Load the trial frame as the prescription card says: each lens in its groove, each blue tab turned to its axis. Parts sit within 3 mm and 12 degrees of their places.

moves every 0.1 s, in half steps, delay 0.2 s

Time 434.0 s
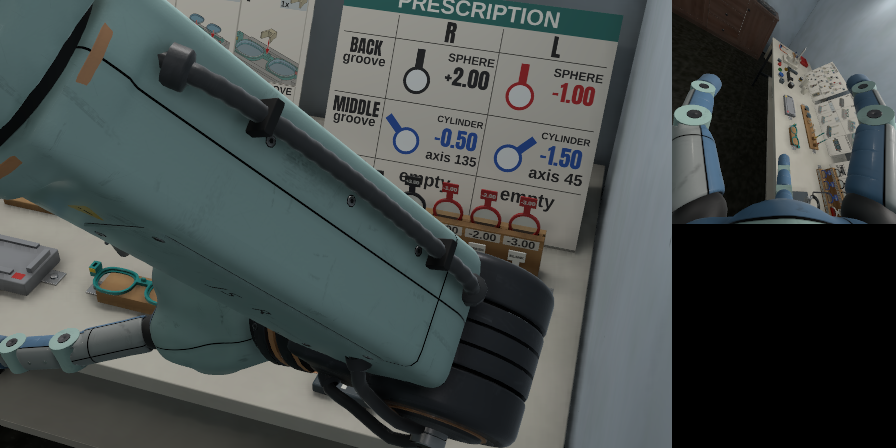C537 R465582351419524553552491585142t500418647i571541647m429541647e456510292

hold
B504502500
B515505500
B529510500
B542515500
B550519501
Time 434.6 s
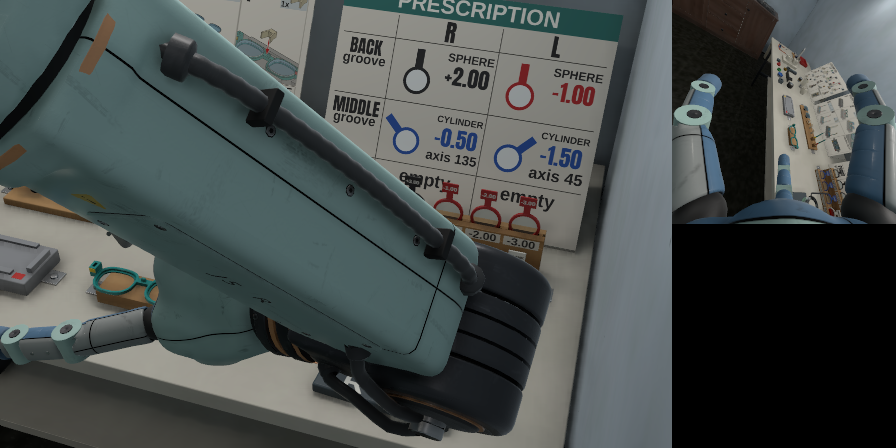C537 R465582355419523553553491585142t500418647i571541647m429541647e456510295

B554520501
B553519501
B548517500
B539514500
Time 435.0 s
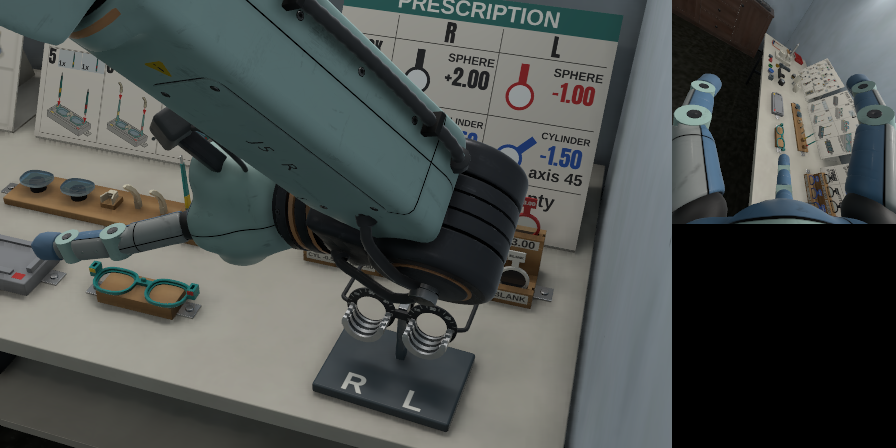C537 R467582382418524553552491585142t500418647i571541647m429541647e458510322

B526509500
B510504500
hold
hold
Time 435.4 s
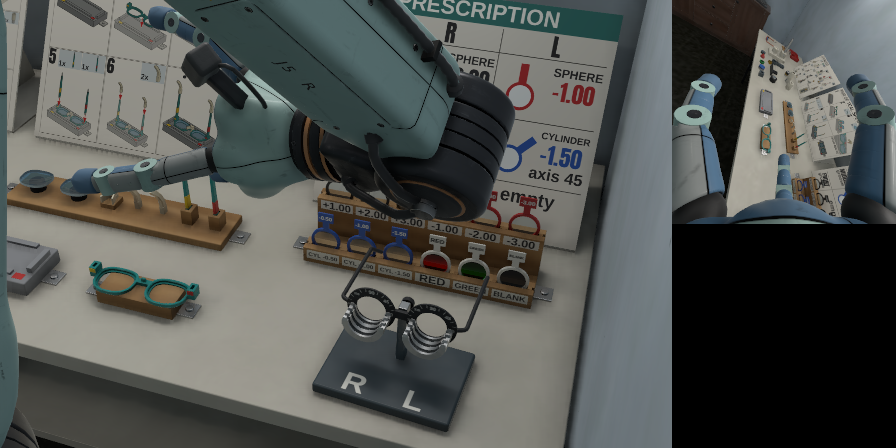C537 R468582396418524553552491585142t500418647i571541647m429541647e459510335

hold
hold
hold
hold
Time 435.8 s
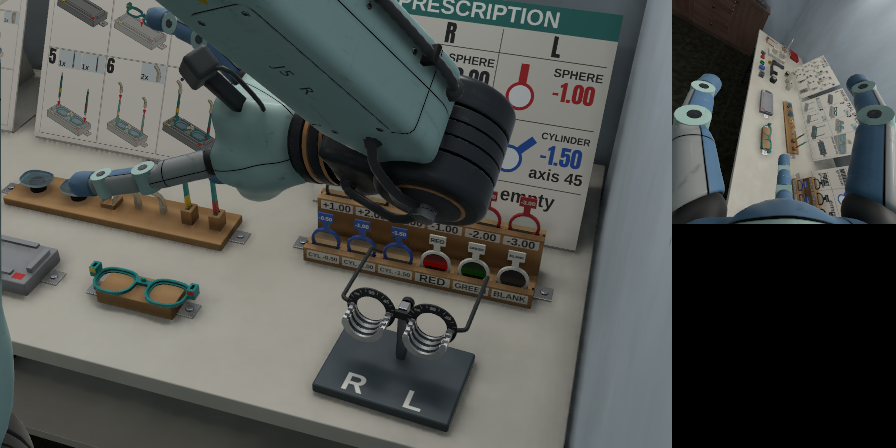C537 R468582394418524553552491585142t500418647i571541647m429541647e459510335

R503504507496498495500t500504500i496498500m504498500
R509510518493498488500t500512500i490494500m510494500
R513514529489498483500i490494500m510494500
R517518538484496476500t500510499i491495499m509495499
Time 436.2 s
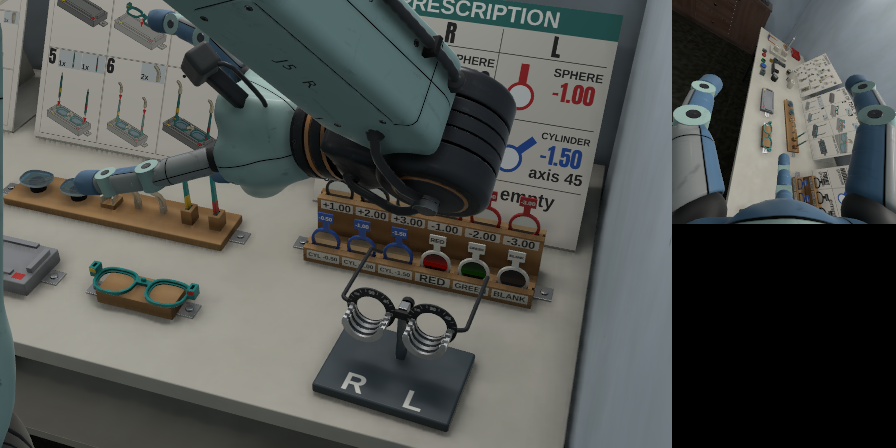C537 R469583396419528551551491586136t500423647i566538647m434538647e459510335

R521522543483496472500t500506500i491495500m509495500
R523524547482496470500t500505500i490495500m510495500
R523526549481496469500t500505500i490494500m510494500
R521526550481496467500t500507500i490494500m510494500
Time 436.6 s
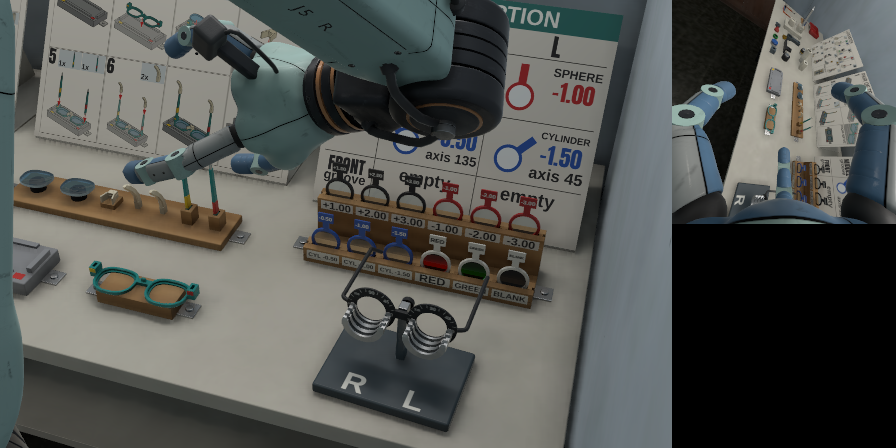C537 R473588405425550543546493588110t500434647i554531647m446531647e460511336

R521526550481496467500t500508500i490494500m510494500
R521528550481498467500t500508500i490494500m510494500
R521528550483498468500t500508500i490494500m510494500
R521528548483496468500t500509500i490494500m510494500
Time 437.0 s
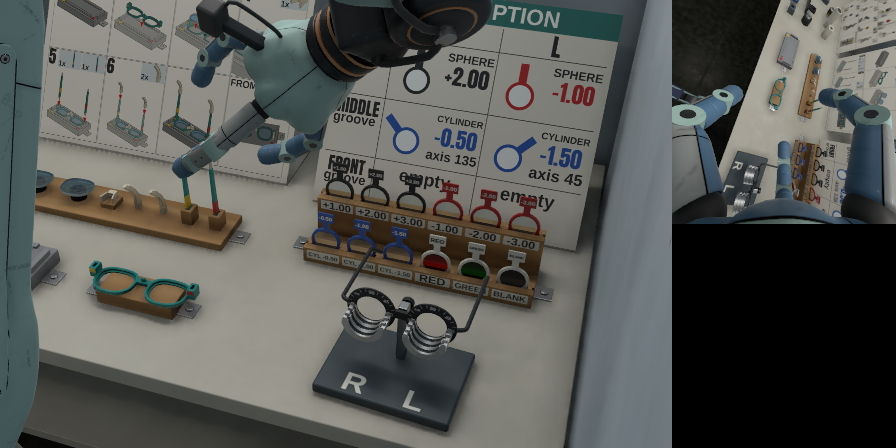C537 R478594414436570533542496591089t500442647i543525647m457525647e462511339

R520530550482496466500t500509500i489494500m511494500
R518532551482498466500t500511500i489494500m511494500
R518532551485498467500t500512500i489494500m511494500
R518532551485496467500t500512500i489494500m511494500
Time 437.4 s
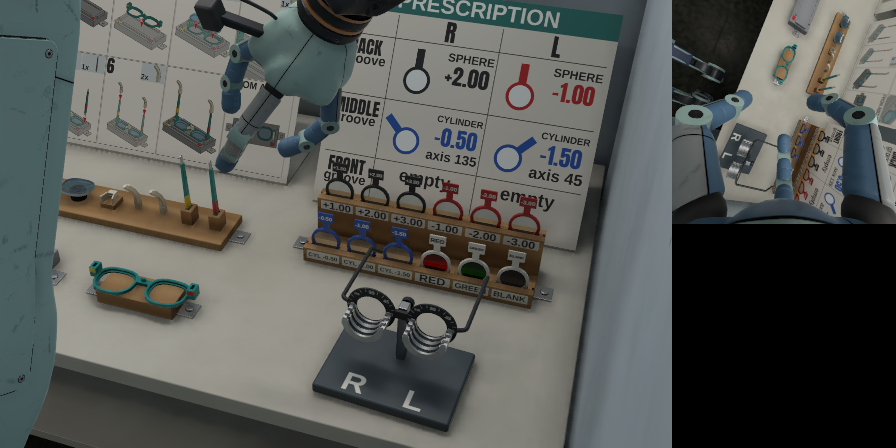C537 R484602426458589518538499592059t500455647i529517647m471517647e465515348

R515534550486496465500t500512500i495497500m505497500
R515538550486498465500t500512500i495497500m505497500
R514538548486498465500t500512500
R513540551486498465500t500506498i490494496m510494496
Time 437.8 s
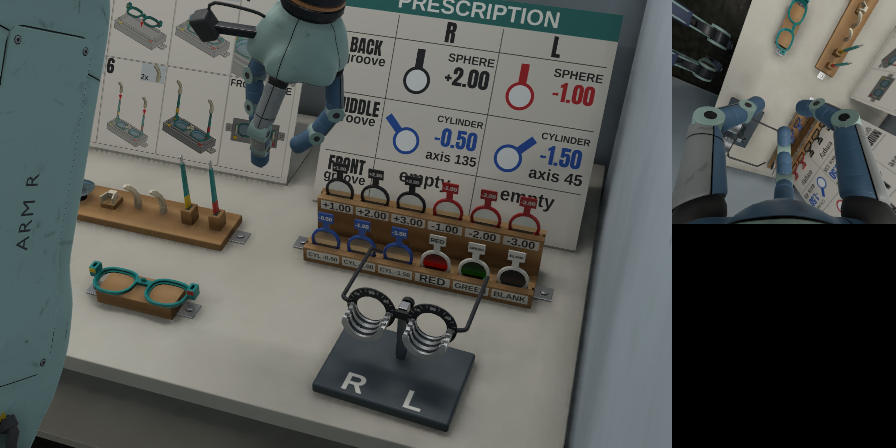C537 R488610436481598507536501593035t500470647i520512647m480512647e466519358

R512540547487498466500t500504500i499499500m501499500
R512542547488498464500t500502500
R513542544488496464500
R512542542489496466500i502501500m498501500
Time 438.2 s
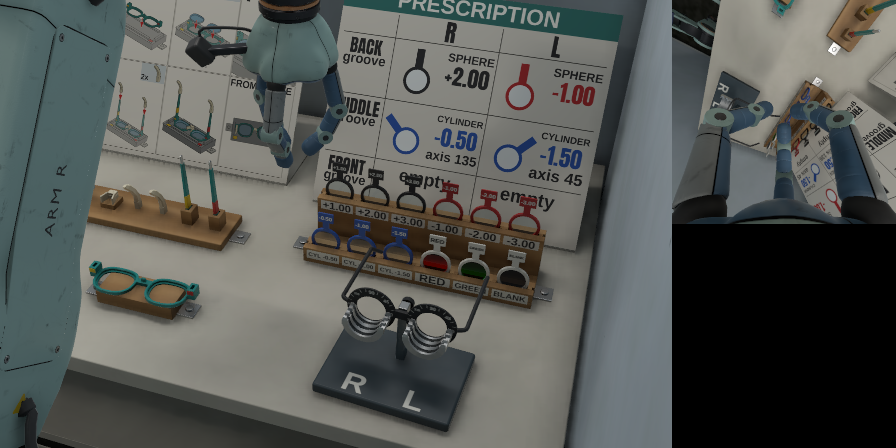C537 R492619447507600496534501594024t500478646i516509646m484509646e465527371

R512542542488498464500
R510542541490498463500
R507538534492498469500
R506532528494498472500
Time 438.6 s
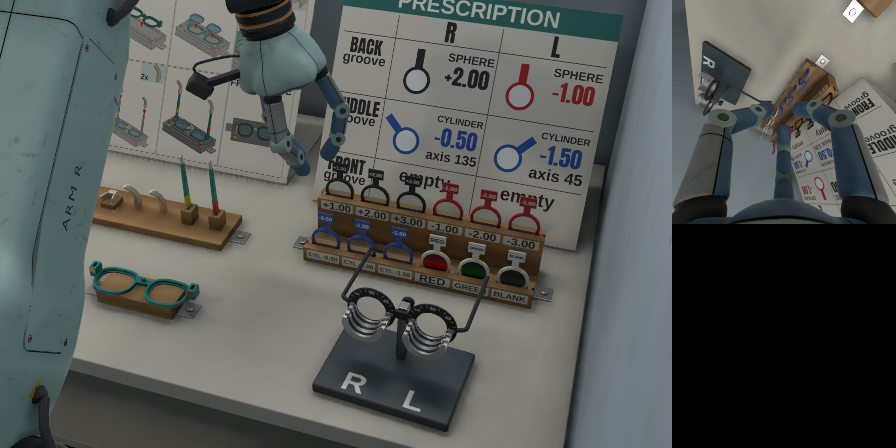C537 R496628456533594488533501595026t500479646i518510646m482510646e462537384

R505522519495498481500
R502516512497500486500
R502508506
hold
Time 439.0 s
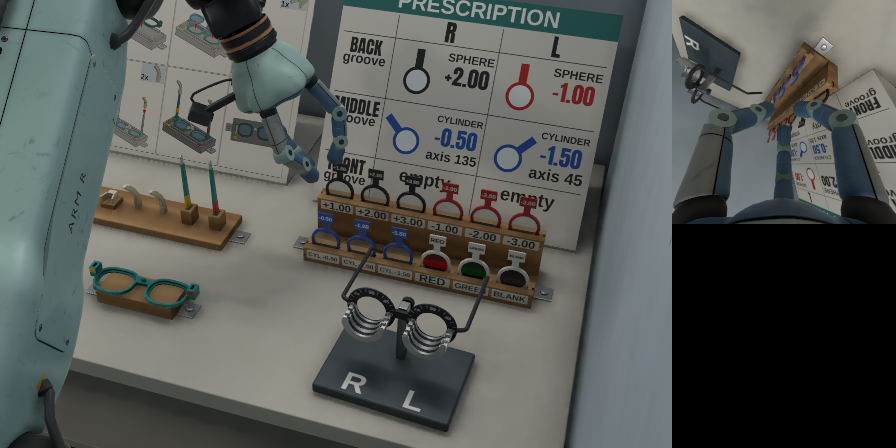C537 R497633461547587484532500595026t500479646i518510646m482510646e460545391

hold
hold
hold
R500516500
R502534499
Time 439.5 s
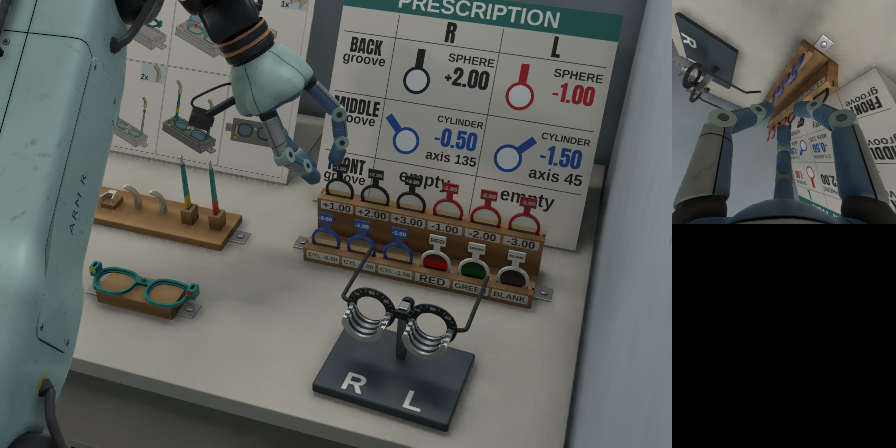C537 R498633461547587484532500595026t500479646i518510646m482510646e460545391

R504548500
R504552500
R503544501
R503530501500502500500
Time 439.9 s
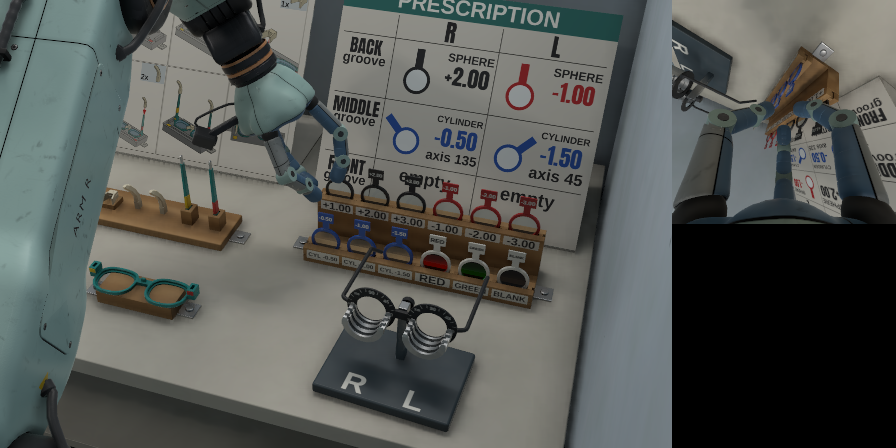C537 R498641461547587484532500595026t500479646i518510646m482510646e460548393

R500516500
R500506500500500500500
hold
hold
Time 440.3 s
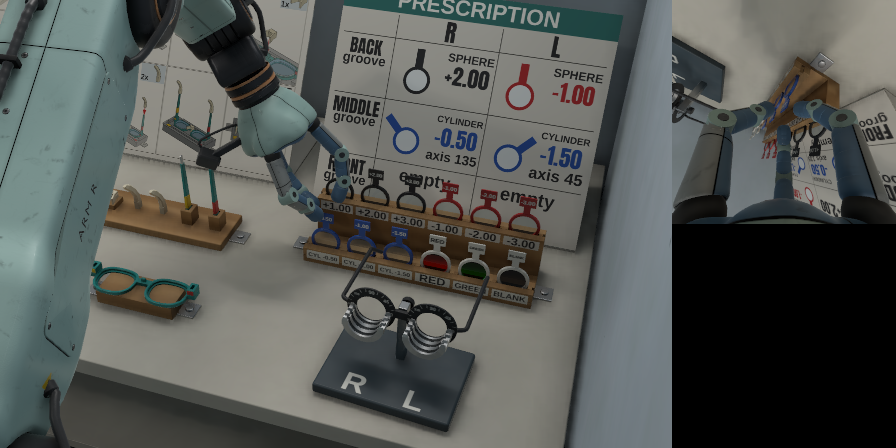C537 R498647461547586483533500594026t500479646i518510646m482510646e460551395

R503506501t500505500i496498500m504498500
R504514500
R506518500t500505500i496498500m504498500
R506516498t500505500i496498500m504498500
R502512499t500505500i496498500m504498500
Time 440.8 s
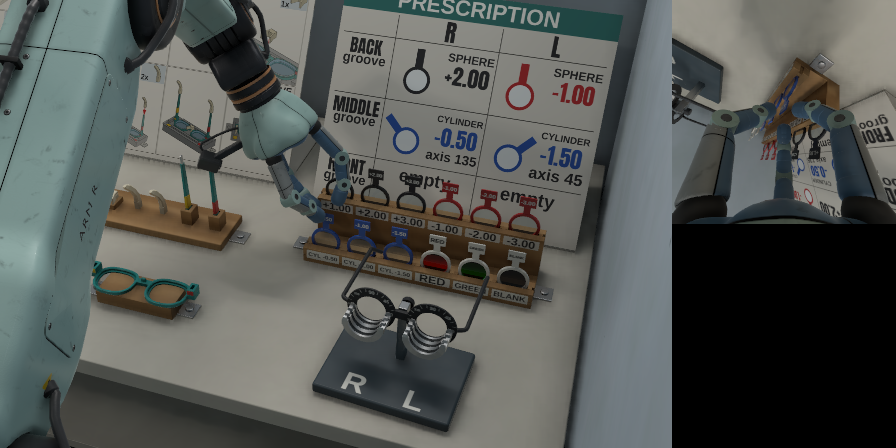C537 R499649461547586483533500594019t500483646i515509646m485509646e461553396

R500506500t500505500i496498500m504498500
R500502500t500505500i496498500m504497500
Rt500505500i496497500m504497500
Rt500501500i496497500m504497500
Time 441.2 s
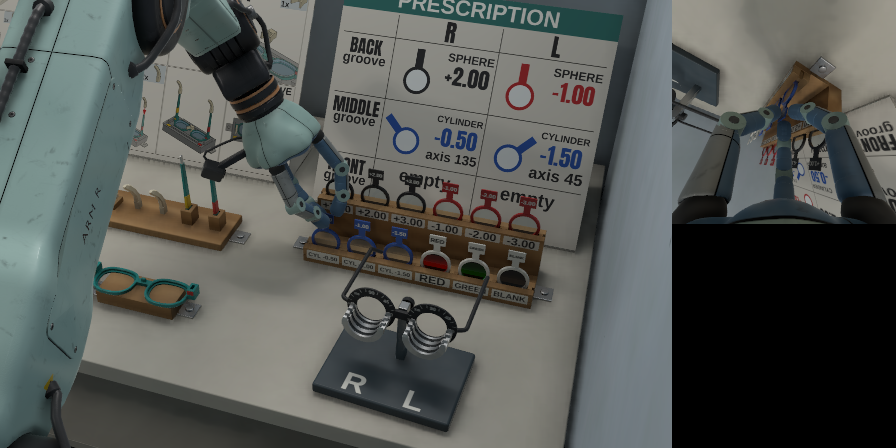C537 R500651461547586483533500594008t500489646i511507647m489507647e461553396

Rt500502499i498498499m502498499
Rt500505497i495497496m506497496
Rm504497497
Rt500507497i496497497m504496497
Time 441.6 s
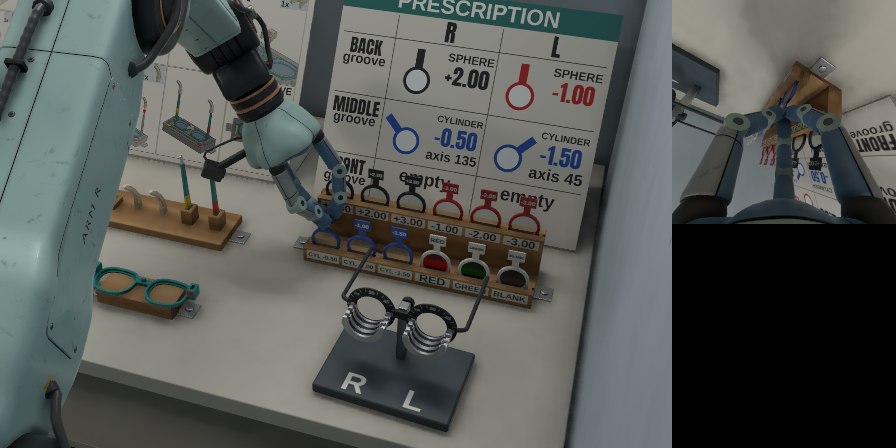C537 R500651461547586483533500594004t500490647i509505647m491505647e461553396

Rt500506498i496496498m504496498
hold
hold
R500482500
R500460500
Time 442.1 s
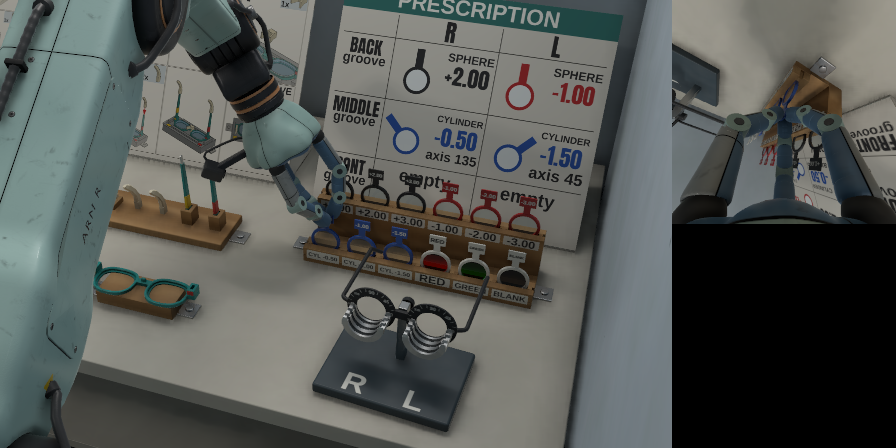C537 R500651461547586483533500594001t500491647i507505646m493505646e461553396

R502438493499500498500
R504424481499500496500
R506418461497502493500
R509422441496504489500
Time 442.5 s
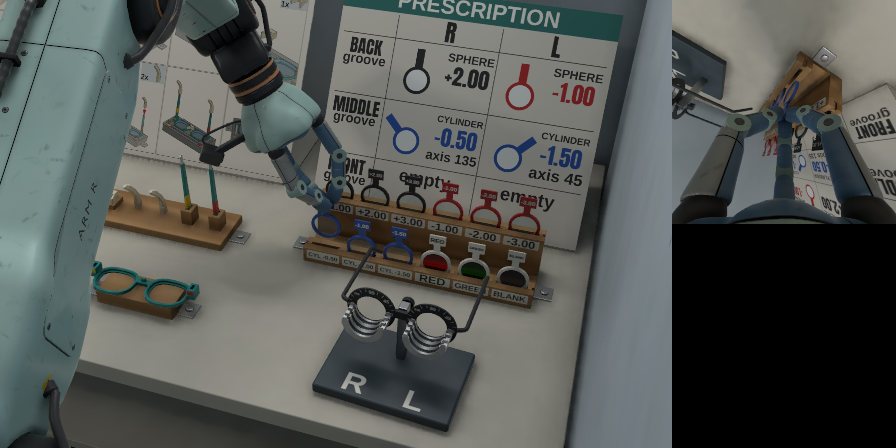C537 R500641460548586483533500595001t500491647i507505646m493505646e461546392

R513430424495504487500
R515444412493504488500
R516460404493504488500
R517476399493504488500
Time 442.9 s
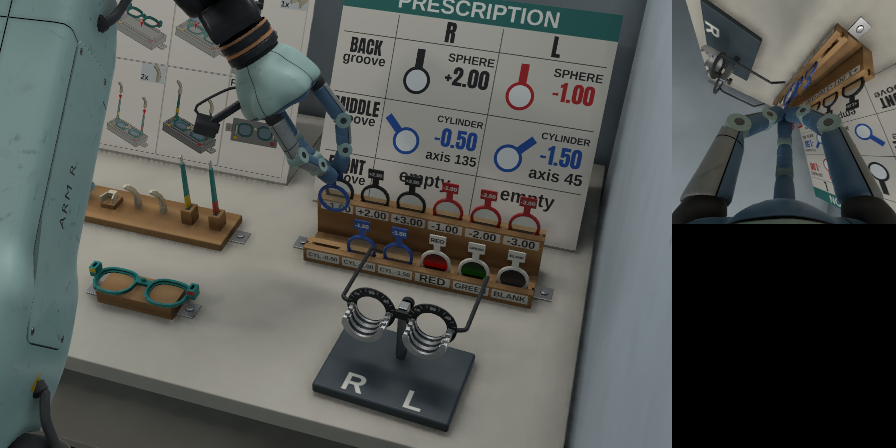C537 R502625446554582480534500594001t500491647i507505646m493505646e460533380

R517496399495504487500
R517514401495506487500
R513538418494504490500
R510556438495504491500
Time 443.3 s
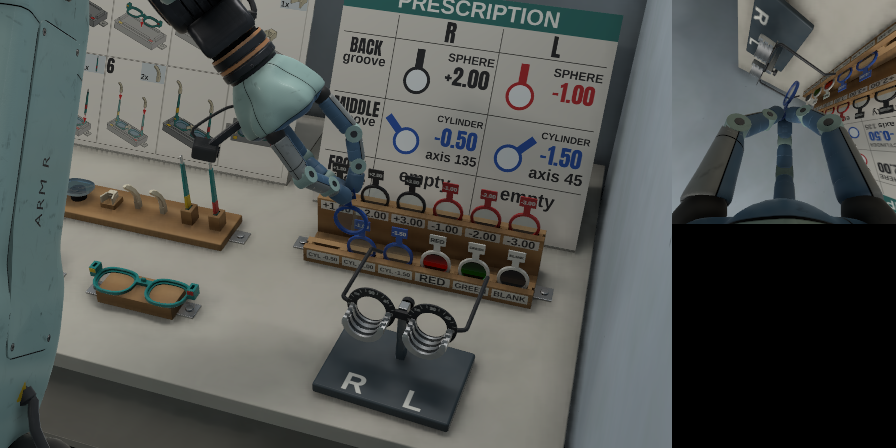C537 R506621425561575477537499593001t500491647i507505646m493505646e459523367

R506556466
R502546484497502499500
R500526496
hold
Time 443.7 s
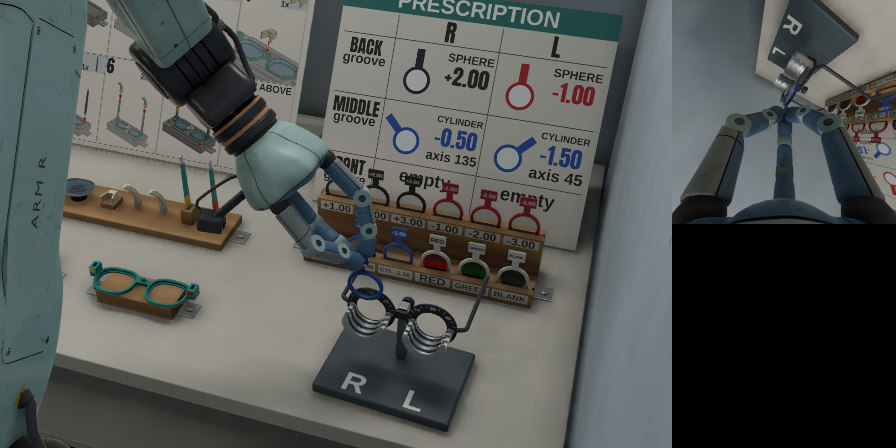C537 R508631413565571473539500592001t500491647i507505646m493505646e460525370

hold
hold
hold
R501502502
R503504501498502501500
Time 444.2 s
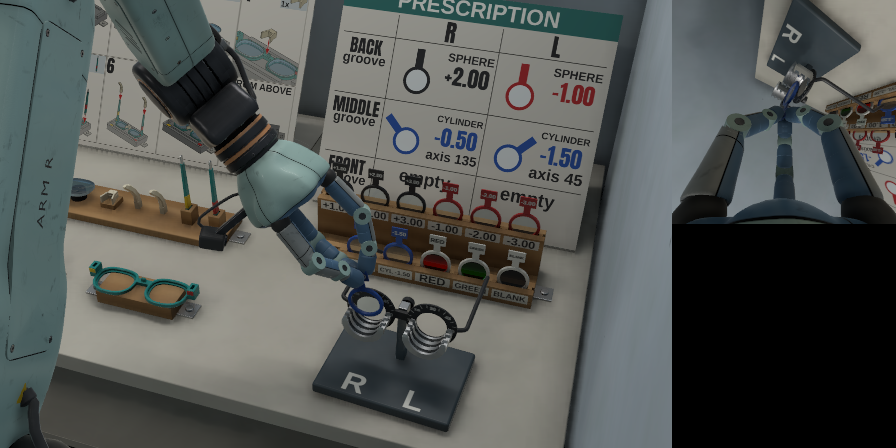C537 R508633413564571472539500592001t500491647i507505646m493505646e460526371

R503504501496504501500
R503504501
R503504501498502501500
R503504501498502501500
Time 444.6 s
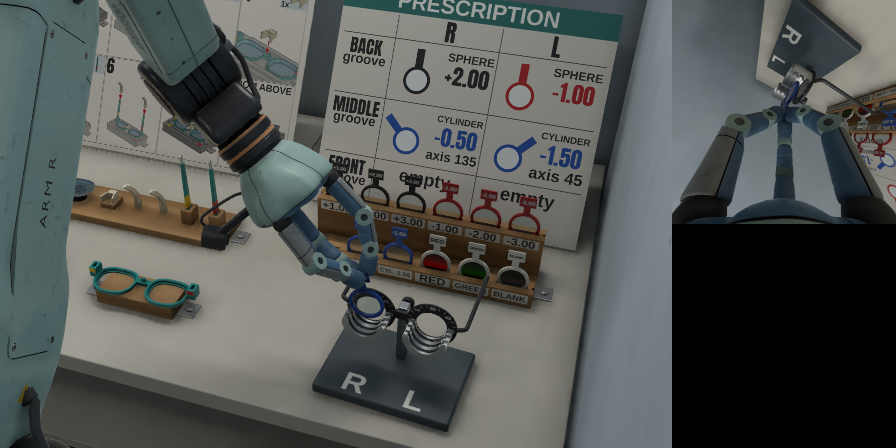C537 R508634413563571470540502591001t500491647i507505646m493505646e461527372

R501504502498502501500
R500506500498502501500
R500510500
R500512500
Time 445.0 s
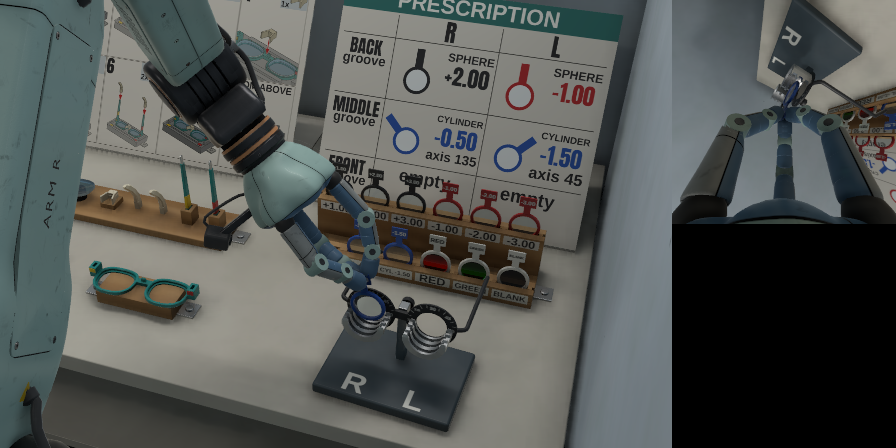C537 R508635413563571468542504591001t500491647i507505646m493505646e461528373

R500512500
R500510500
R500498500
hold
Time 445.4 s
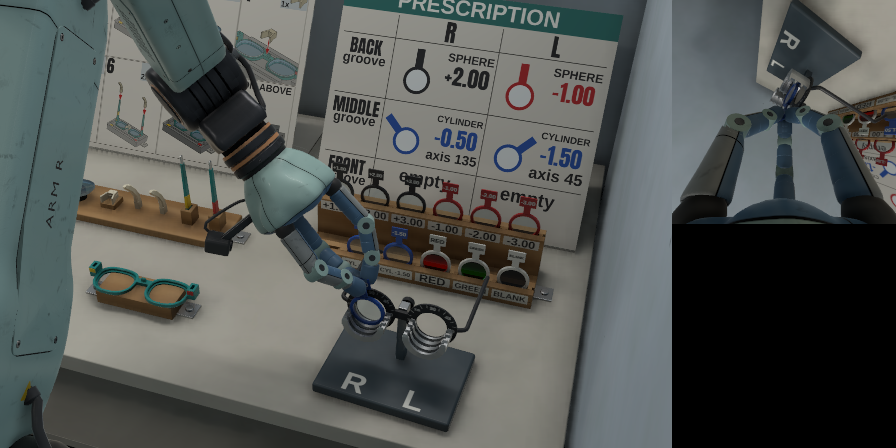C537 R508637413563571468542504591001t500491647i506505645m493505646e461529375

hold
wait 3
R499498498
R499498496498500501500
hold
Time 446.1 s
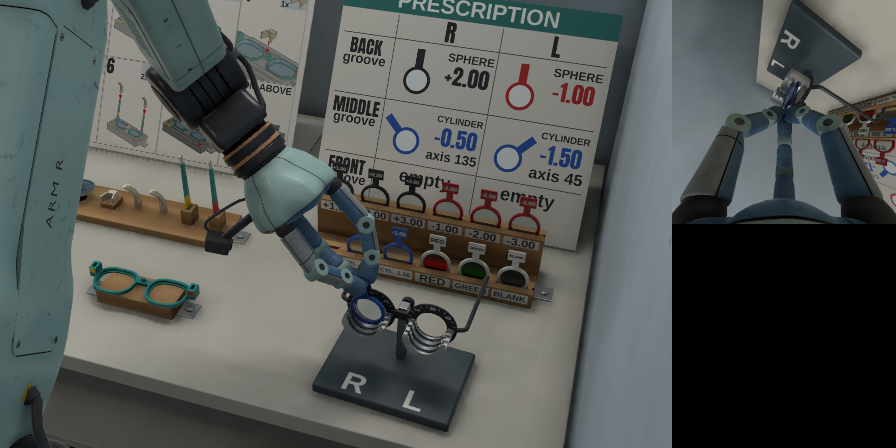C537 R508637413562571468542504591001t500491647i506505646m493505646e461528374

R500504500
R500506500
R500508500
R500510500
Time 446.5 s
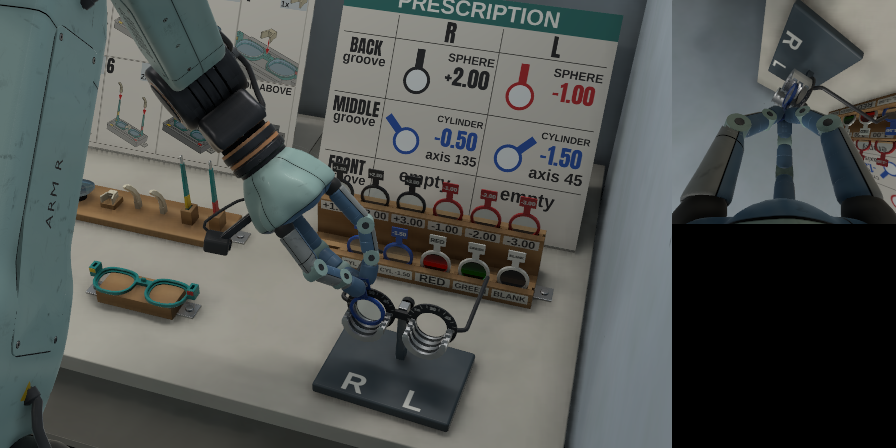C537 R508637413562571467542505591001t500491647i506505646m493505646e461529374

R500500500i499496499m504496497
hold
hold
Ri497497498
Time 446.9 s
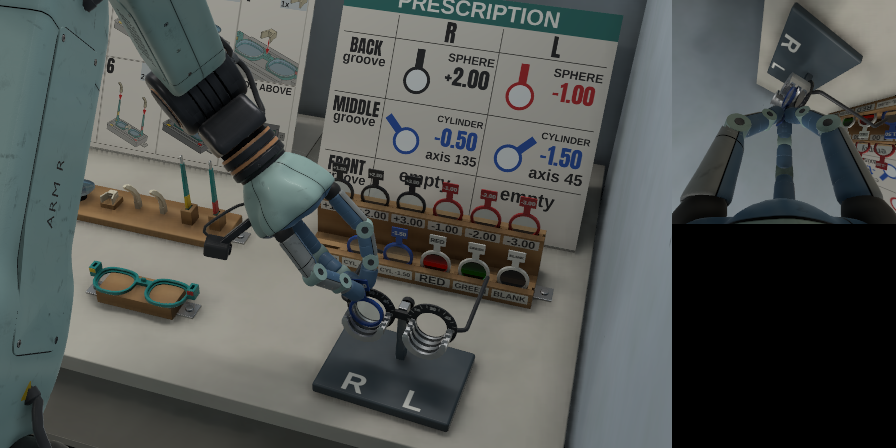C537 R508637413562571467542505591001t500491647i506505646m493505646e461529375

hold
hold
R500492500
R500486500
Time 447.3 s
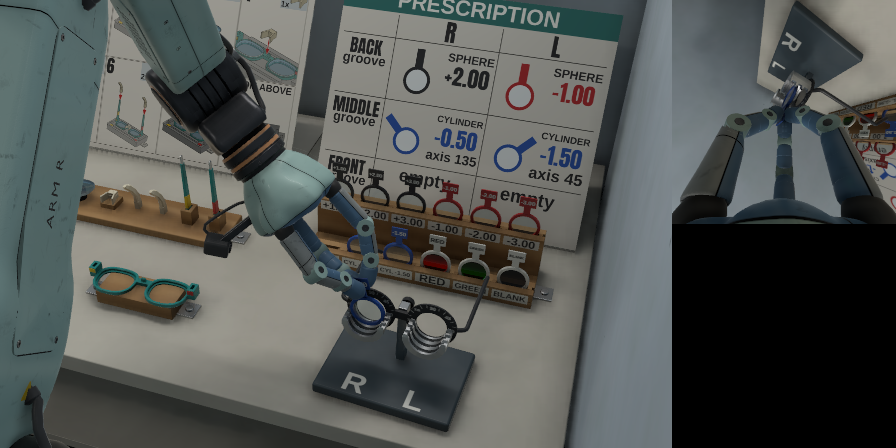C537 R508637413562571467542505591001t500491647i506505646m493505646e461529375

R500488500
hold
hold
hold
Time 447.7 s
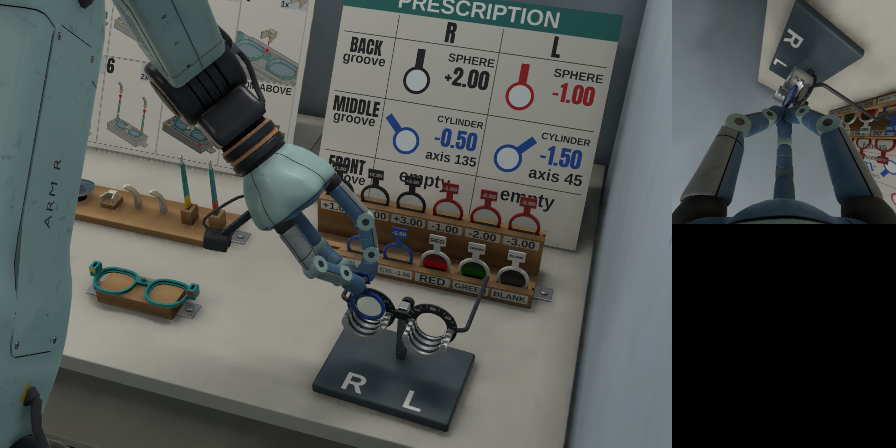C537 R508635413562571467542505591001t500491647i506505646m493505646e461528373

R499502503
R499506503498500501500
R499508503
R501510502
R500510500
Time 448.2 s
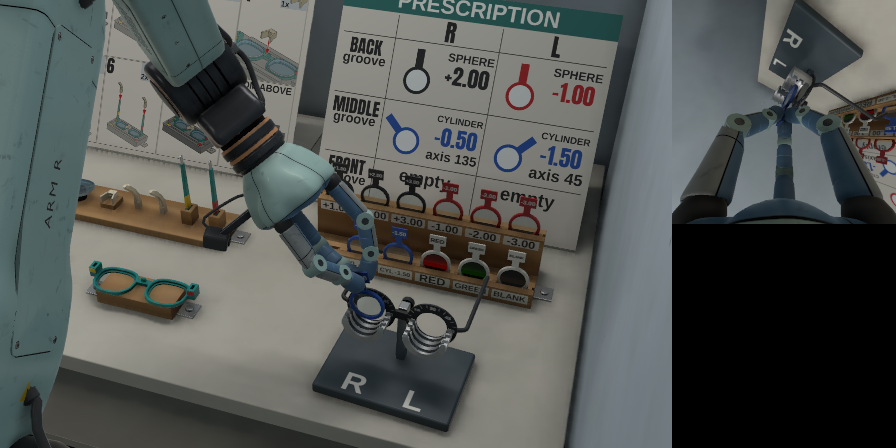C537 R508636413562571467542506591001t500491647i506505646m493505646e461529375

R500512500
R500512500
R500510500
R500508500
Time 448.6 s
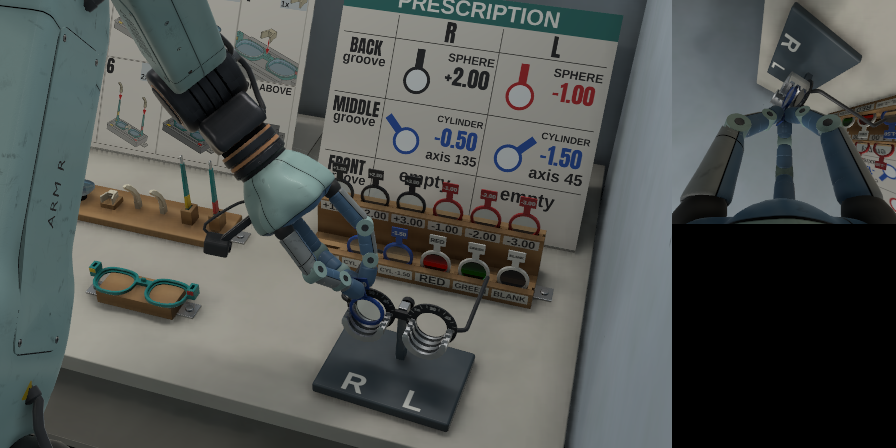C537 R508638413562571467542506591001t500491647i506505646m493505646e461530376

hold
R500498500
hold
hold
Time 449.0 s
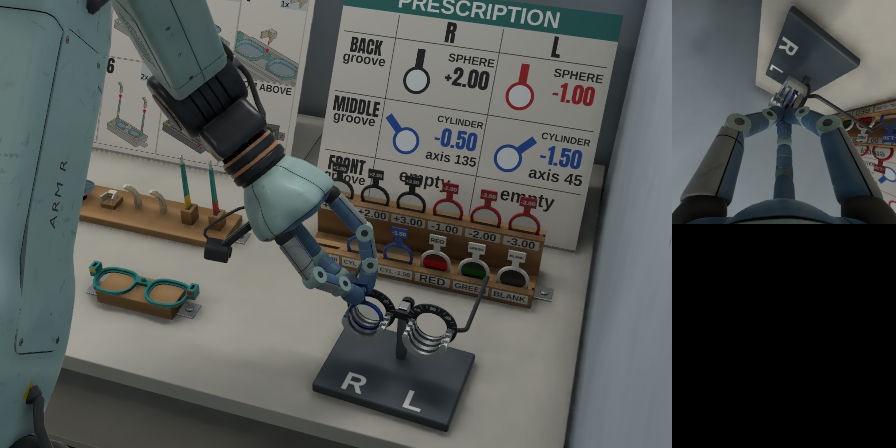C537 R508639413562571467542506591001t500491647i505505645m493505646e462530376

hold
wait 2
R493506503
R487512505
R485514506
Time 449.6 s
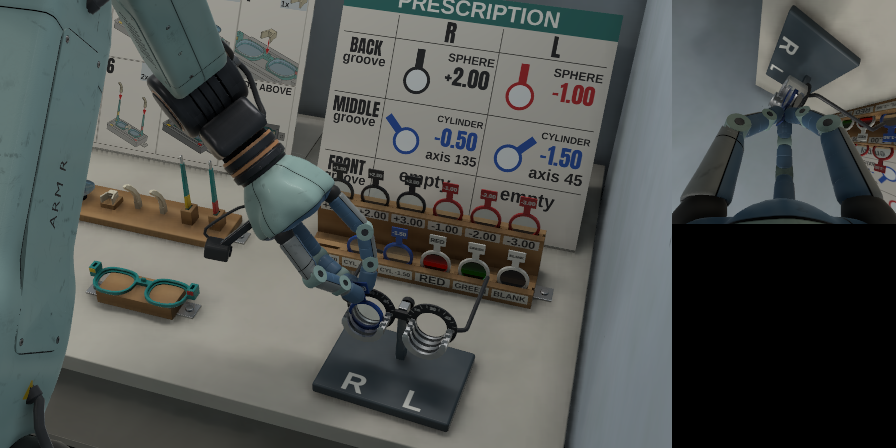C537 R508640414562571467542506591001t500491647i506505645m493505646e461530377

R489512504
R494508502i498496498m504497498
hold
hold
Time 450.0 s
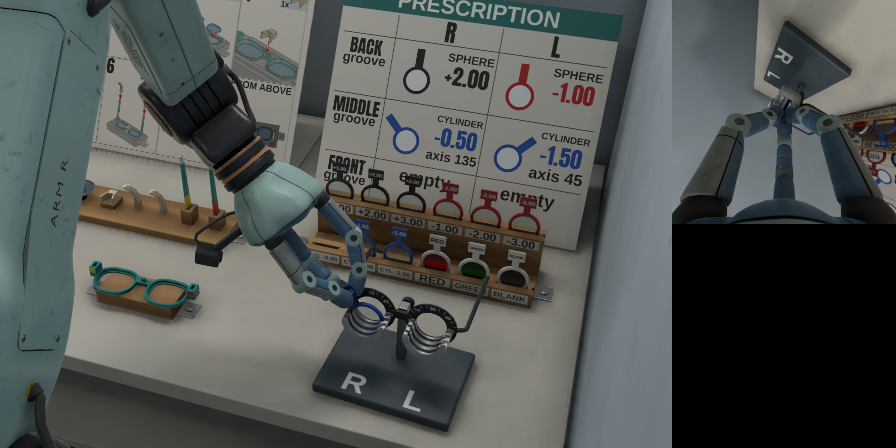C537 R505642415562571467542506591001t500491647i506505646m493505646e461532378

Rt500498500
Ri499497499m502498499
Rt500498500
R500500500t500498500
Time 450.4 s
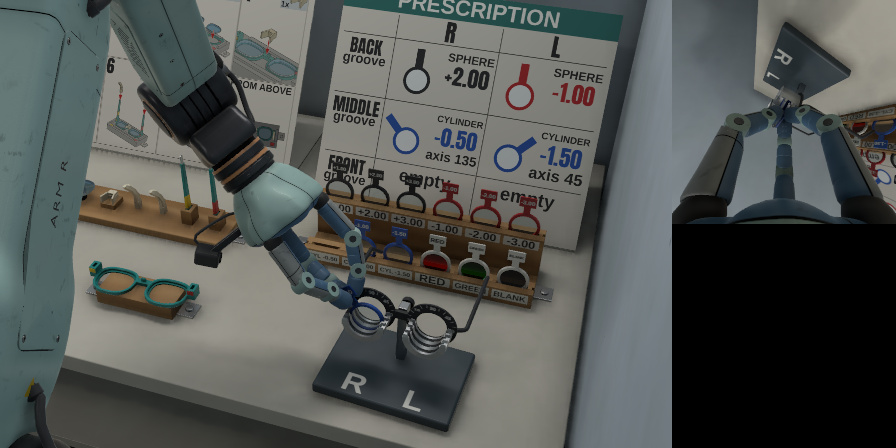C537 R505642415562571467542506591002t500489648i507504645m493504646e461532378

Rt500498500
Rt500498500
Rt500498500
Rt500498500
Rt500498500
Rt500498500
Rt500498500
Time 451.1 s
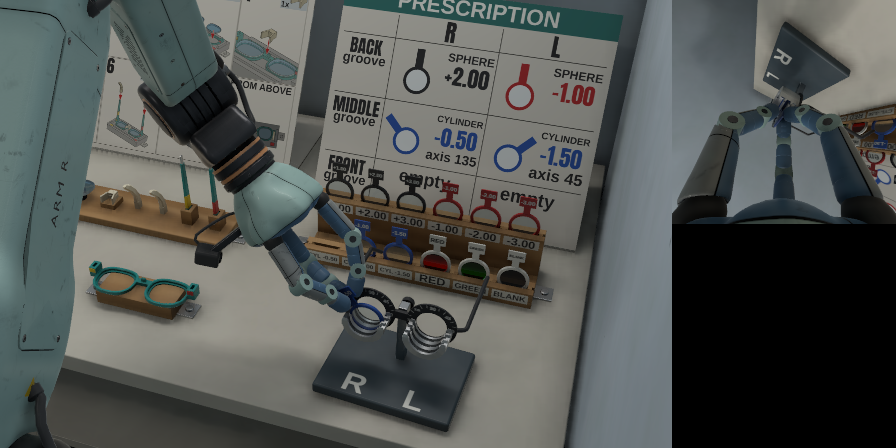C537 R505642415562571467542506591005t500484648i507504645m493504646e461532378

Rt500498500
Rt500499499i509505501m491505501
Rt500496499i512507501m488507501
R501494502i512507501
R501478502i506504501m493505501
R501460504
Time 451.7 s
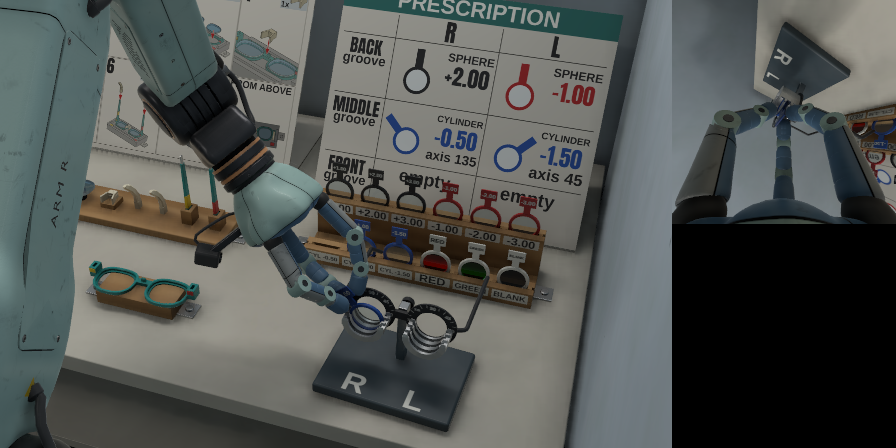C537 R505642415562571467542506591019t500480647i515508646m486507646e461532378

R504444509m499501500
R508436521501500502500
R517448543504498505500
R526468561504496505500
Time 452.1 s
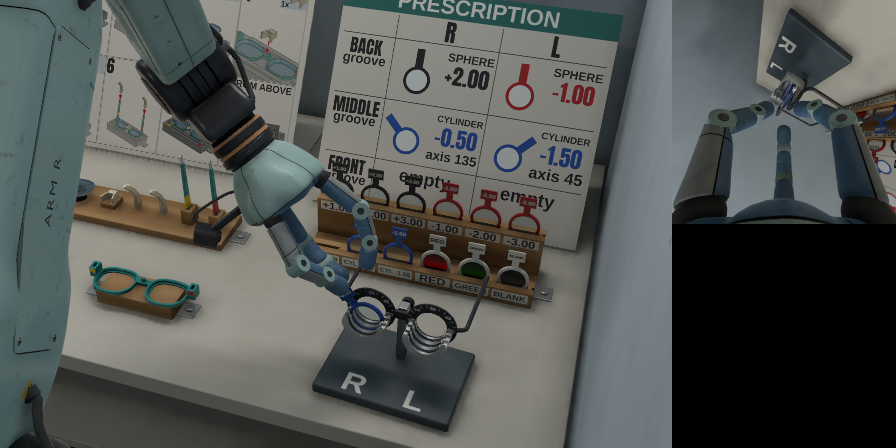C537 R506632416562572467542506591027t500478647i519511647m481511647e460527373

R533494579507494506500
R536518593507494508500
R536538593507492508500
R536550587509492507500
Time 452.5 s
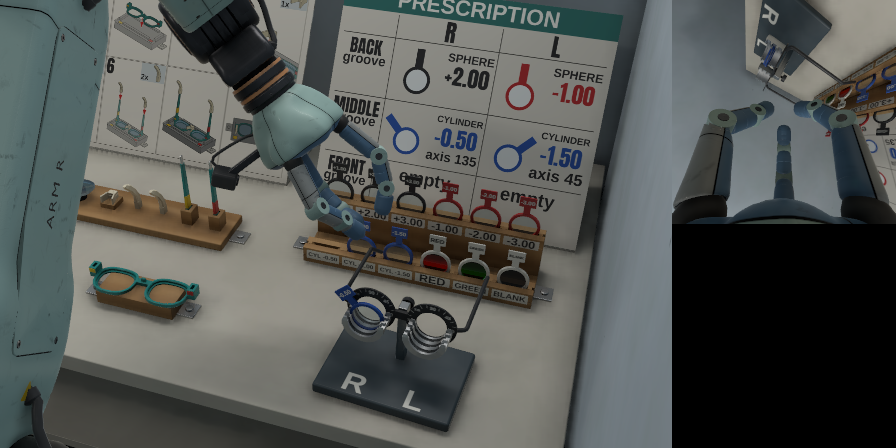C537 R512627431559576472539504592027t500478647i519511647m481511647e463533379

R532562578509492507500
R526566567508494505500
R518560547506496504500
R509546524
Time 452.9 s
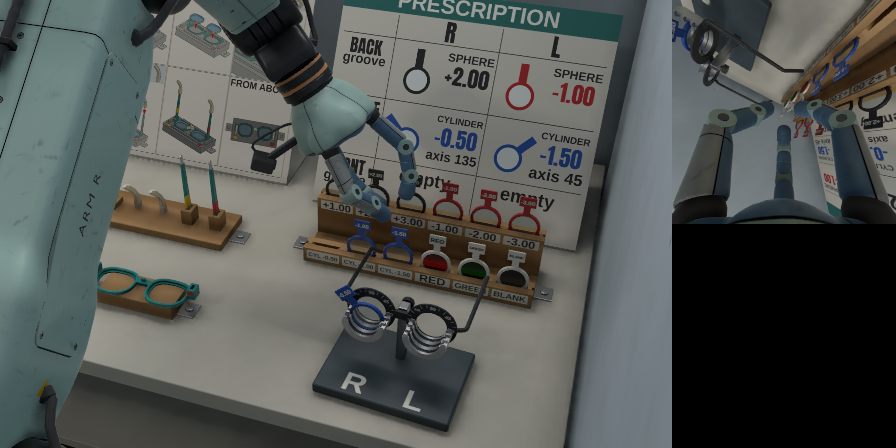C537 R519639449555580478535502594027t500478647i519511647m481511647e468546390

R503526507
hold
R500502500
hold
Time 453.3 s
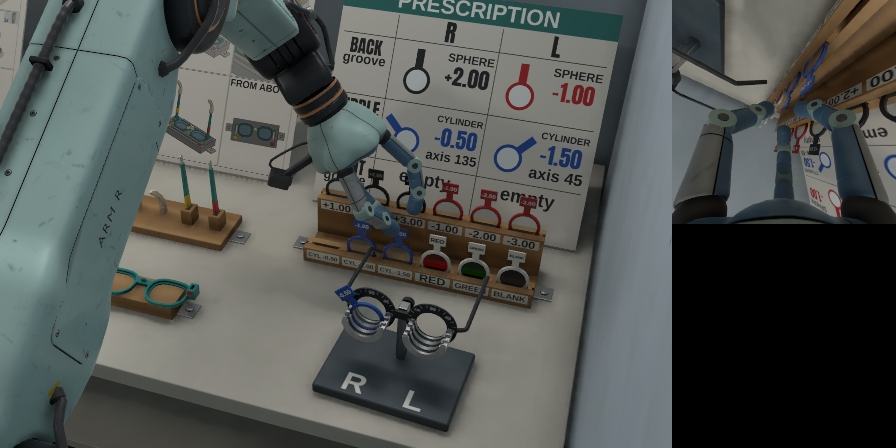C537 R521647453554581480534500594027t500478647i519511647m481511647e469551393

hold
hold
R502508499t500505500i495497500m504497500
R504514500
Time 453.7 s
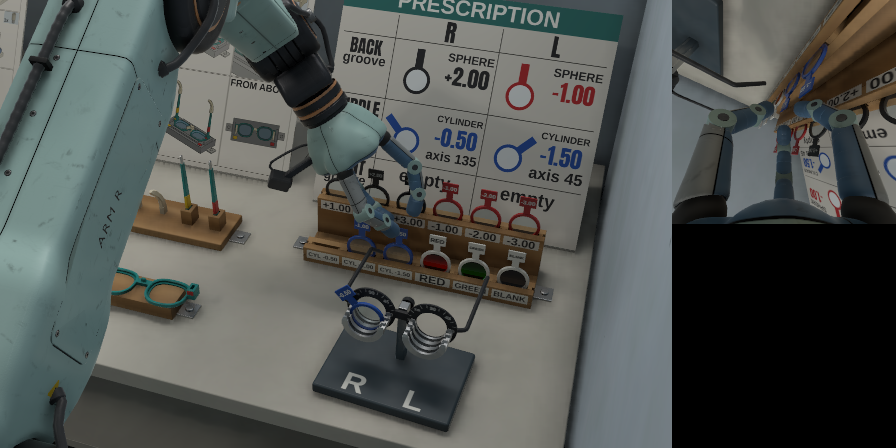C537 R521647454555582481533500594027t500478647i519511647m481511647e469551393

R504516500501498502500t500505500i495497500m505497500
R504514499t500505500i495497500m505498500
R503510497t500505500i495497500m505498500
R502506499t500505500i495497500m505497500
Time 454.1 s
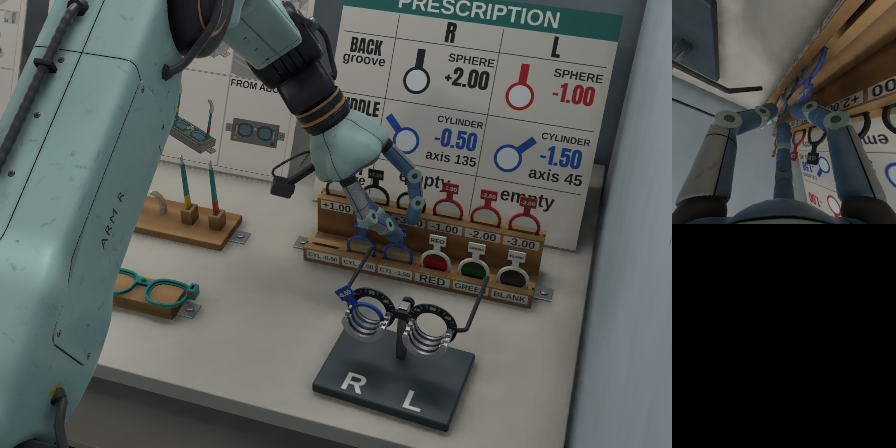C537 R522650453554582481533500595015t500485647i513508647m486508647e470552394

Rt500505500i495497500m505497500
Rt500505500i495497500m505497500
Rt500501499m505497499
Rt500502499i497498498m502498499
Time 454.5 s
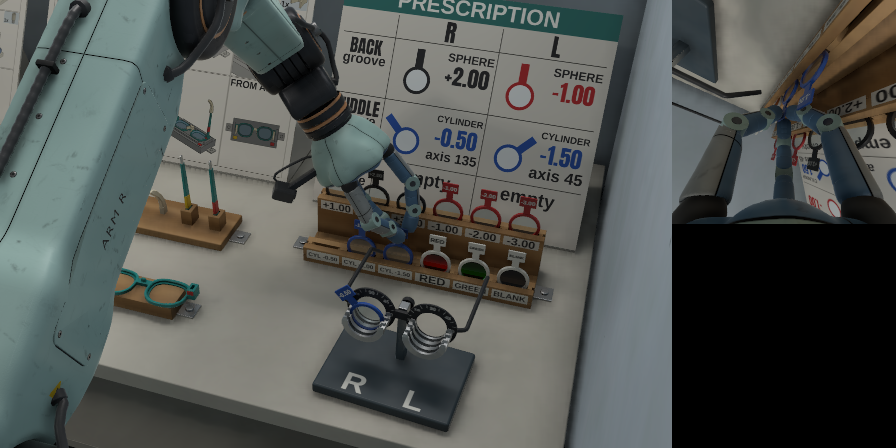C537 R522651453554582481533500595005t500489647i509505648m491506647e470553394

Rt500506497i494495495m505496496
Rt500507497
Rm505496497
Ri495496497
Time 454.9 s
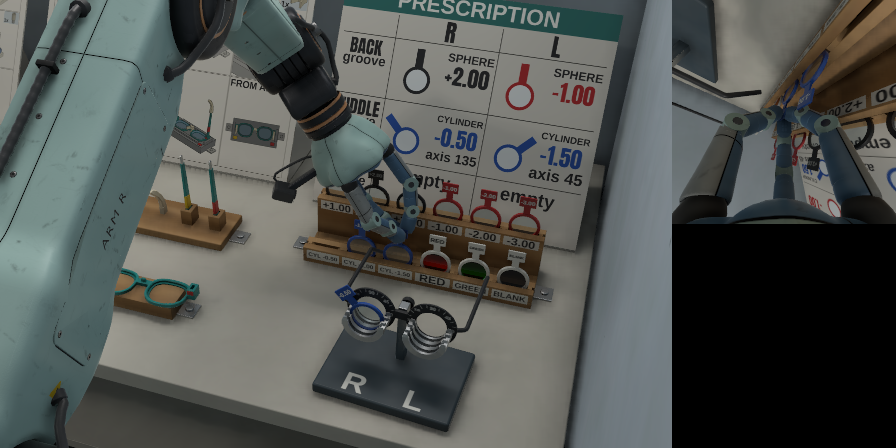C537 R522651453554582481533500595001t500490647i506504647m493504646e470553394

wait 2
R500482500
R500462500
R500442496501500502500
R503430490503502507500
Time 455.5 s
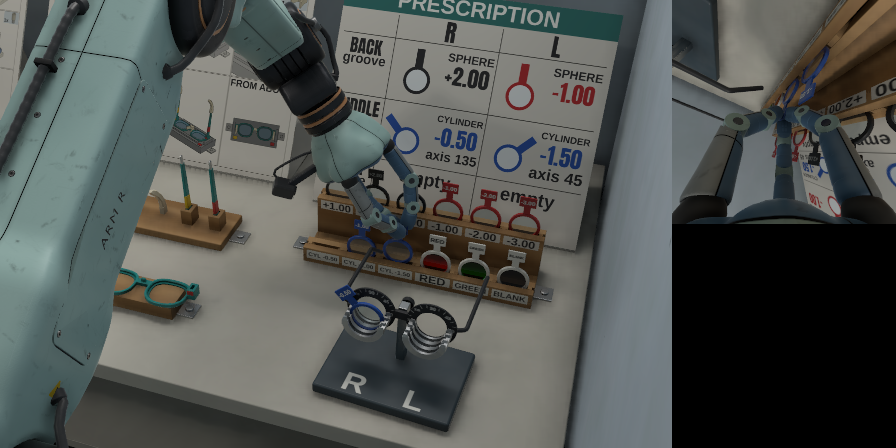C537 R522647453554582481533500595001t500490647i506504647m493504647e469551393

R508420476506502515500
R513414461508502521500
R516418442510502526500
R517434429509502529500
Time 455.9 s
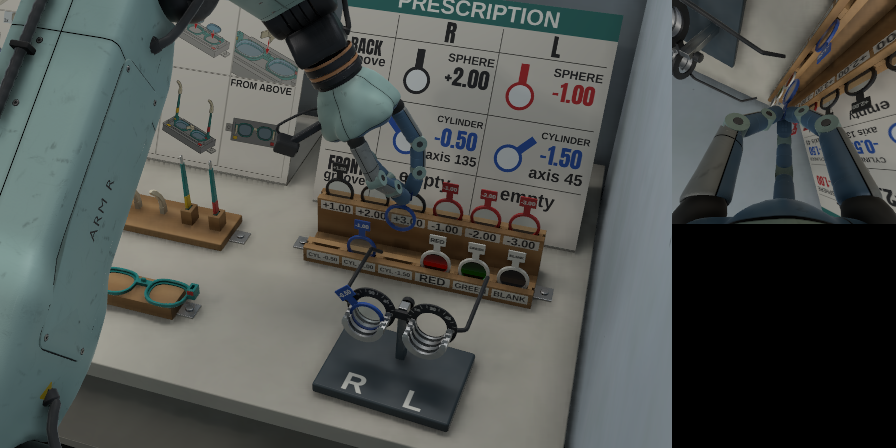C537 R523630448546588485534499594001t500490647i506504647m493504647e470538383

R520448415510504532500
R525464409510504532500
R525480404510504532500
R526496402510504532500
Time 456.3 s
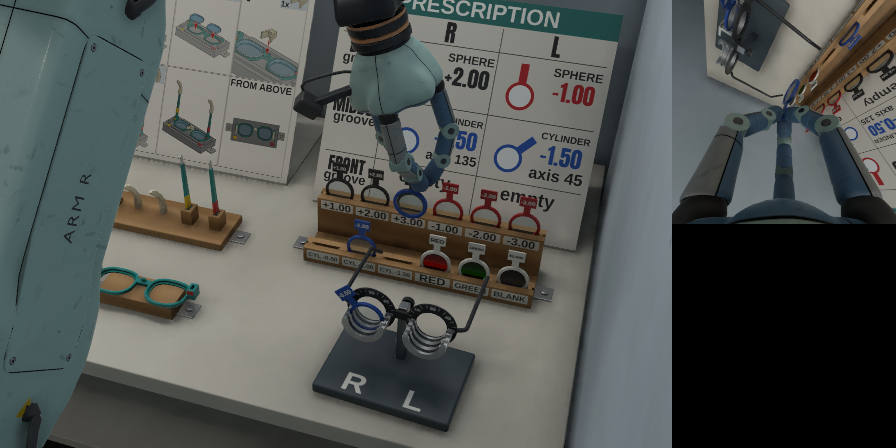C537 R526620433527596491535499594001t500490647i506504647m493504647e472528370

R525516404510502531500
R523534411509502529500
R519552428508502525500
R516564447505502519500
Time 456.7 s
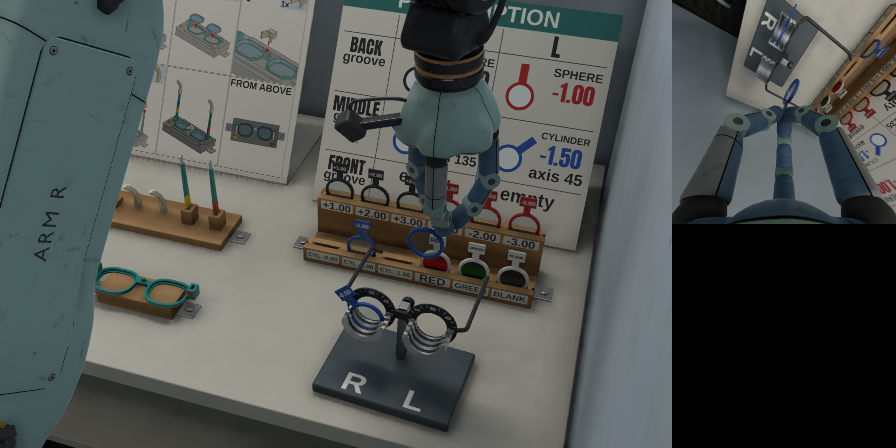C537 R531622411502600500537499593001t500490647i506504647m493504647e475520355

R510558470502502512500
R504542488
R499522496
hold
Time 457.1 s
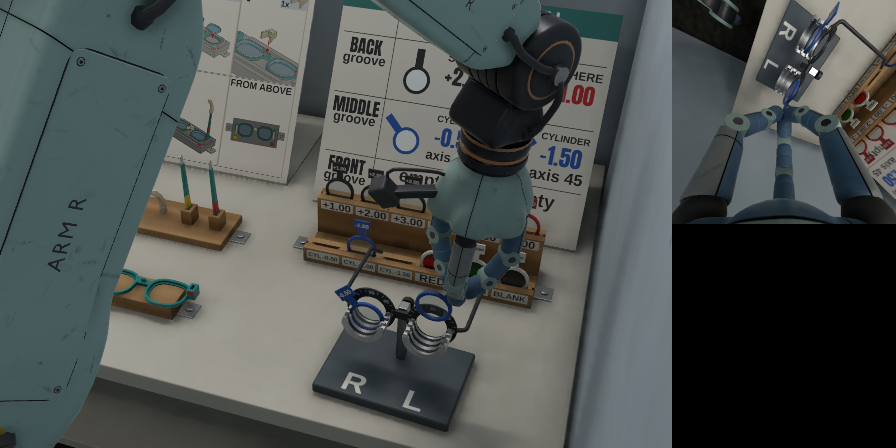C537 R533633403492600504539500592001t500490647i506504647m493504647e481523355

hold
hold
R500502500
R498504501498500501500
R498506501497498499500
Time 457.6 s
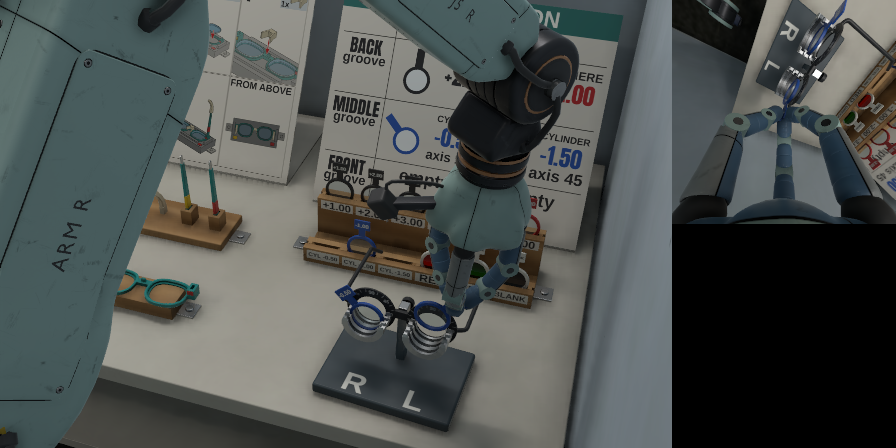C537 R532634403492600503539500592001t500490647i506504647m493504647e482523356

R496508501496498500500
R496508501
R499508503
R500510500497500499500
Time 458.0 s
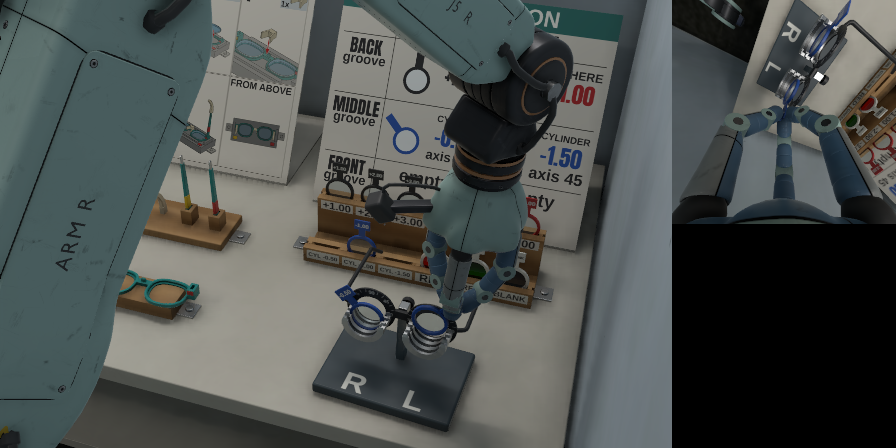C537 R532636403492600501538502593001t500490647i506504647m493504647e482524357

R500510500
R500510500500500500500
R500510500
R500510500
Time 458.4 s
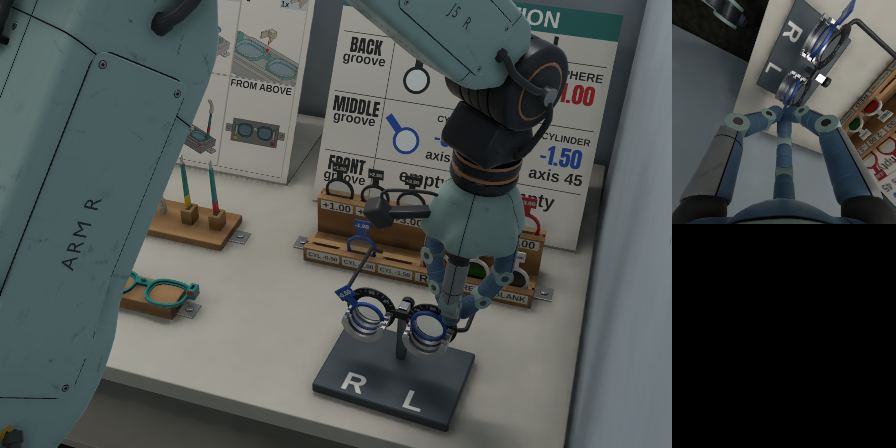C537 R532638403492600500538503593001t500490647i506504647m493504647e483525358

R500512500
hold
R500504500
hold
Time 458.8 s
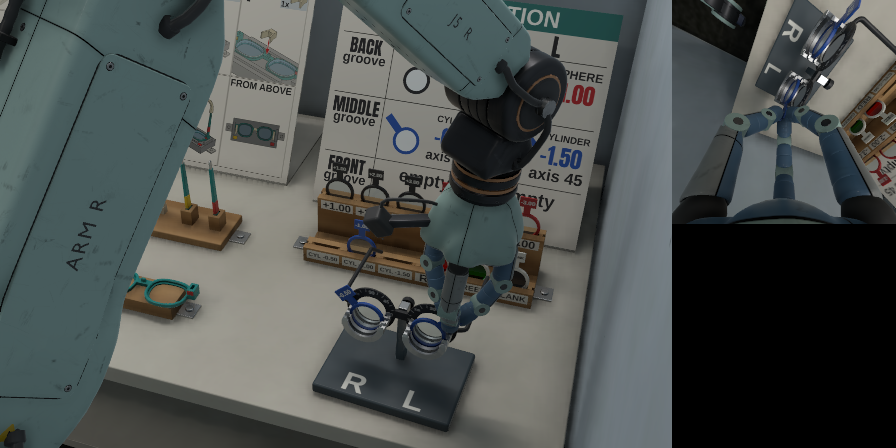C537 R532640403492600500538503593001t500490647i506504647m493504647e484525359

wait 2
Rt500498500i497497498m503498498
hold
Rt500498500
Rt500498500
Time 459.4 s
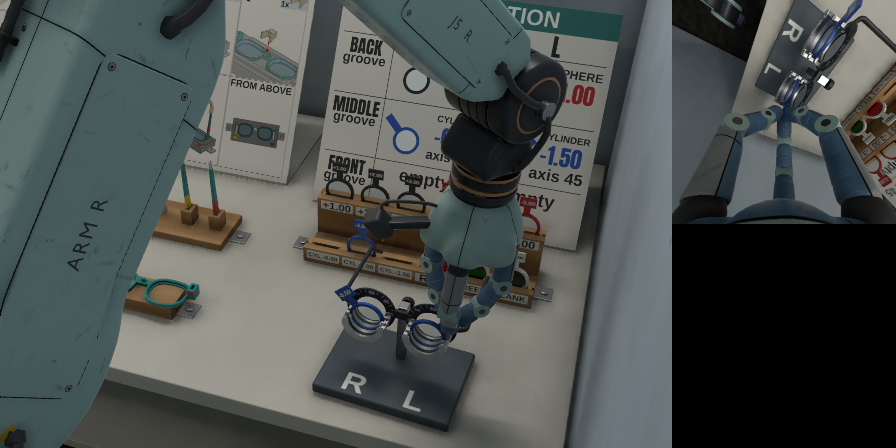C537 R532640403492600500538503593002t500488647i506504646m493504646e484525359

Rt500498500
Rt500498500
Rt500498500
Rt500498500
Rt500498500
Rt500498500
Rt500498500
Rt500498500
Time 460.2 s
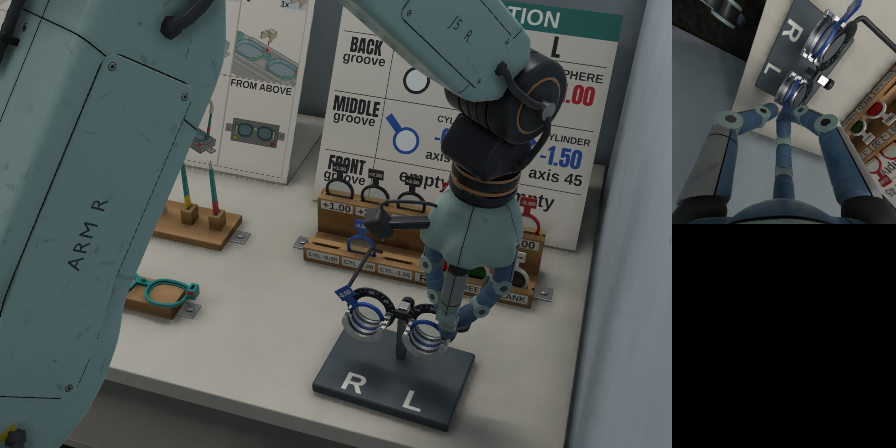C537 R532641403492600500538503593005t500482647i506503646m493503646e484525359

Rt500500499i509506500m491505500
R500498500t500497499i512507500m488507500
R500494500i512507501
R501478502i510508502m494504501
R500464504i508507502
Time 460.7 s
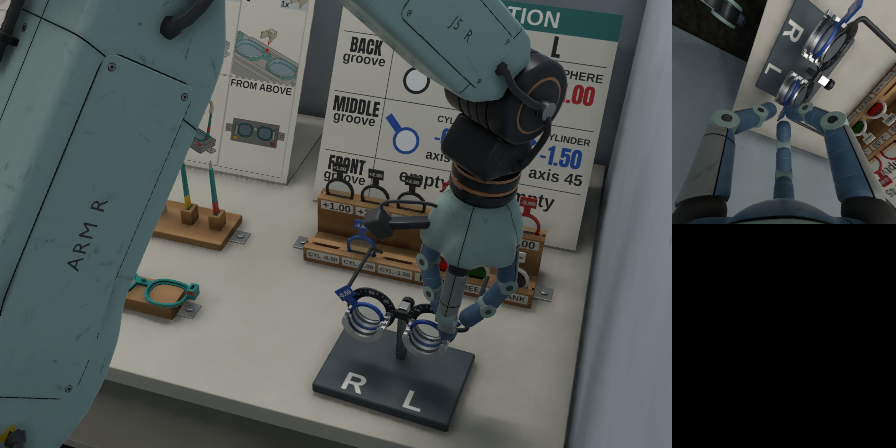C537 R532640403492600500538503593020t500480646i514507645m484509646e483525358

R496452517499500498500i503502500
R489446532498500494500i499499500
R480450559496498489500
R474460583495498483500
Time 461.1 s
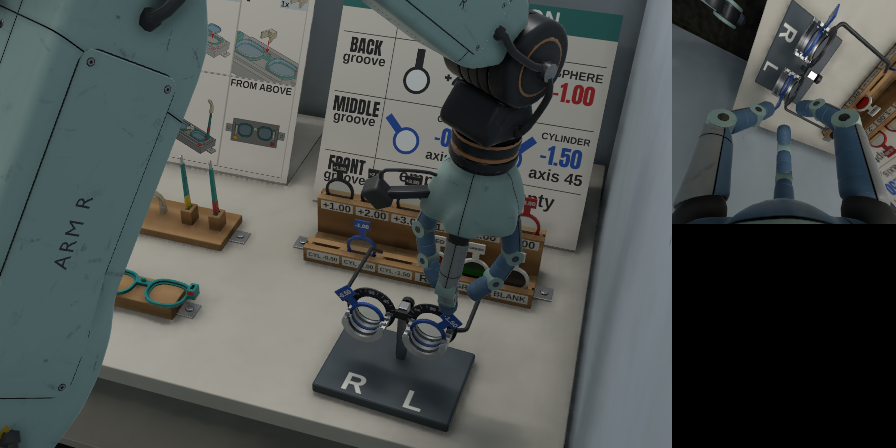C537 R531630407494600499538503593027t500479646i520512647m482510647e480523357

R472472594493498477500
R470482600492498475500
R469492602492496473500
R469498602492496473500
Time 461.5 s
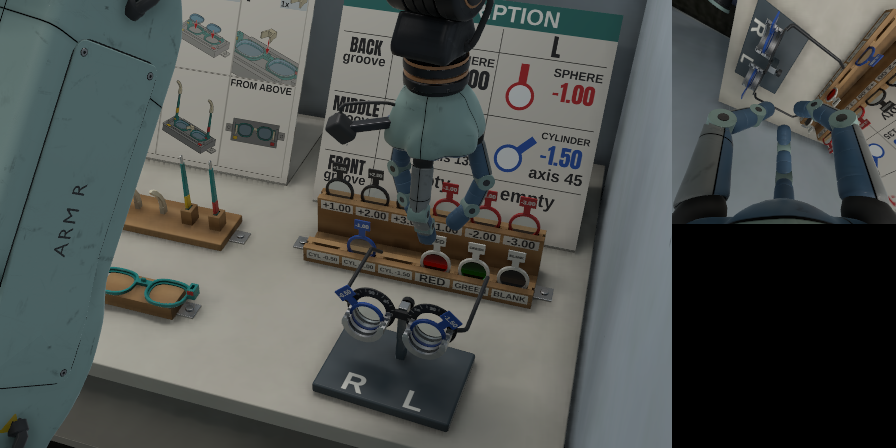C537 R526624423508600495537502593026t500479646i519511647m482510647e476524361

R470504604494496472500
R470512600494496472500
R469520598494498472500
R471526597494498474500
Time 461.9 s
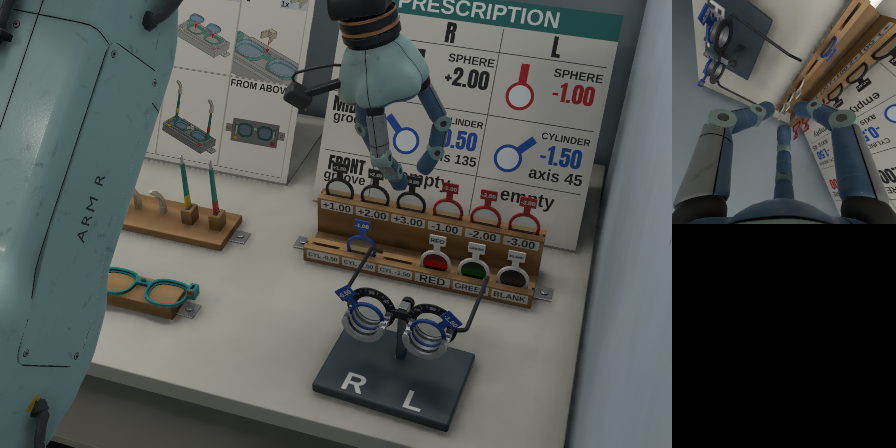C537 R520624448530595488534501594026t500479646i518511647m482510647e472535379

R475538589494496479500
R478548575495498483500
R487548548498498488500
R494540524
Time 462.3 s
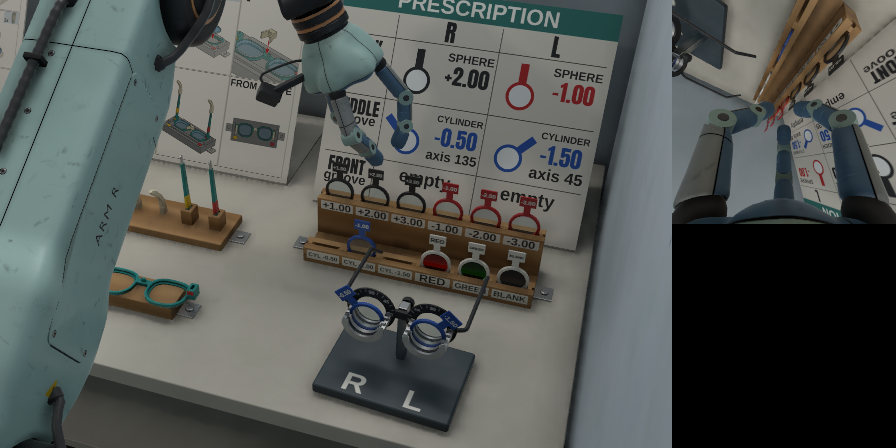C537 R515631467545588484534500594026t500479646i518511647m482510647e468554396

R498522507
hold
R500500500
hold
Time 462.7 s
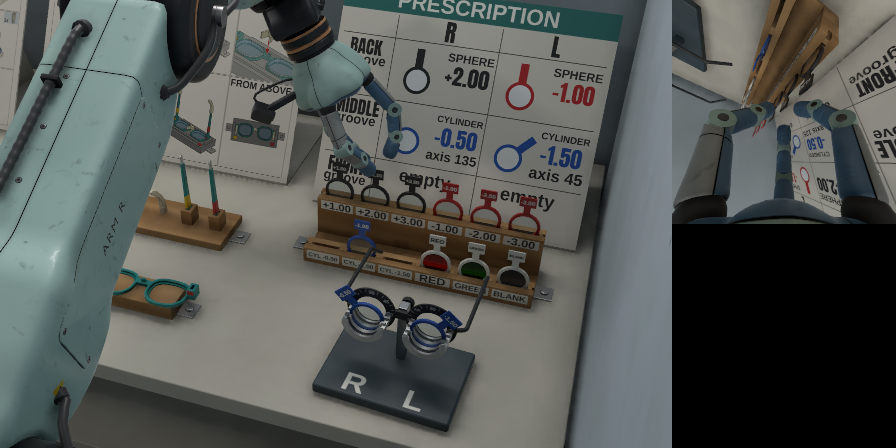C537 R514637470547587484533500594026t500479646i518511647m482510647e467559399

Rt500504500i495497500m504498500
R502508499
R504514499t500504500i495497500m505497500
R504518499t500504500i495497500m505497500
R504516499t500504500i495497500m505497500
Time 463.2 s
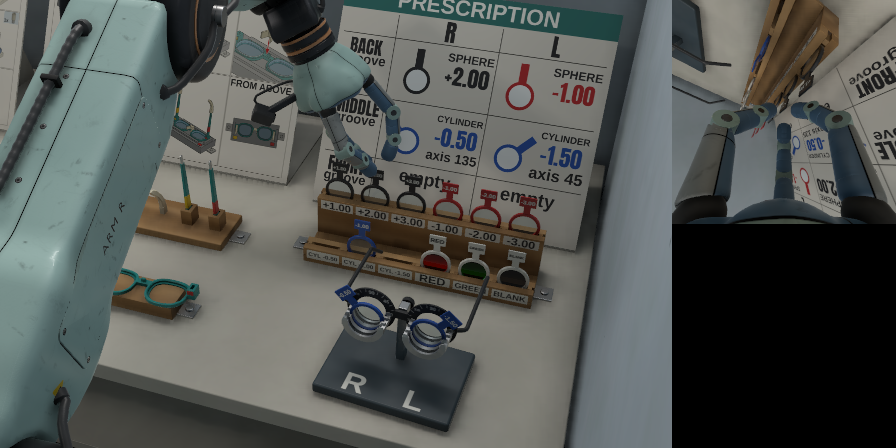C537 R515638470547587484533500595018t500483646i514508647m485509647e467560399

R502510499t500504500i495497500m505497500
R502504499t500504500i495497499m505497499
Rt500504500i495497499m505497499
Rt500505500i495497500m505497500
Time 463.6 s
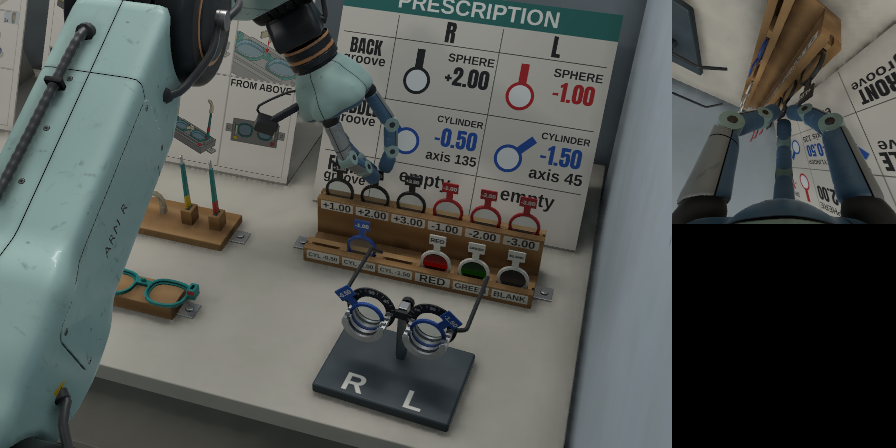C537 R515640470547587484533500595006t500488646i509505647m491505647e468561399

Rt500501500i499500500m501500500
R500502500t500503498i495497497m504497497
R500502500t500504497i494496495m505496495
Rt500506497i493496496m506496496
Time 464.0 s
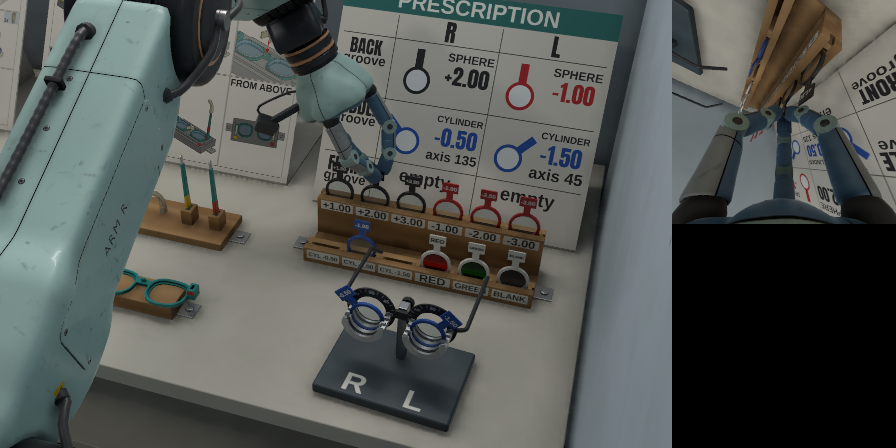C537 R515640470547587484533500595002t500489647i507504647m493505647e468560399

hold
hold
R500482500t500505498i494496497
R499464498
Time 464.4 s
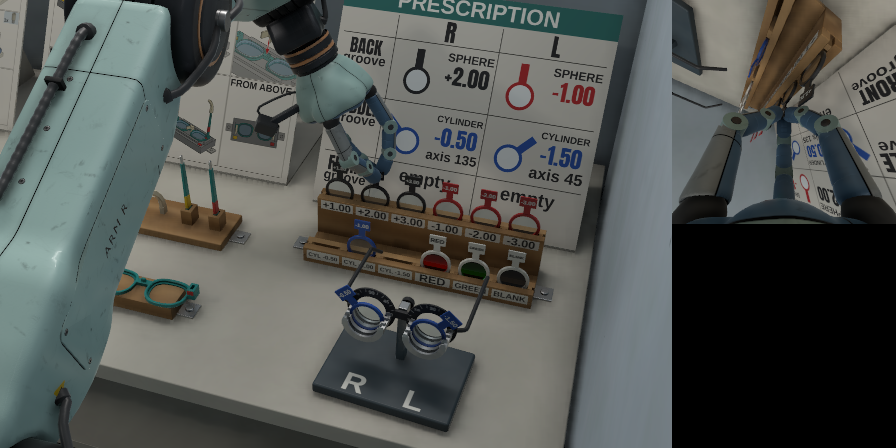C537 R515641470547587484533500595001t500490646i506504646m493504646e468561399

R499454486
R500452468500502500500
R499454438
R500460412500504500500
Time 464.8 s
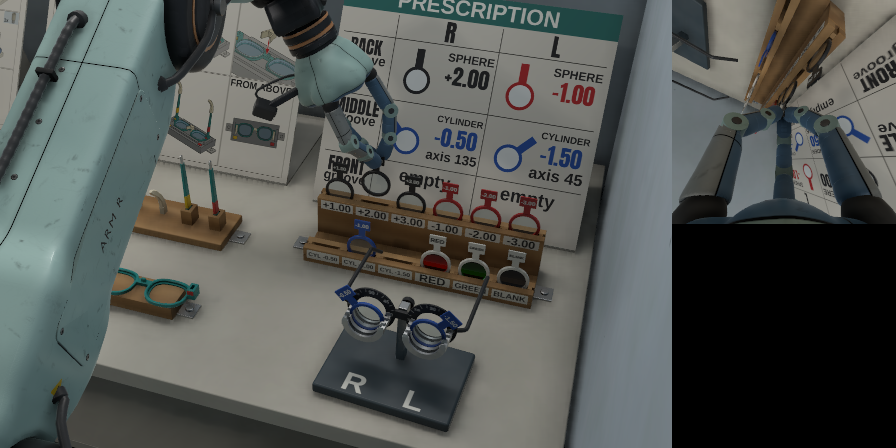C537 R515632467547587484533500594001t500490646i506504647m493504646e467553395

R501468397
R498476391499504503500
R497484394
R499488393498506501500
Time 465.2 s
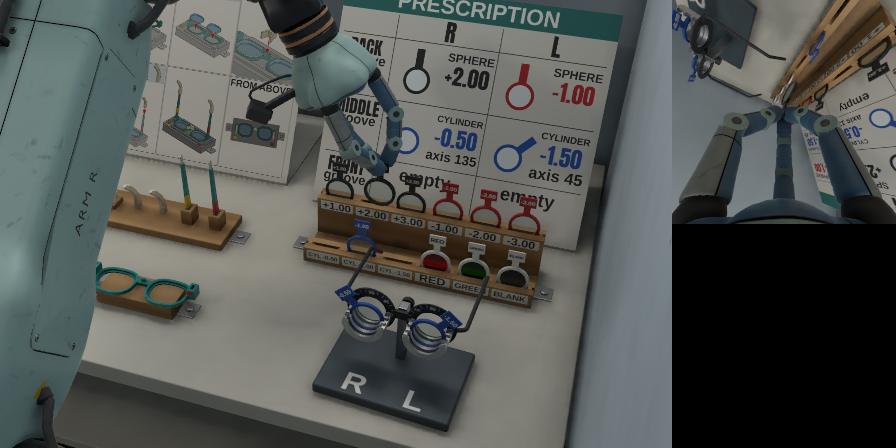C537 R515625446547587484535499594001t500490646i506504647m493504646e466534380

R500492390498506501500
R500498395499504503500
R499508408
R497518432
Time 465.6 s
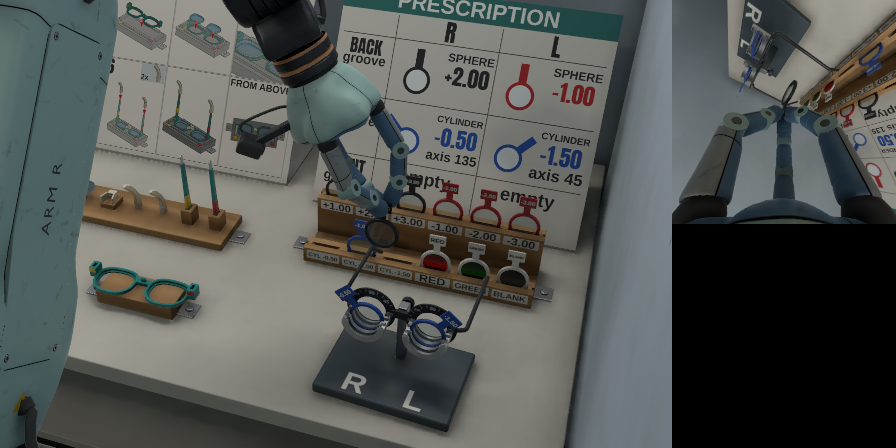C537 R514623423546587482537499593001t500490646i506504647m493504646e464522363

R493528466498502501500
R488536492
R485538506498502501500
R485532506
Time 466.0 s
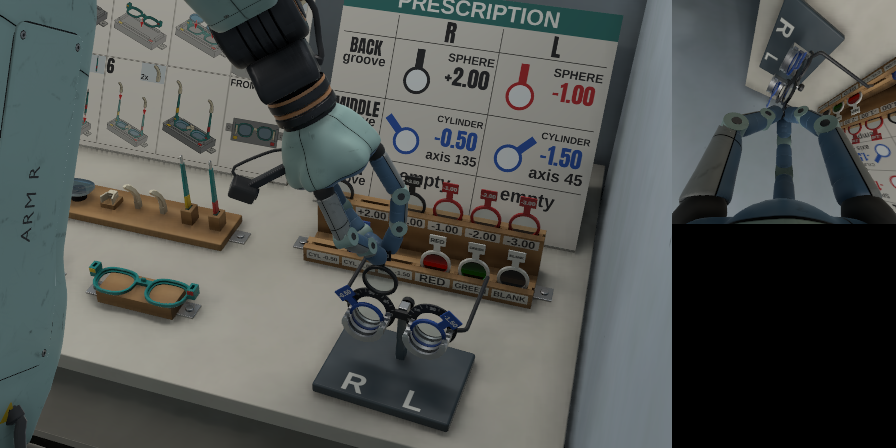C537 R513629413545587482538500592001t500490646i506504647m493504646e464520360

R491518504
hold
hold
R500502500
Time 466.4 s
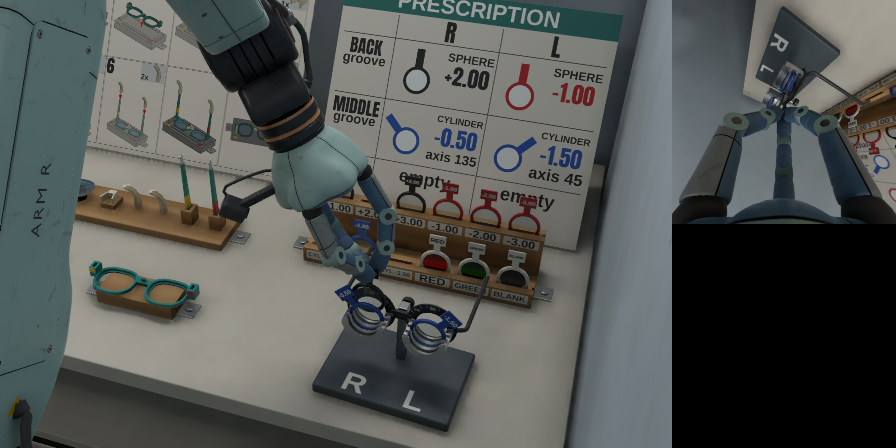C537 R511633414545587481539500592001t500490646i506504647m493504646e464522363

R503504501498500501500
R503508501
R503510501
R500510500
R500510500
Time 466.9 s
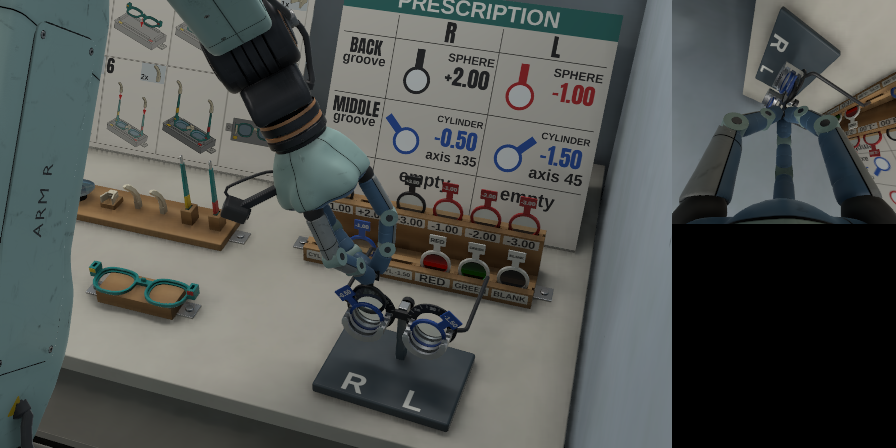C537 R511634414545587480539501592001t500490646i506504647m493504646e464522364

R500510500
R500510500
R500510500
R500510500
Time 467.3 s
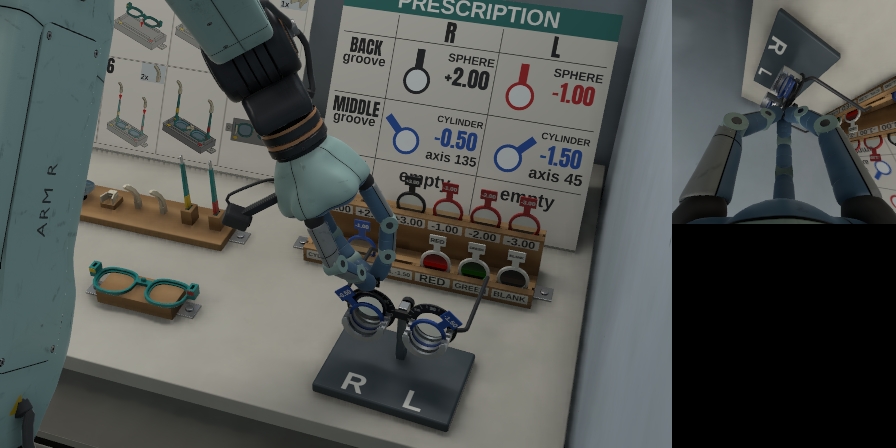C537 R511637414545587480539501592001t500490646i506504647m493504646e465523366

R500508500
hold
R500500500
Rt500504498
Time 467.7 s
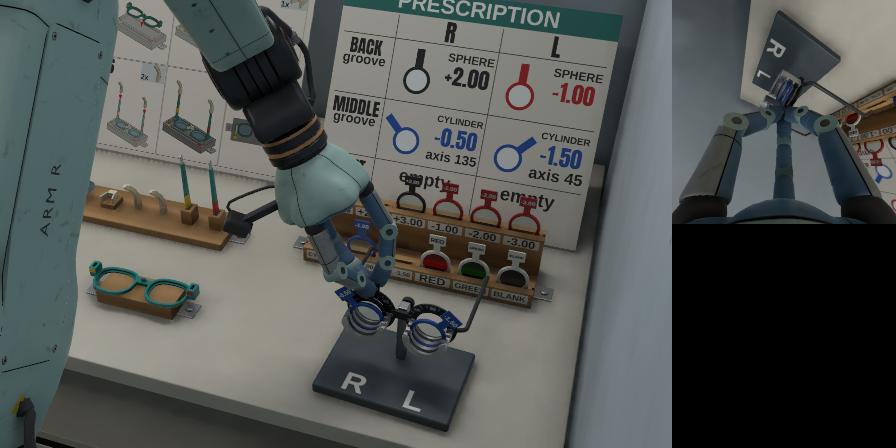C537 R511638415545587480539501592001t500490646i506504647m493504646e465524366

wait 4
Ri495497497m505497497
Rt500502499i498499499m502499499
Rt500499500i501500500m499500500
Rt500497500i503501500m498501500
Rt500495500i504502500m496502500
Rt500488500i514508500m490506500
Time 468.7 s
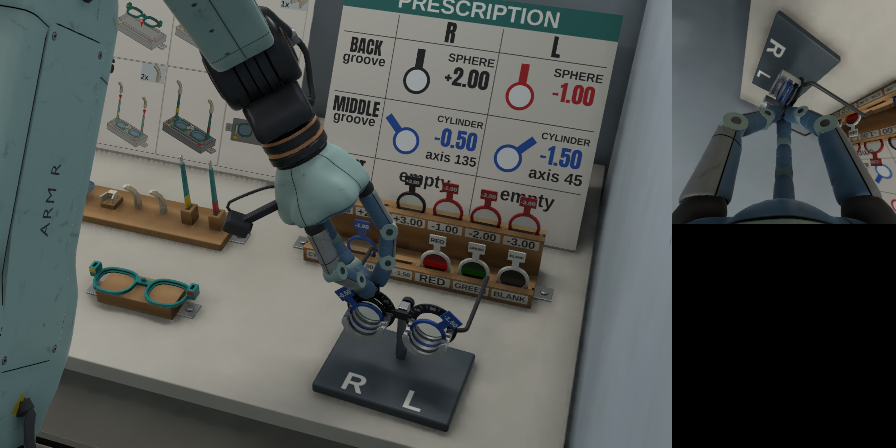C537 R511638414545587480539501592003t500488647i506504647m492504646e465524366

Rt500492500i515508500
Ri515508500
Ri511506501
Ri501500501
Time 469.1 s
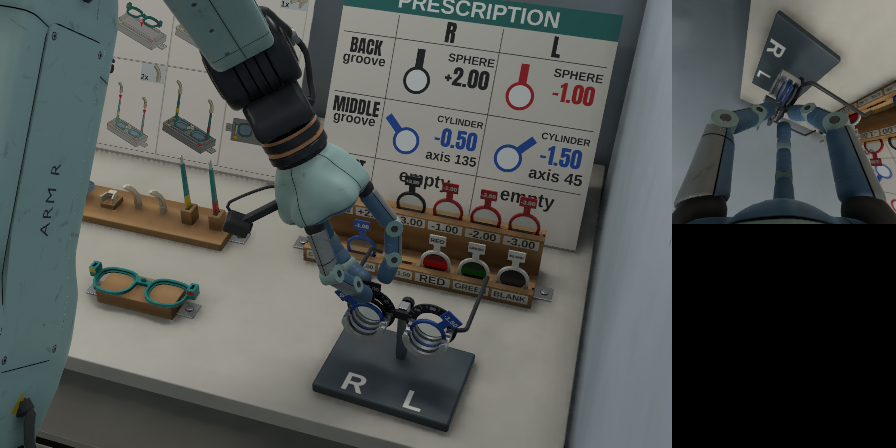C537 R511638414545587480539501592021t500479647i514508645m485509646e465524366

Ri497498501
Ri495497500
R500498500
R500484500
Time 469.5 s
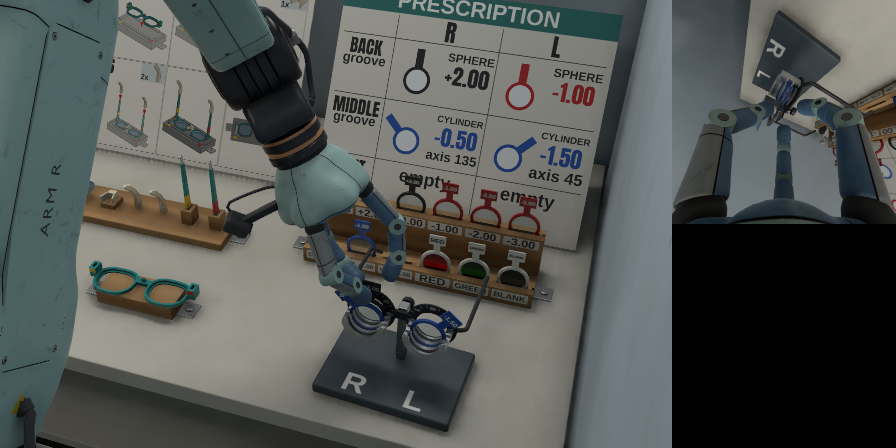C537 R511638415545587480539501592029t500478647i522512647m482510646e465524366

R501466502
R508458514
R518460534
R530472559497498499500
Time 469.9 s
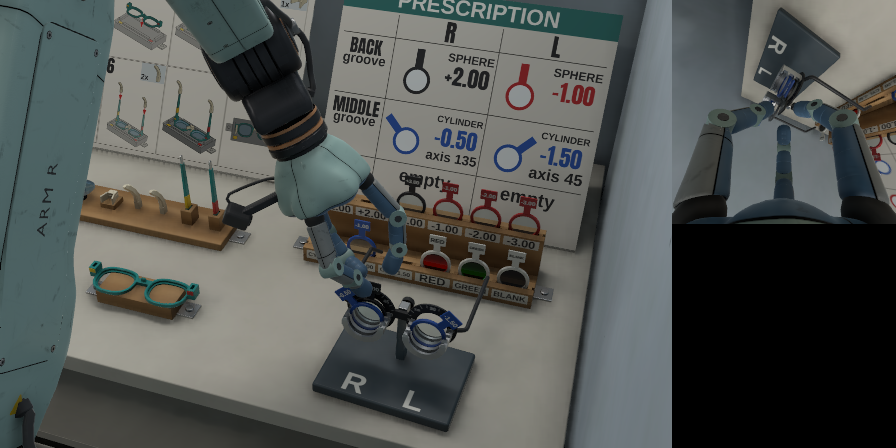C537 R511633415545587480539501592027t500478647i519511646m482510646e464522364

R541484583
R547496593499496498500
R550504594501496497500
R549512593501496497500
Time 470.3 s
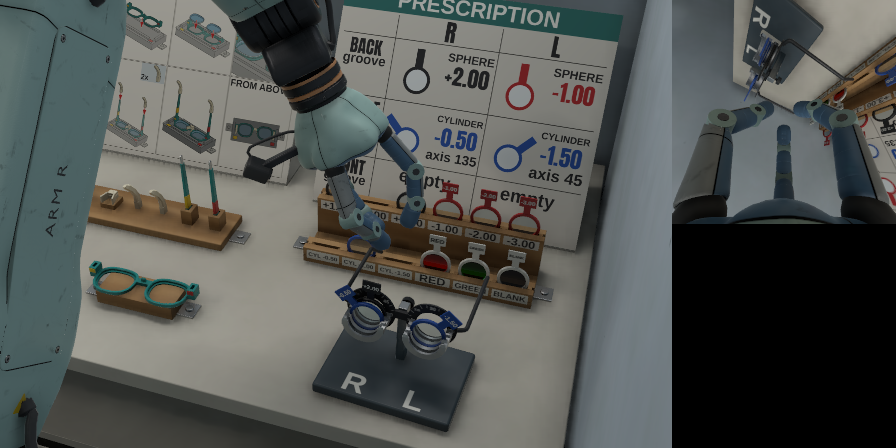C537 R517628427545587480538502593027t500478647i518511646m482510646e467526370

R549518593503496497500
R550524594504494499500
R545526588
R534528566501496497500
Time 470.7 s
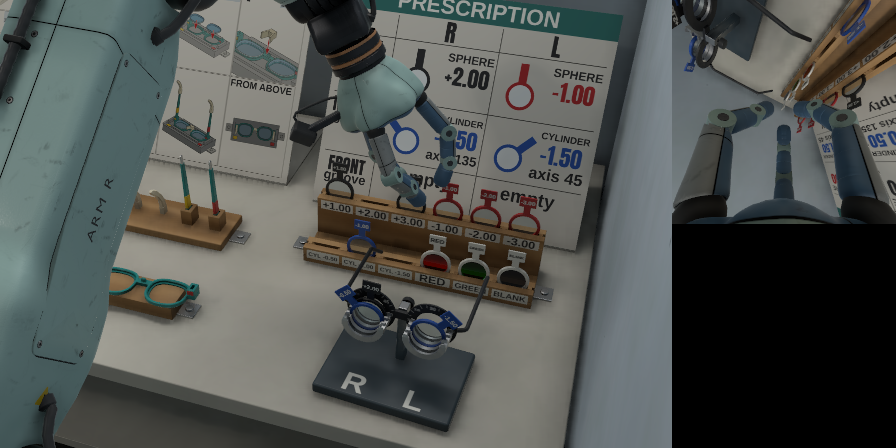C537 R529631450546587481535501594027t500478647i518511646m482510646e474545387

R523530543
R512520521
hold
hold
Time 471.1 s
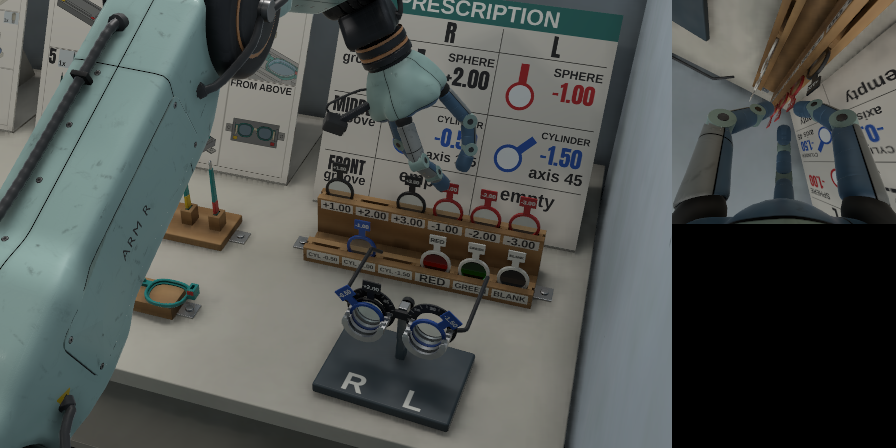C537 R536637462547587482533501594027t500478647i518511646m482510646e477559395

hold
R500508500t500505500i496498500m504498500
R503516501
R504518500502500499500t500505500i496498500m504498500
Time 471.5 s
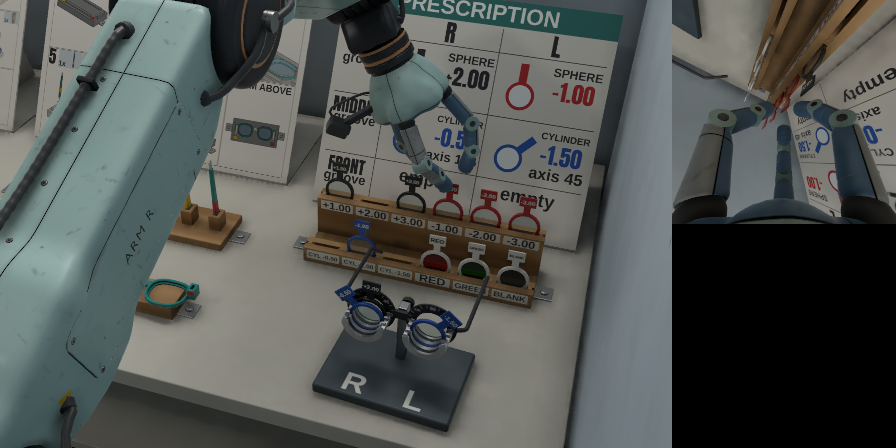C537 R536637462547586483533501594026t500478647i518510646m482510646e477559395

R504514500t500505500i496498500m504498500
R504508499t500505500i496498500m504498500
R502506499t500505500i496498500m504497500
Rt500505500i496497500m504497500
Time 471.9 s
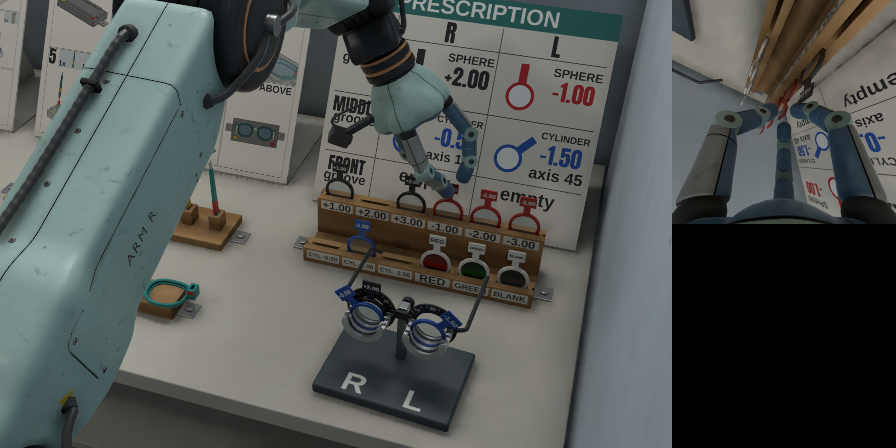C537 R537640463548586484533500594014t500485647i514508647m487508647e478560396

Rt500505500i496497500m504497500
Rt500505500i496497500m505497500
Rt500500499i499500500m505497500
Rt500502499i498499499m504497499
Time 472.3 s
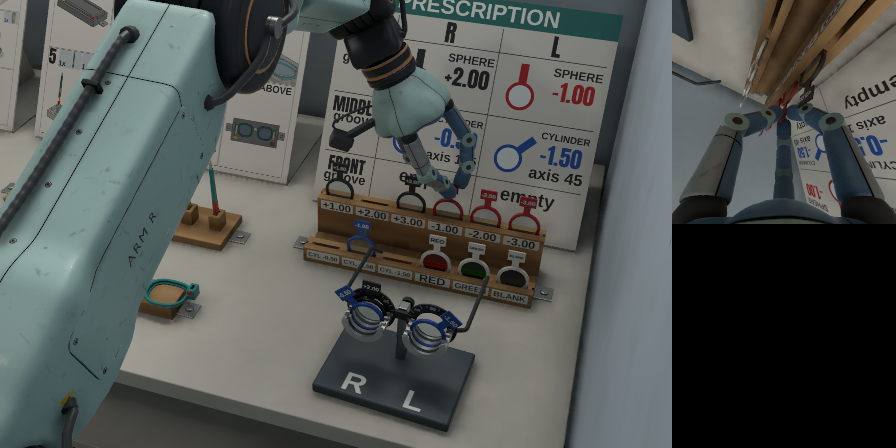C537 R537641462548586484533500594005t500490647i510506647m490506647e478560396

Rt500506497i494496497m505496496
Rt500508497i494495496
hold
Ri496496497m504496497
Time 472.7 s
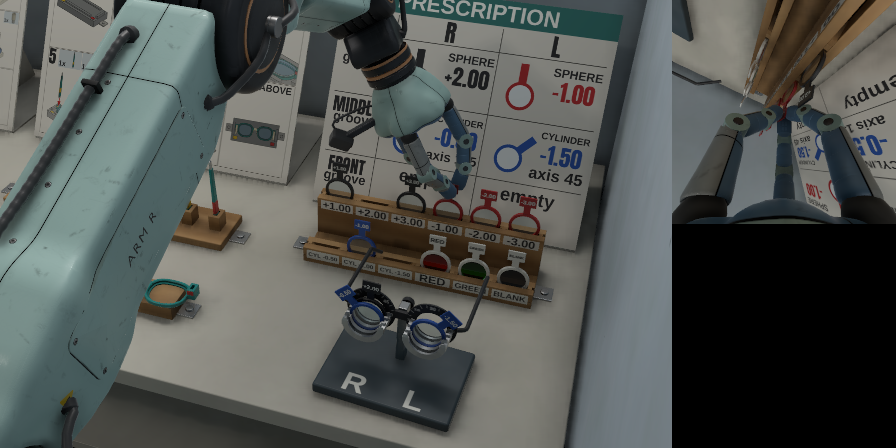C537 R537641462548586484533500594002t500491647i508505647m493505647e478560396

Rm504495497
R500496500i497495498
R500482500
R499466498
R498456488
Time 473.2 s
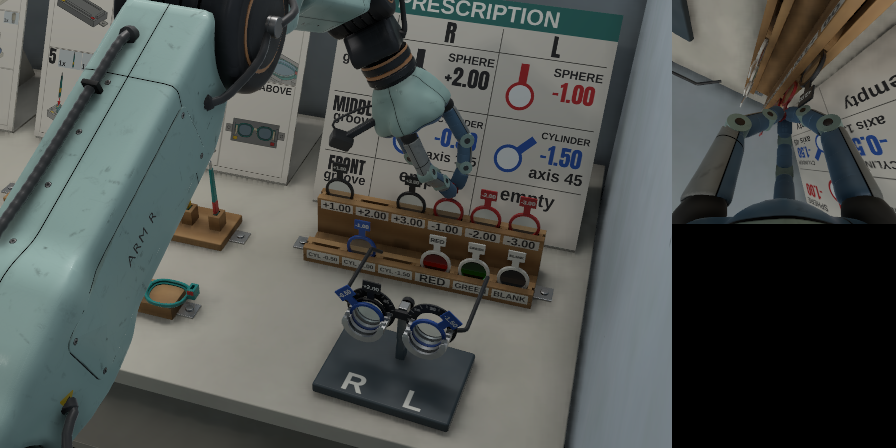C537 R537640462548586484533500594001t500491647i507505646m493505647e478559395

R494454472
R486454443500502500500
R479460418498504501500
R476466404498504501500
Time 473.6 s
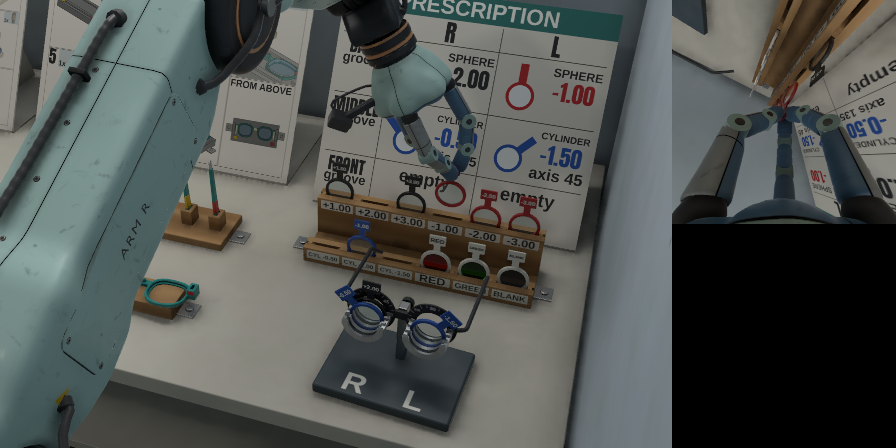C537 R536631458548586484533499594001t500491647i507505647m493505647e476548389

R473474399499504503500
R475482396499506503500
R475486396498506501500m503495498
R474492394498506501500
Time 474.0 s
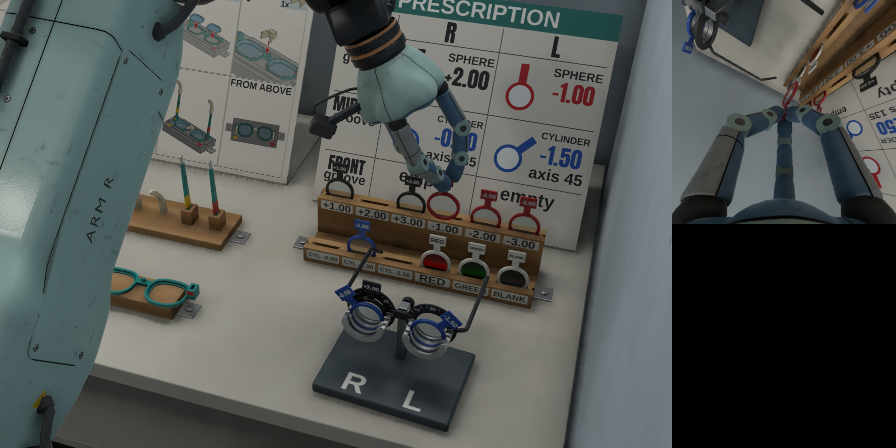C537 R531624437547587483535499594001t500491647i507505647m493505647e471531374

R473498399
R477508414i495496497m505496497
R485518435498504501500
R498528462
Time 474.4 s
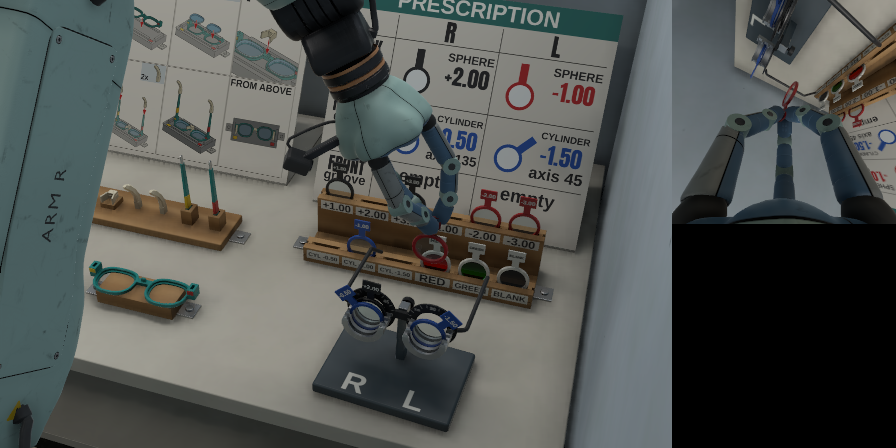C537 R525623416547586482538499593001t500491647i507505647m493505647e466520360

R511536483
R514538492
R514532497
R507518497
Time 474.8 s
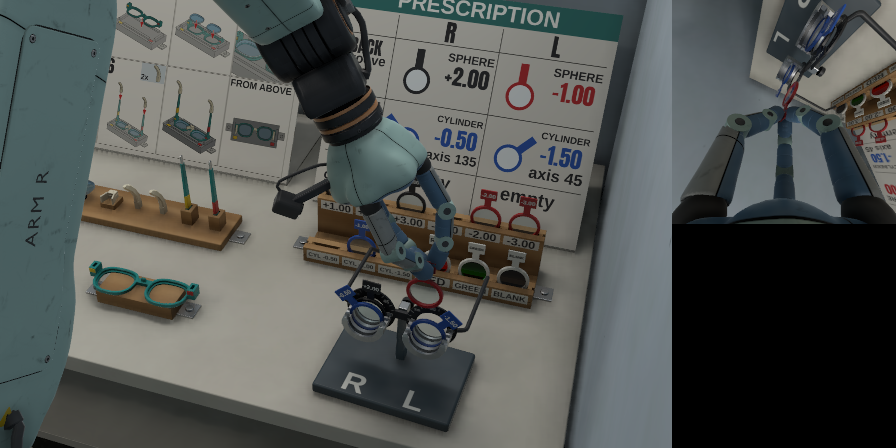C537 R525630408546586480539500592001t500491647i507505646m493505647e468521360

hold
R500500500
hold
hold
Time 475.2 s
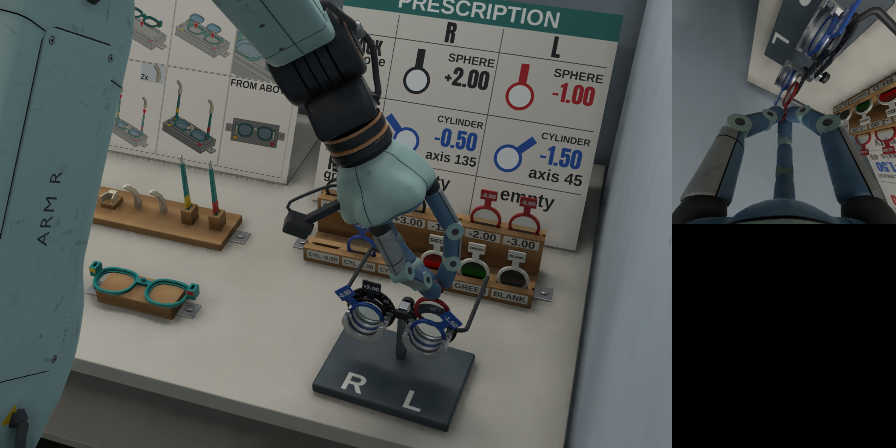C537 R527633408546586480539500592001t500491647i507505646m493505647e469522361

R500502500
R500504500499500503500
R500506500497500503500
R500506500496502501500
R500506500496502501500
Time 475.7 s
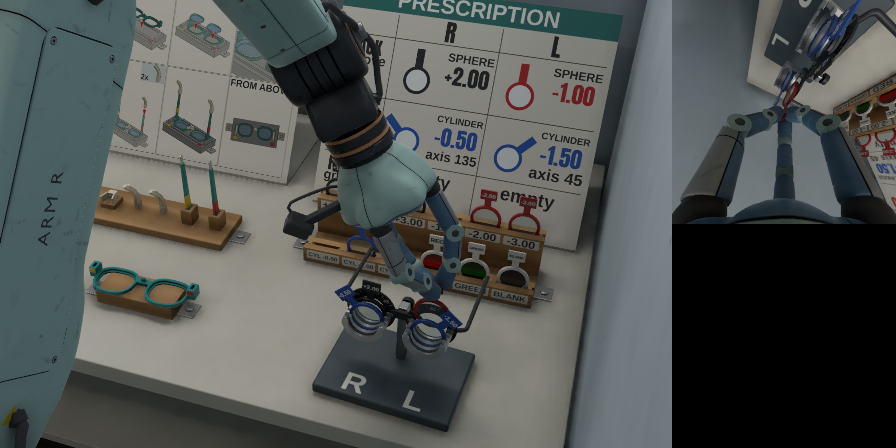C537 R527634408545587479539502592001t500491647i507505646m493505647e469522362

R500506500
R500508500
R500510500
R500512500
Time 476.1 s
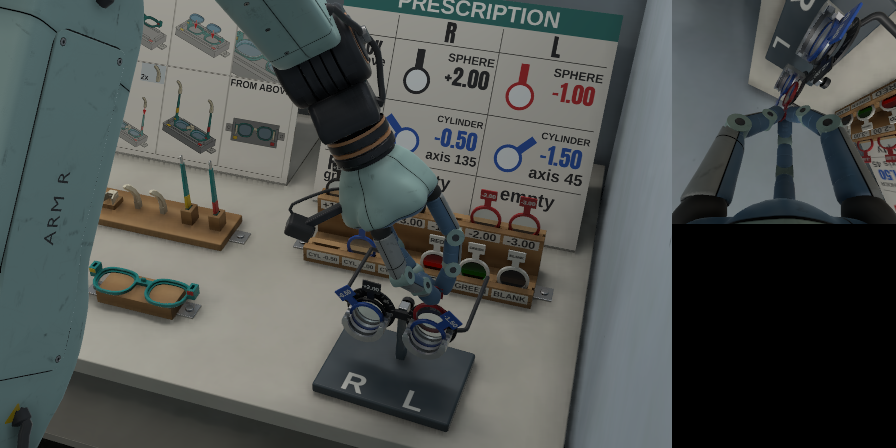C537 R527635408544587477540503592001t500491647i507505646m493505647e470523364

R500512500
R500512500
R500510500
hold
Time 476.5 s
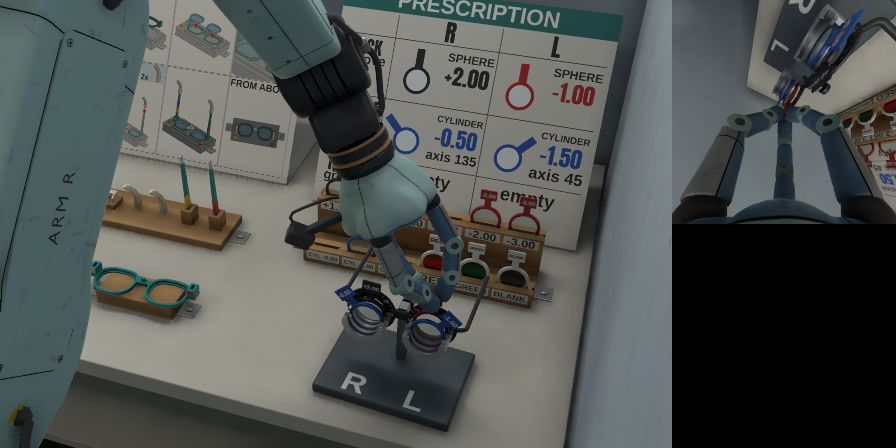C537 R527638408544587477540504592001t500491647i507505646m493505647e470524365

R500500500
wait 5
Rt500504498i497497498m504497498
Rt500501499i499499499m501499499
Rt500499500i501501500m499501500
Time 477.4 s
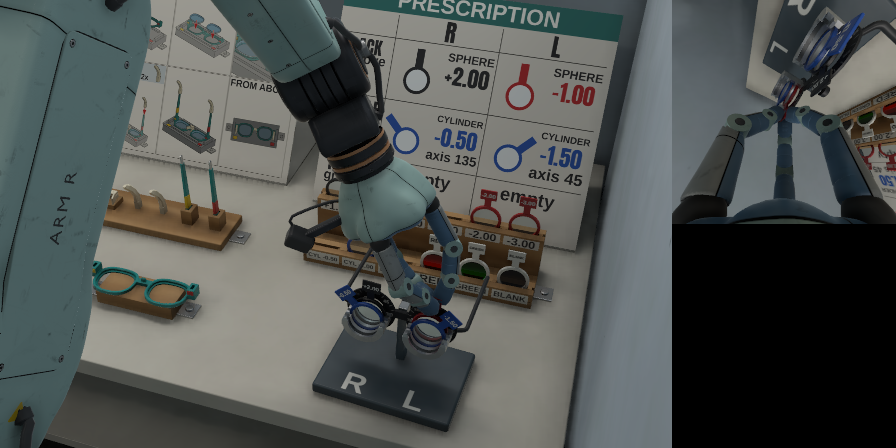C537 R526638408544587477540503592001t500491647i506505646m493505647e471524365

Rt500497500i503502500m497502500
Rt500495500i505503500m495503500
Rt500483499i518509501m485507500
Rt500479499i531516500m477512500
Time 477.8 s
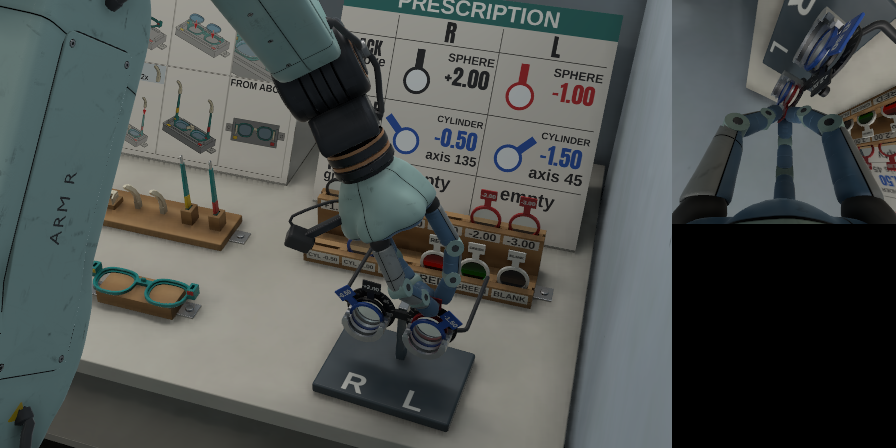C537 R527638408544587477540503592007t500488647i508507646m491507647e471524365

R500500500t500479499i533517499
Ri528515499
Ri505502500
Ri494497502
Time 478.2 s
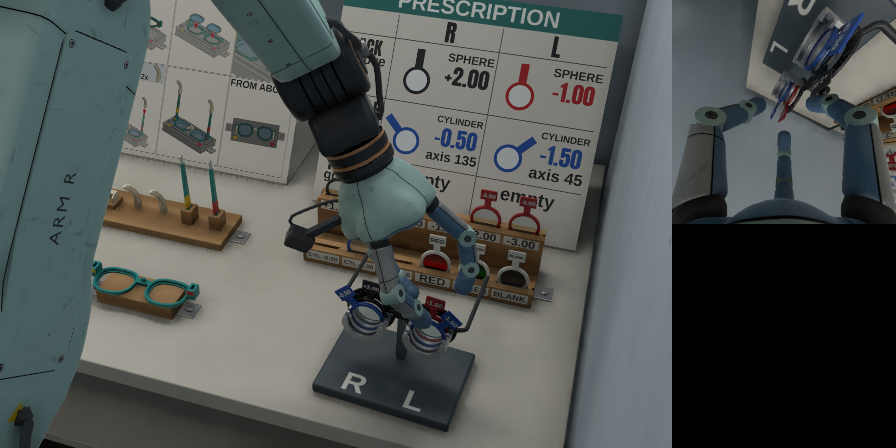C537 R527638408544587477540503592062t500464646i539523645m469518647e471524365

Ri491495502
R500494500
R500478500
R498462501
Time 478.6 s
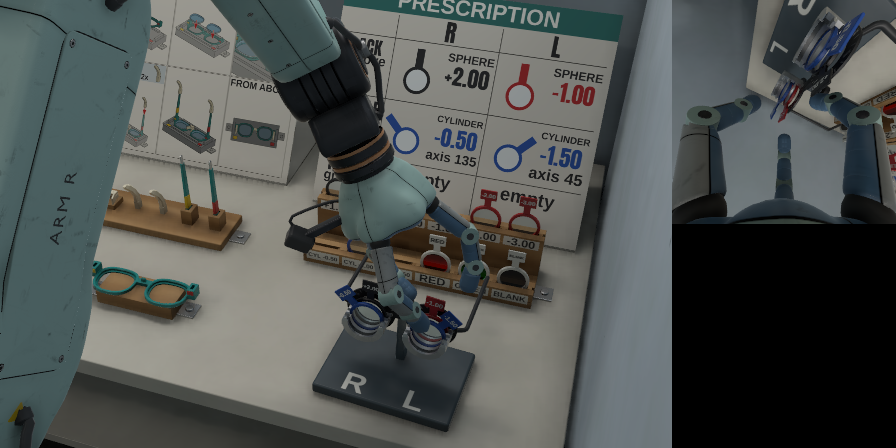C537 R527638408544587477540503592060t500462646i534519646m468519647e470524365

R496454500
R490448495
R475442484
R458438475
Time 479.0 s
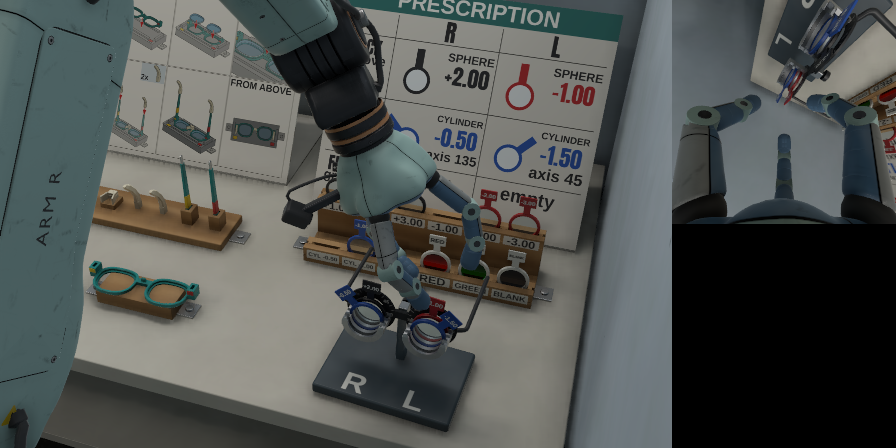C537 R525628407544587478540503592059t500462646i533519646m468519647e468520359

R450434470
R450440472
R464456480
R478472487
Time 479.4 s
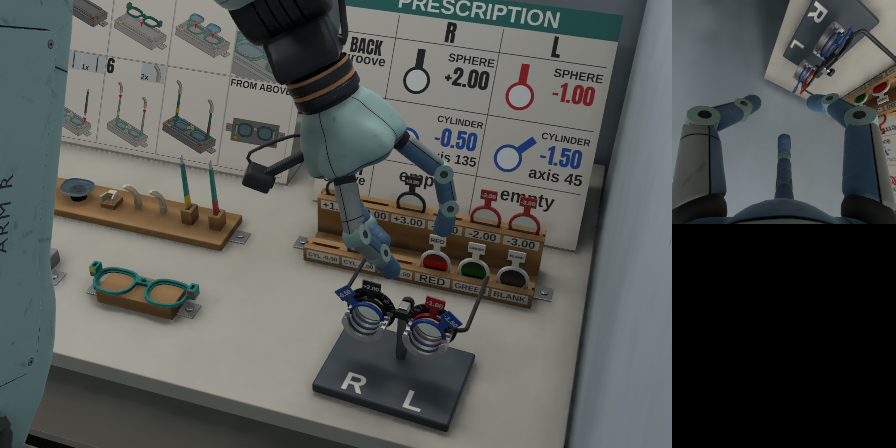C537 R515614402545587478540503592059t500462646i533519646m468519647e461514347

R490486495
hold
hold
hold
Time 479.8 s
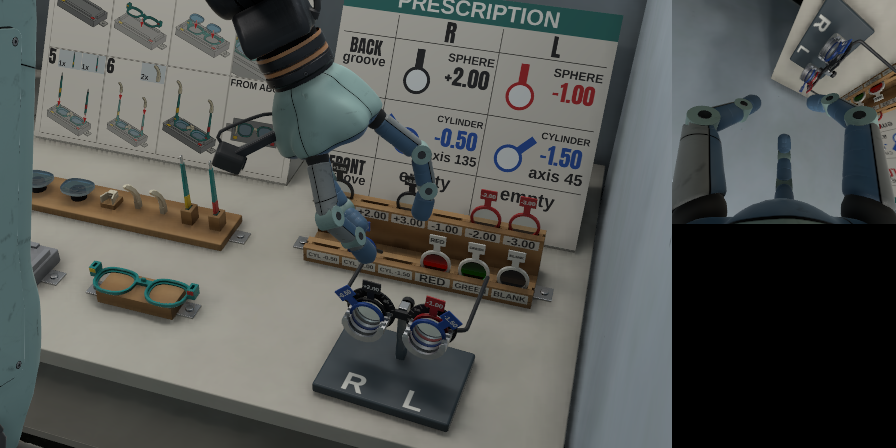C537 R512610400544587478540503592059t500462646i533519646m468519647e459512343

hold
hold
hold
hold
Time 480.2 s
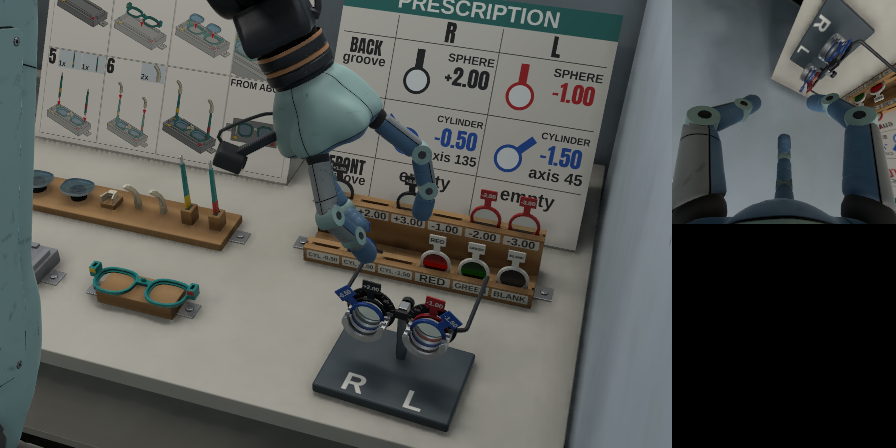C537 R512610400544587477540503592059t500462646i533519646m468519647e459512344

hold
hold
hold
hold
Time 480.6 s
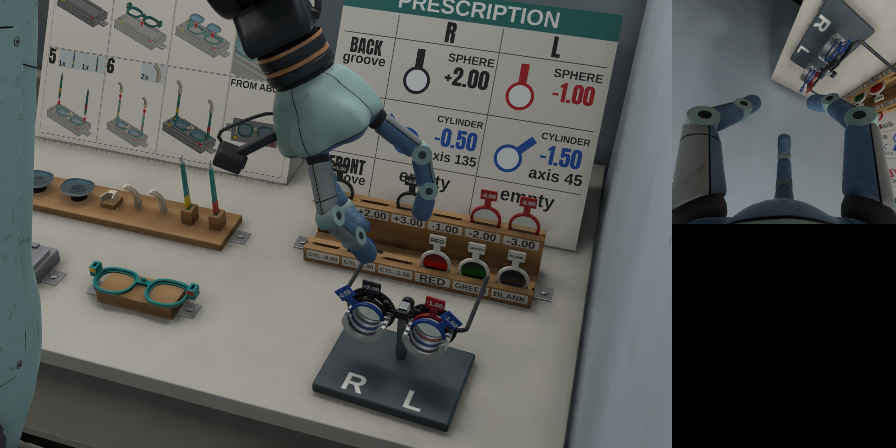C537 R512610400544587477540503592059t500462646i533519646m468519647e459512344

done
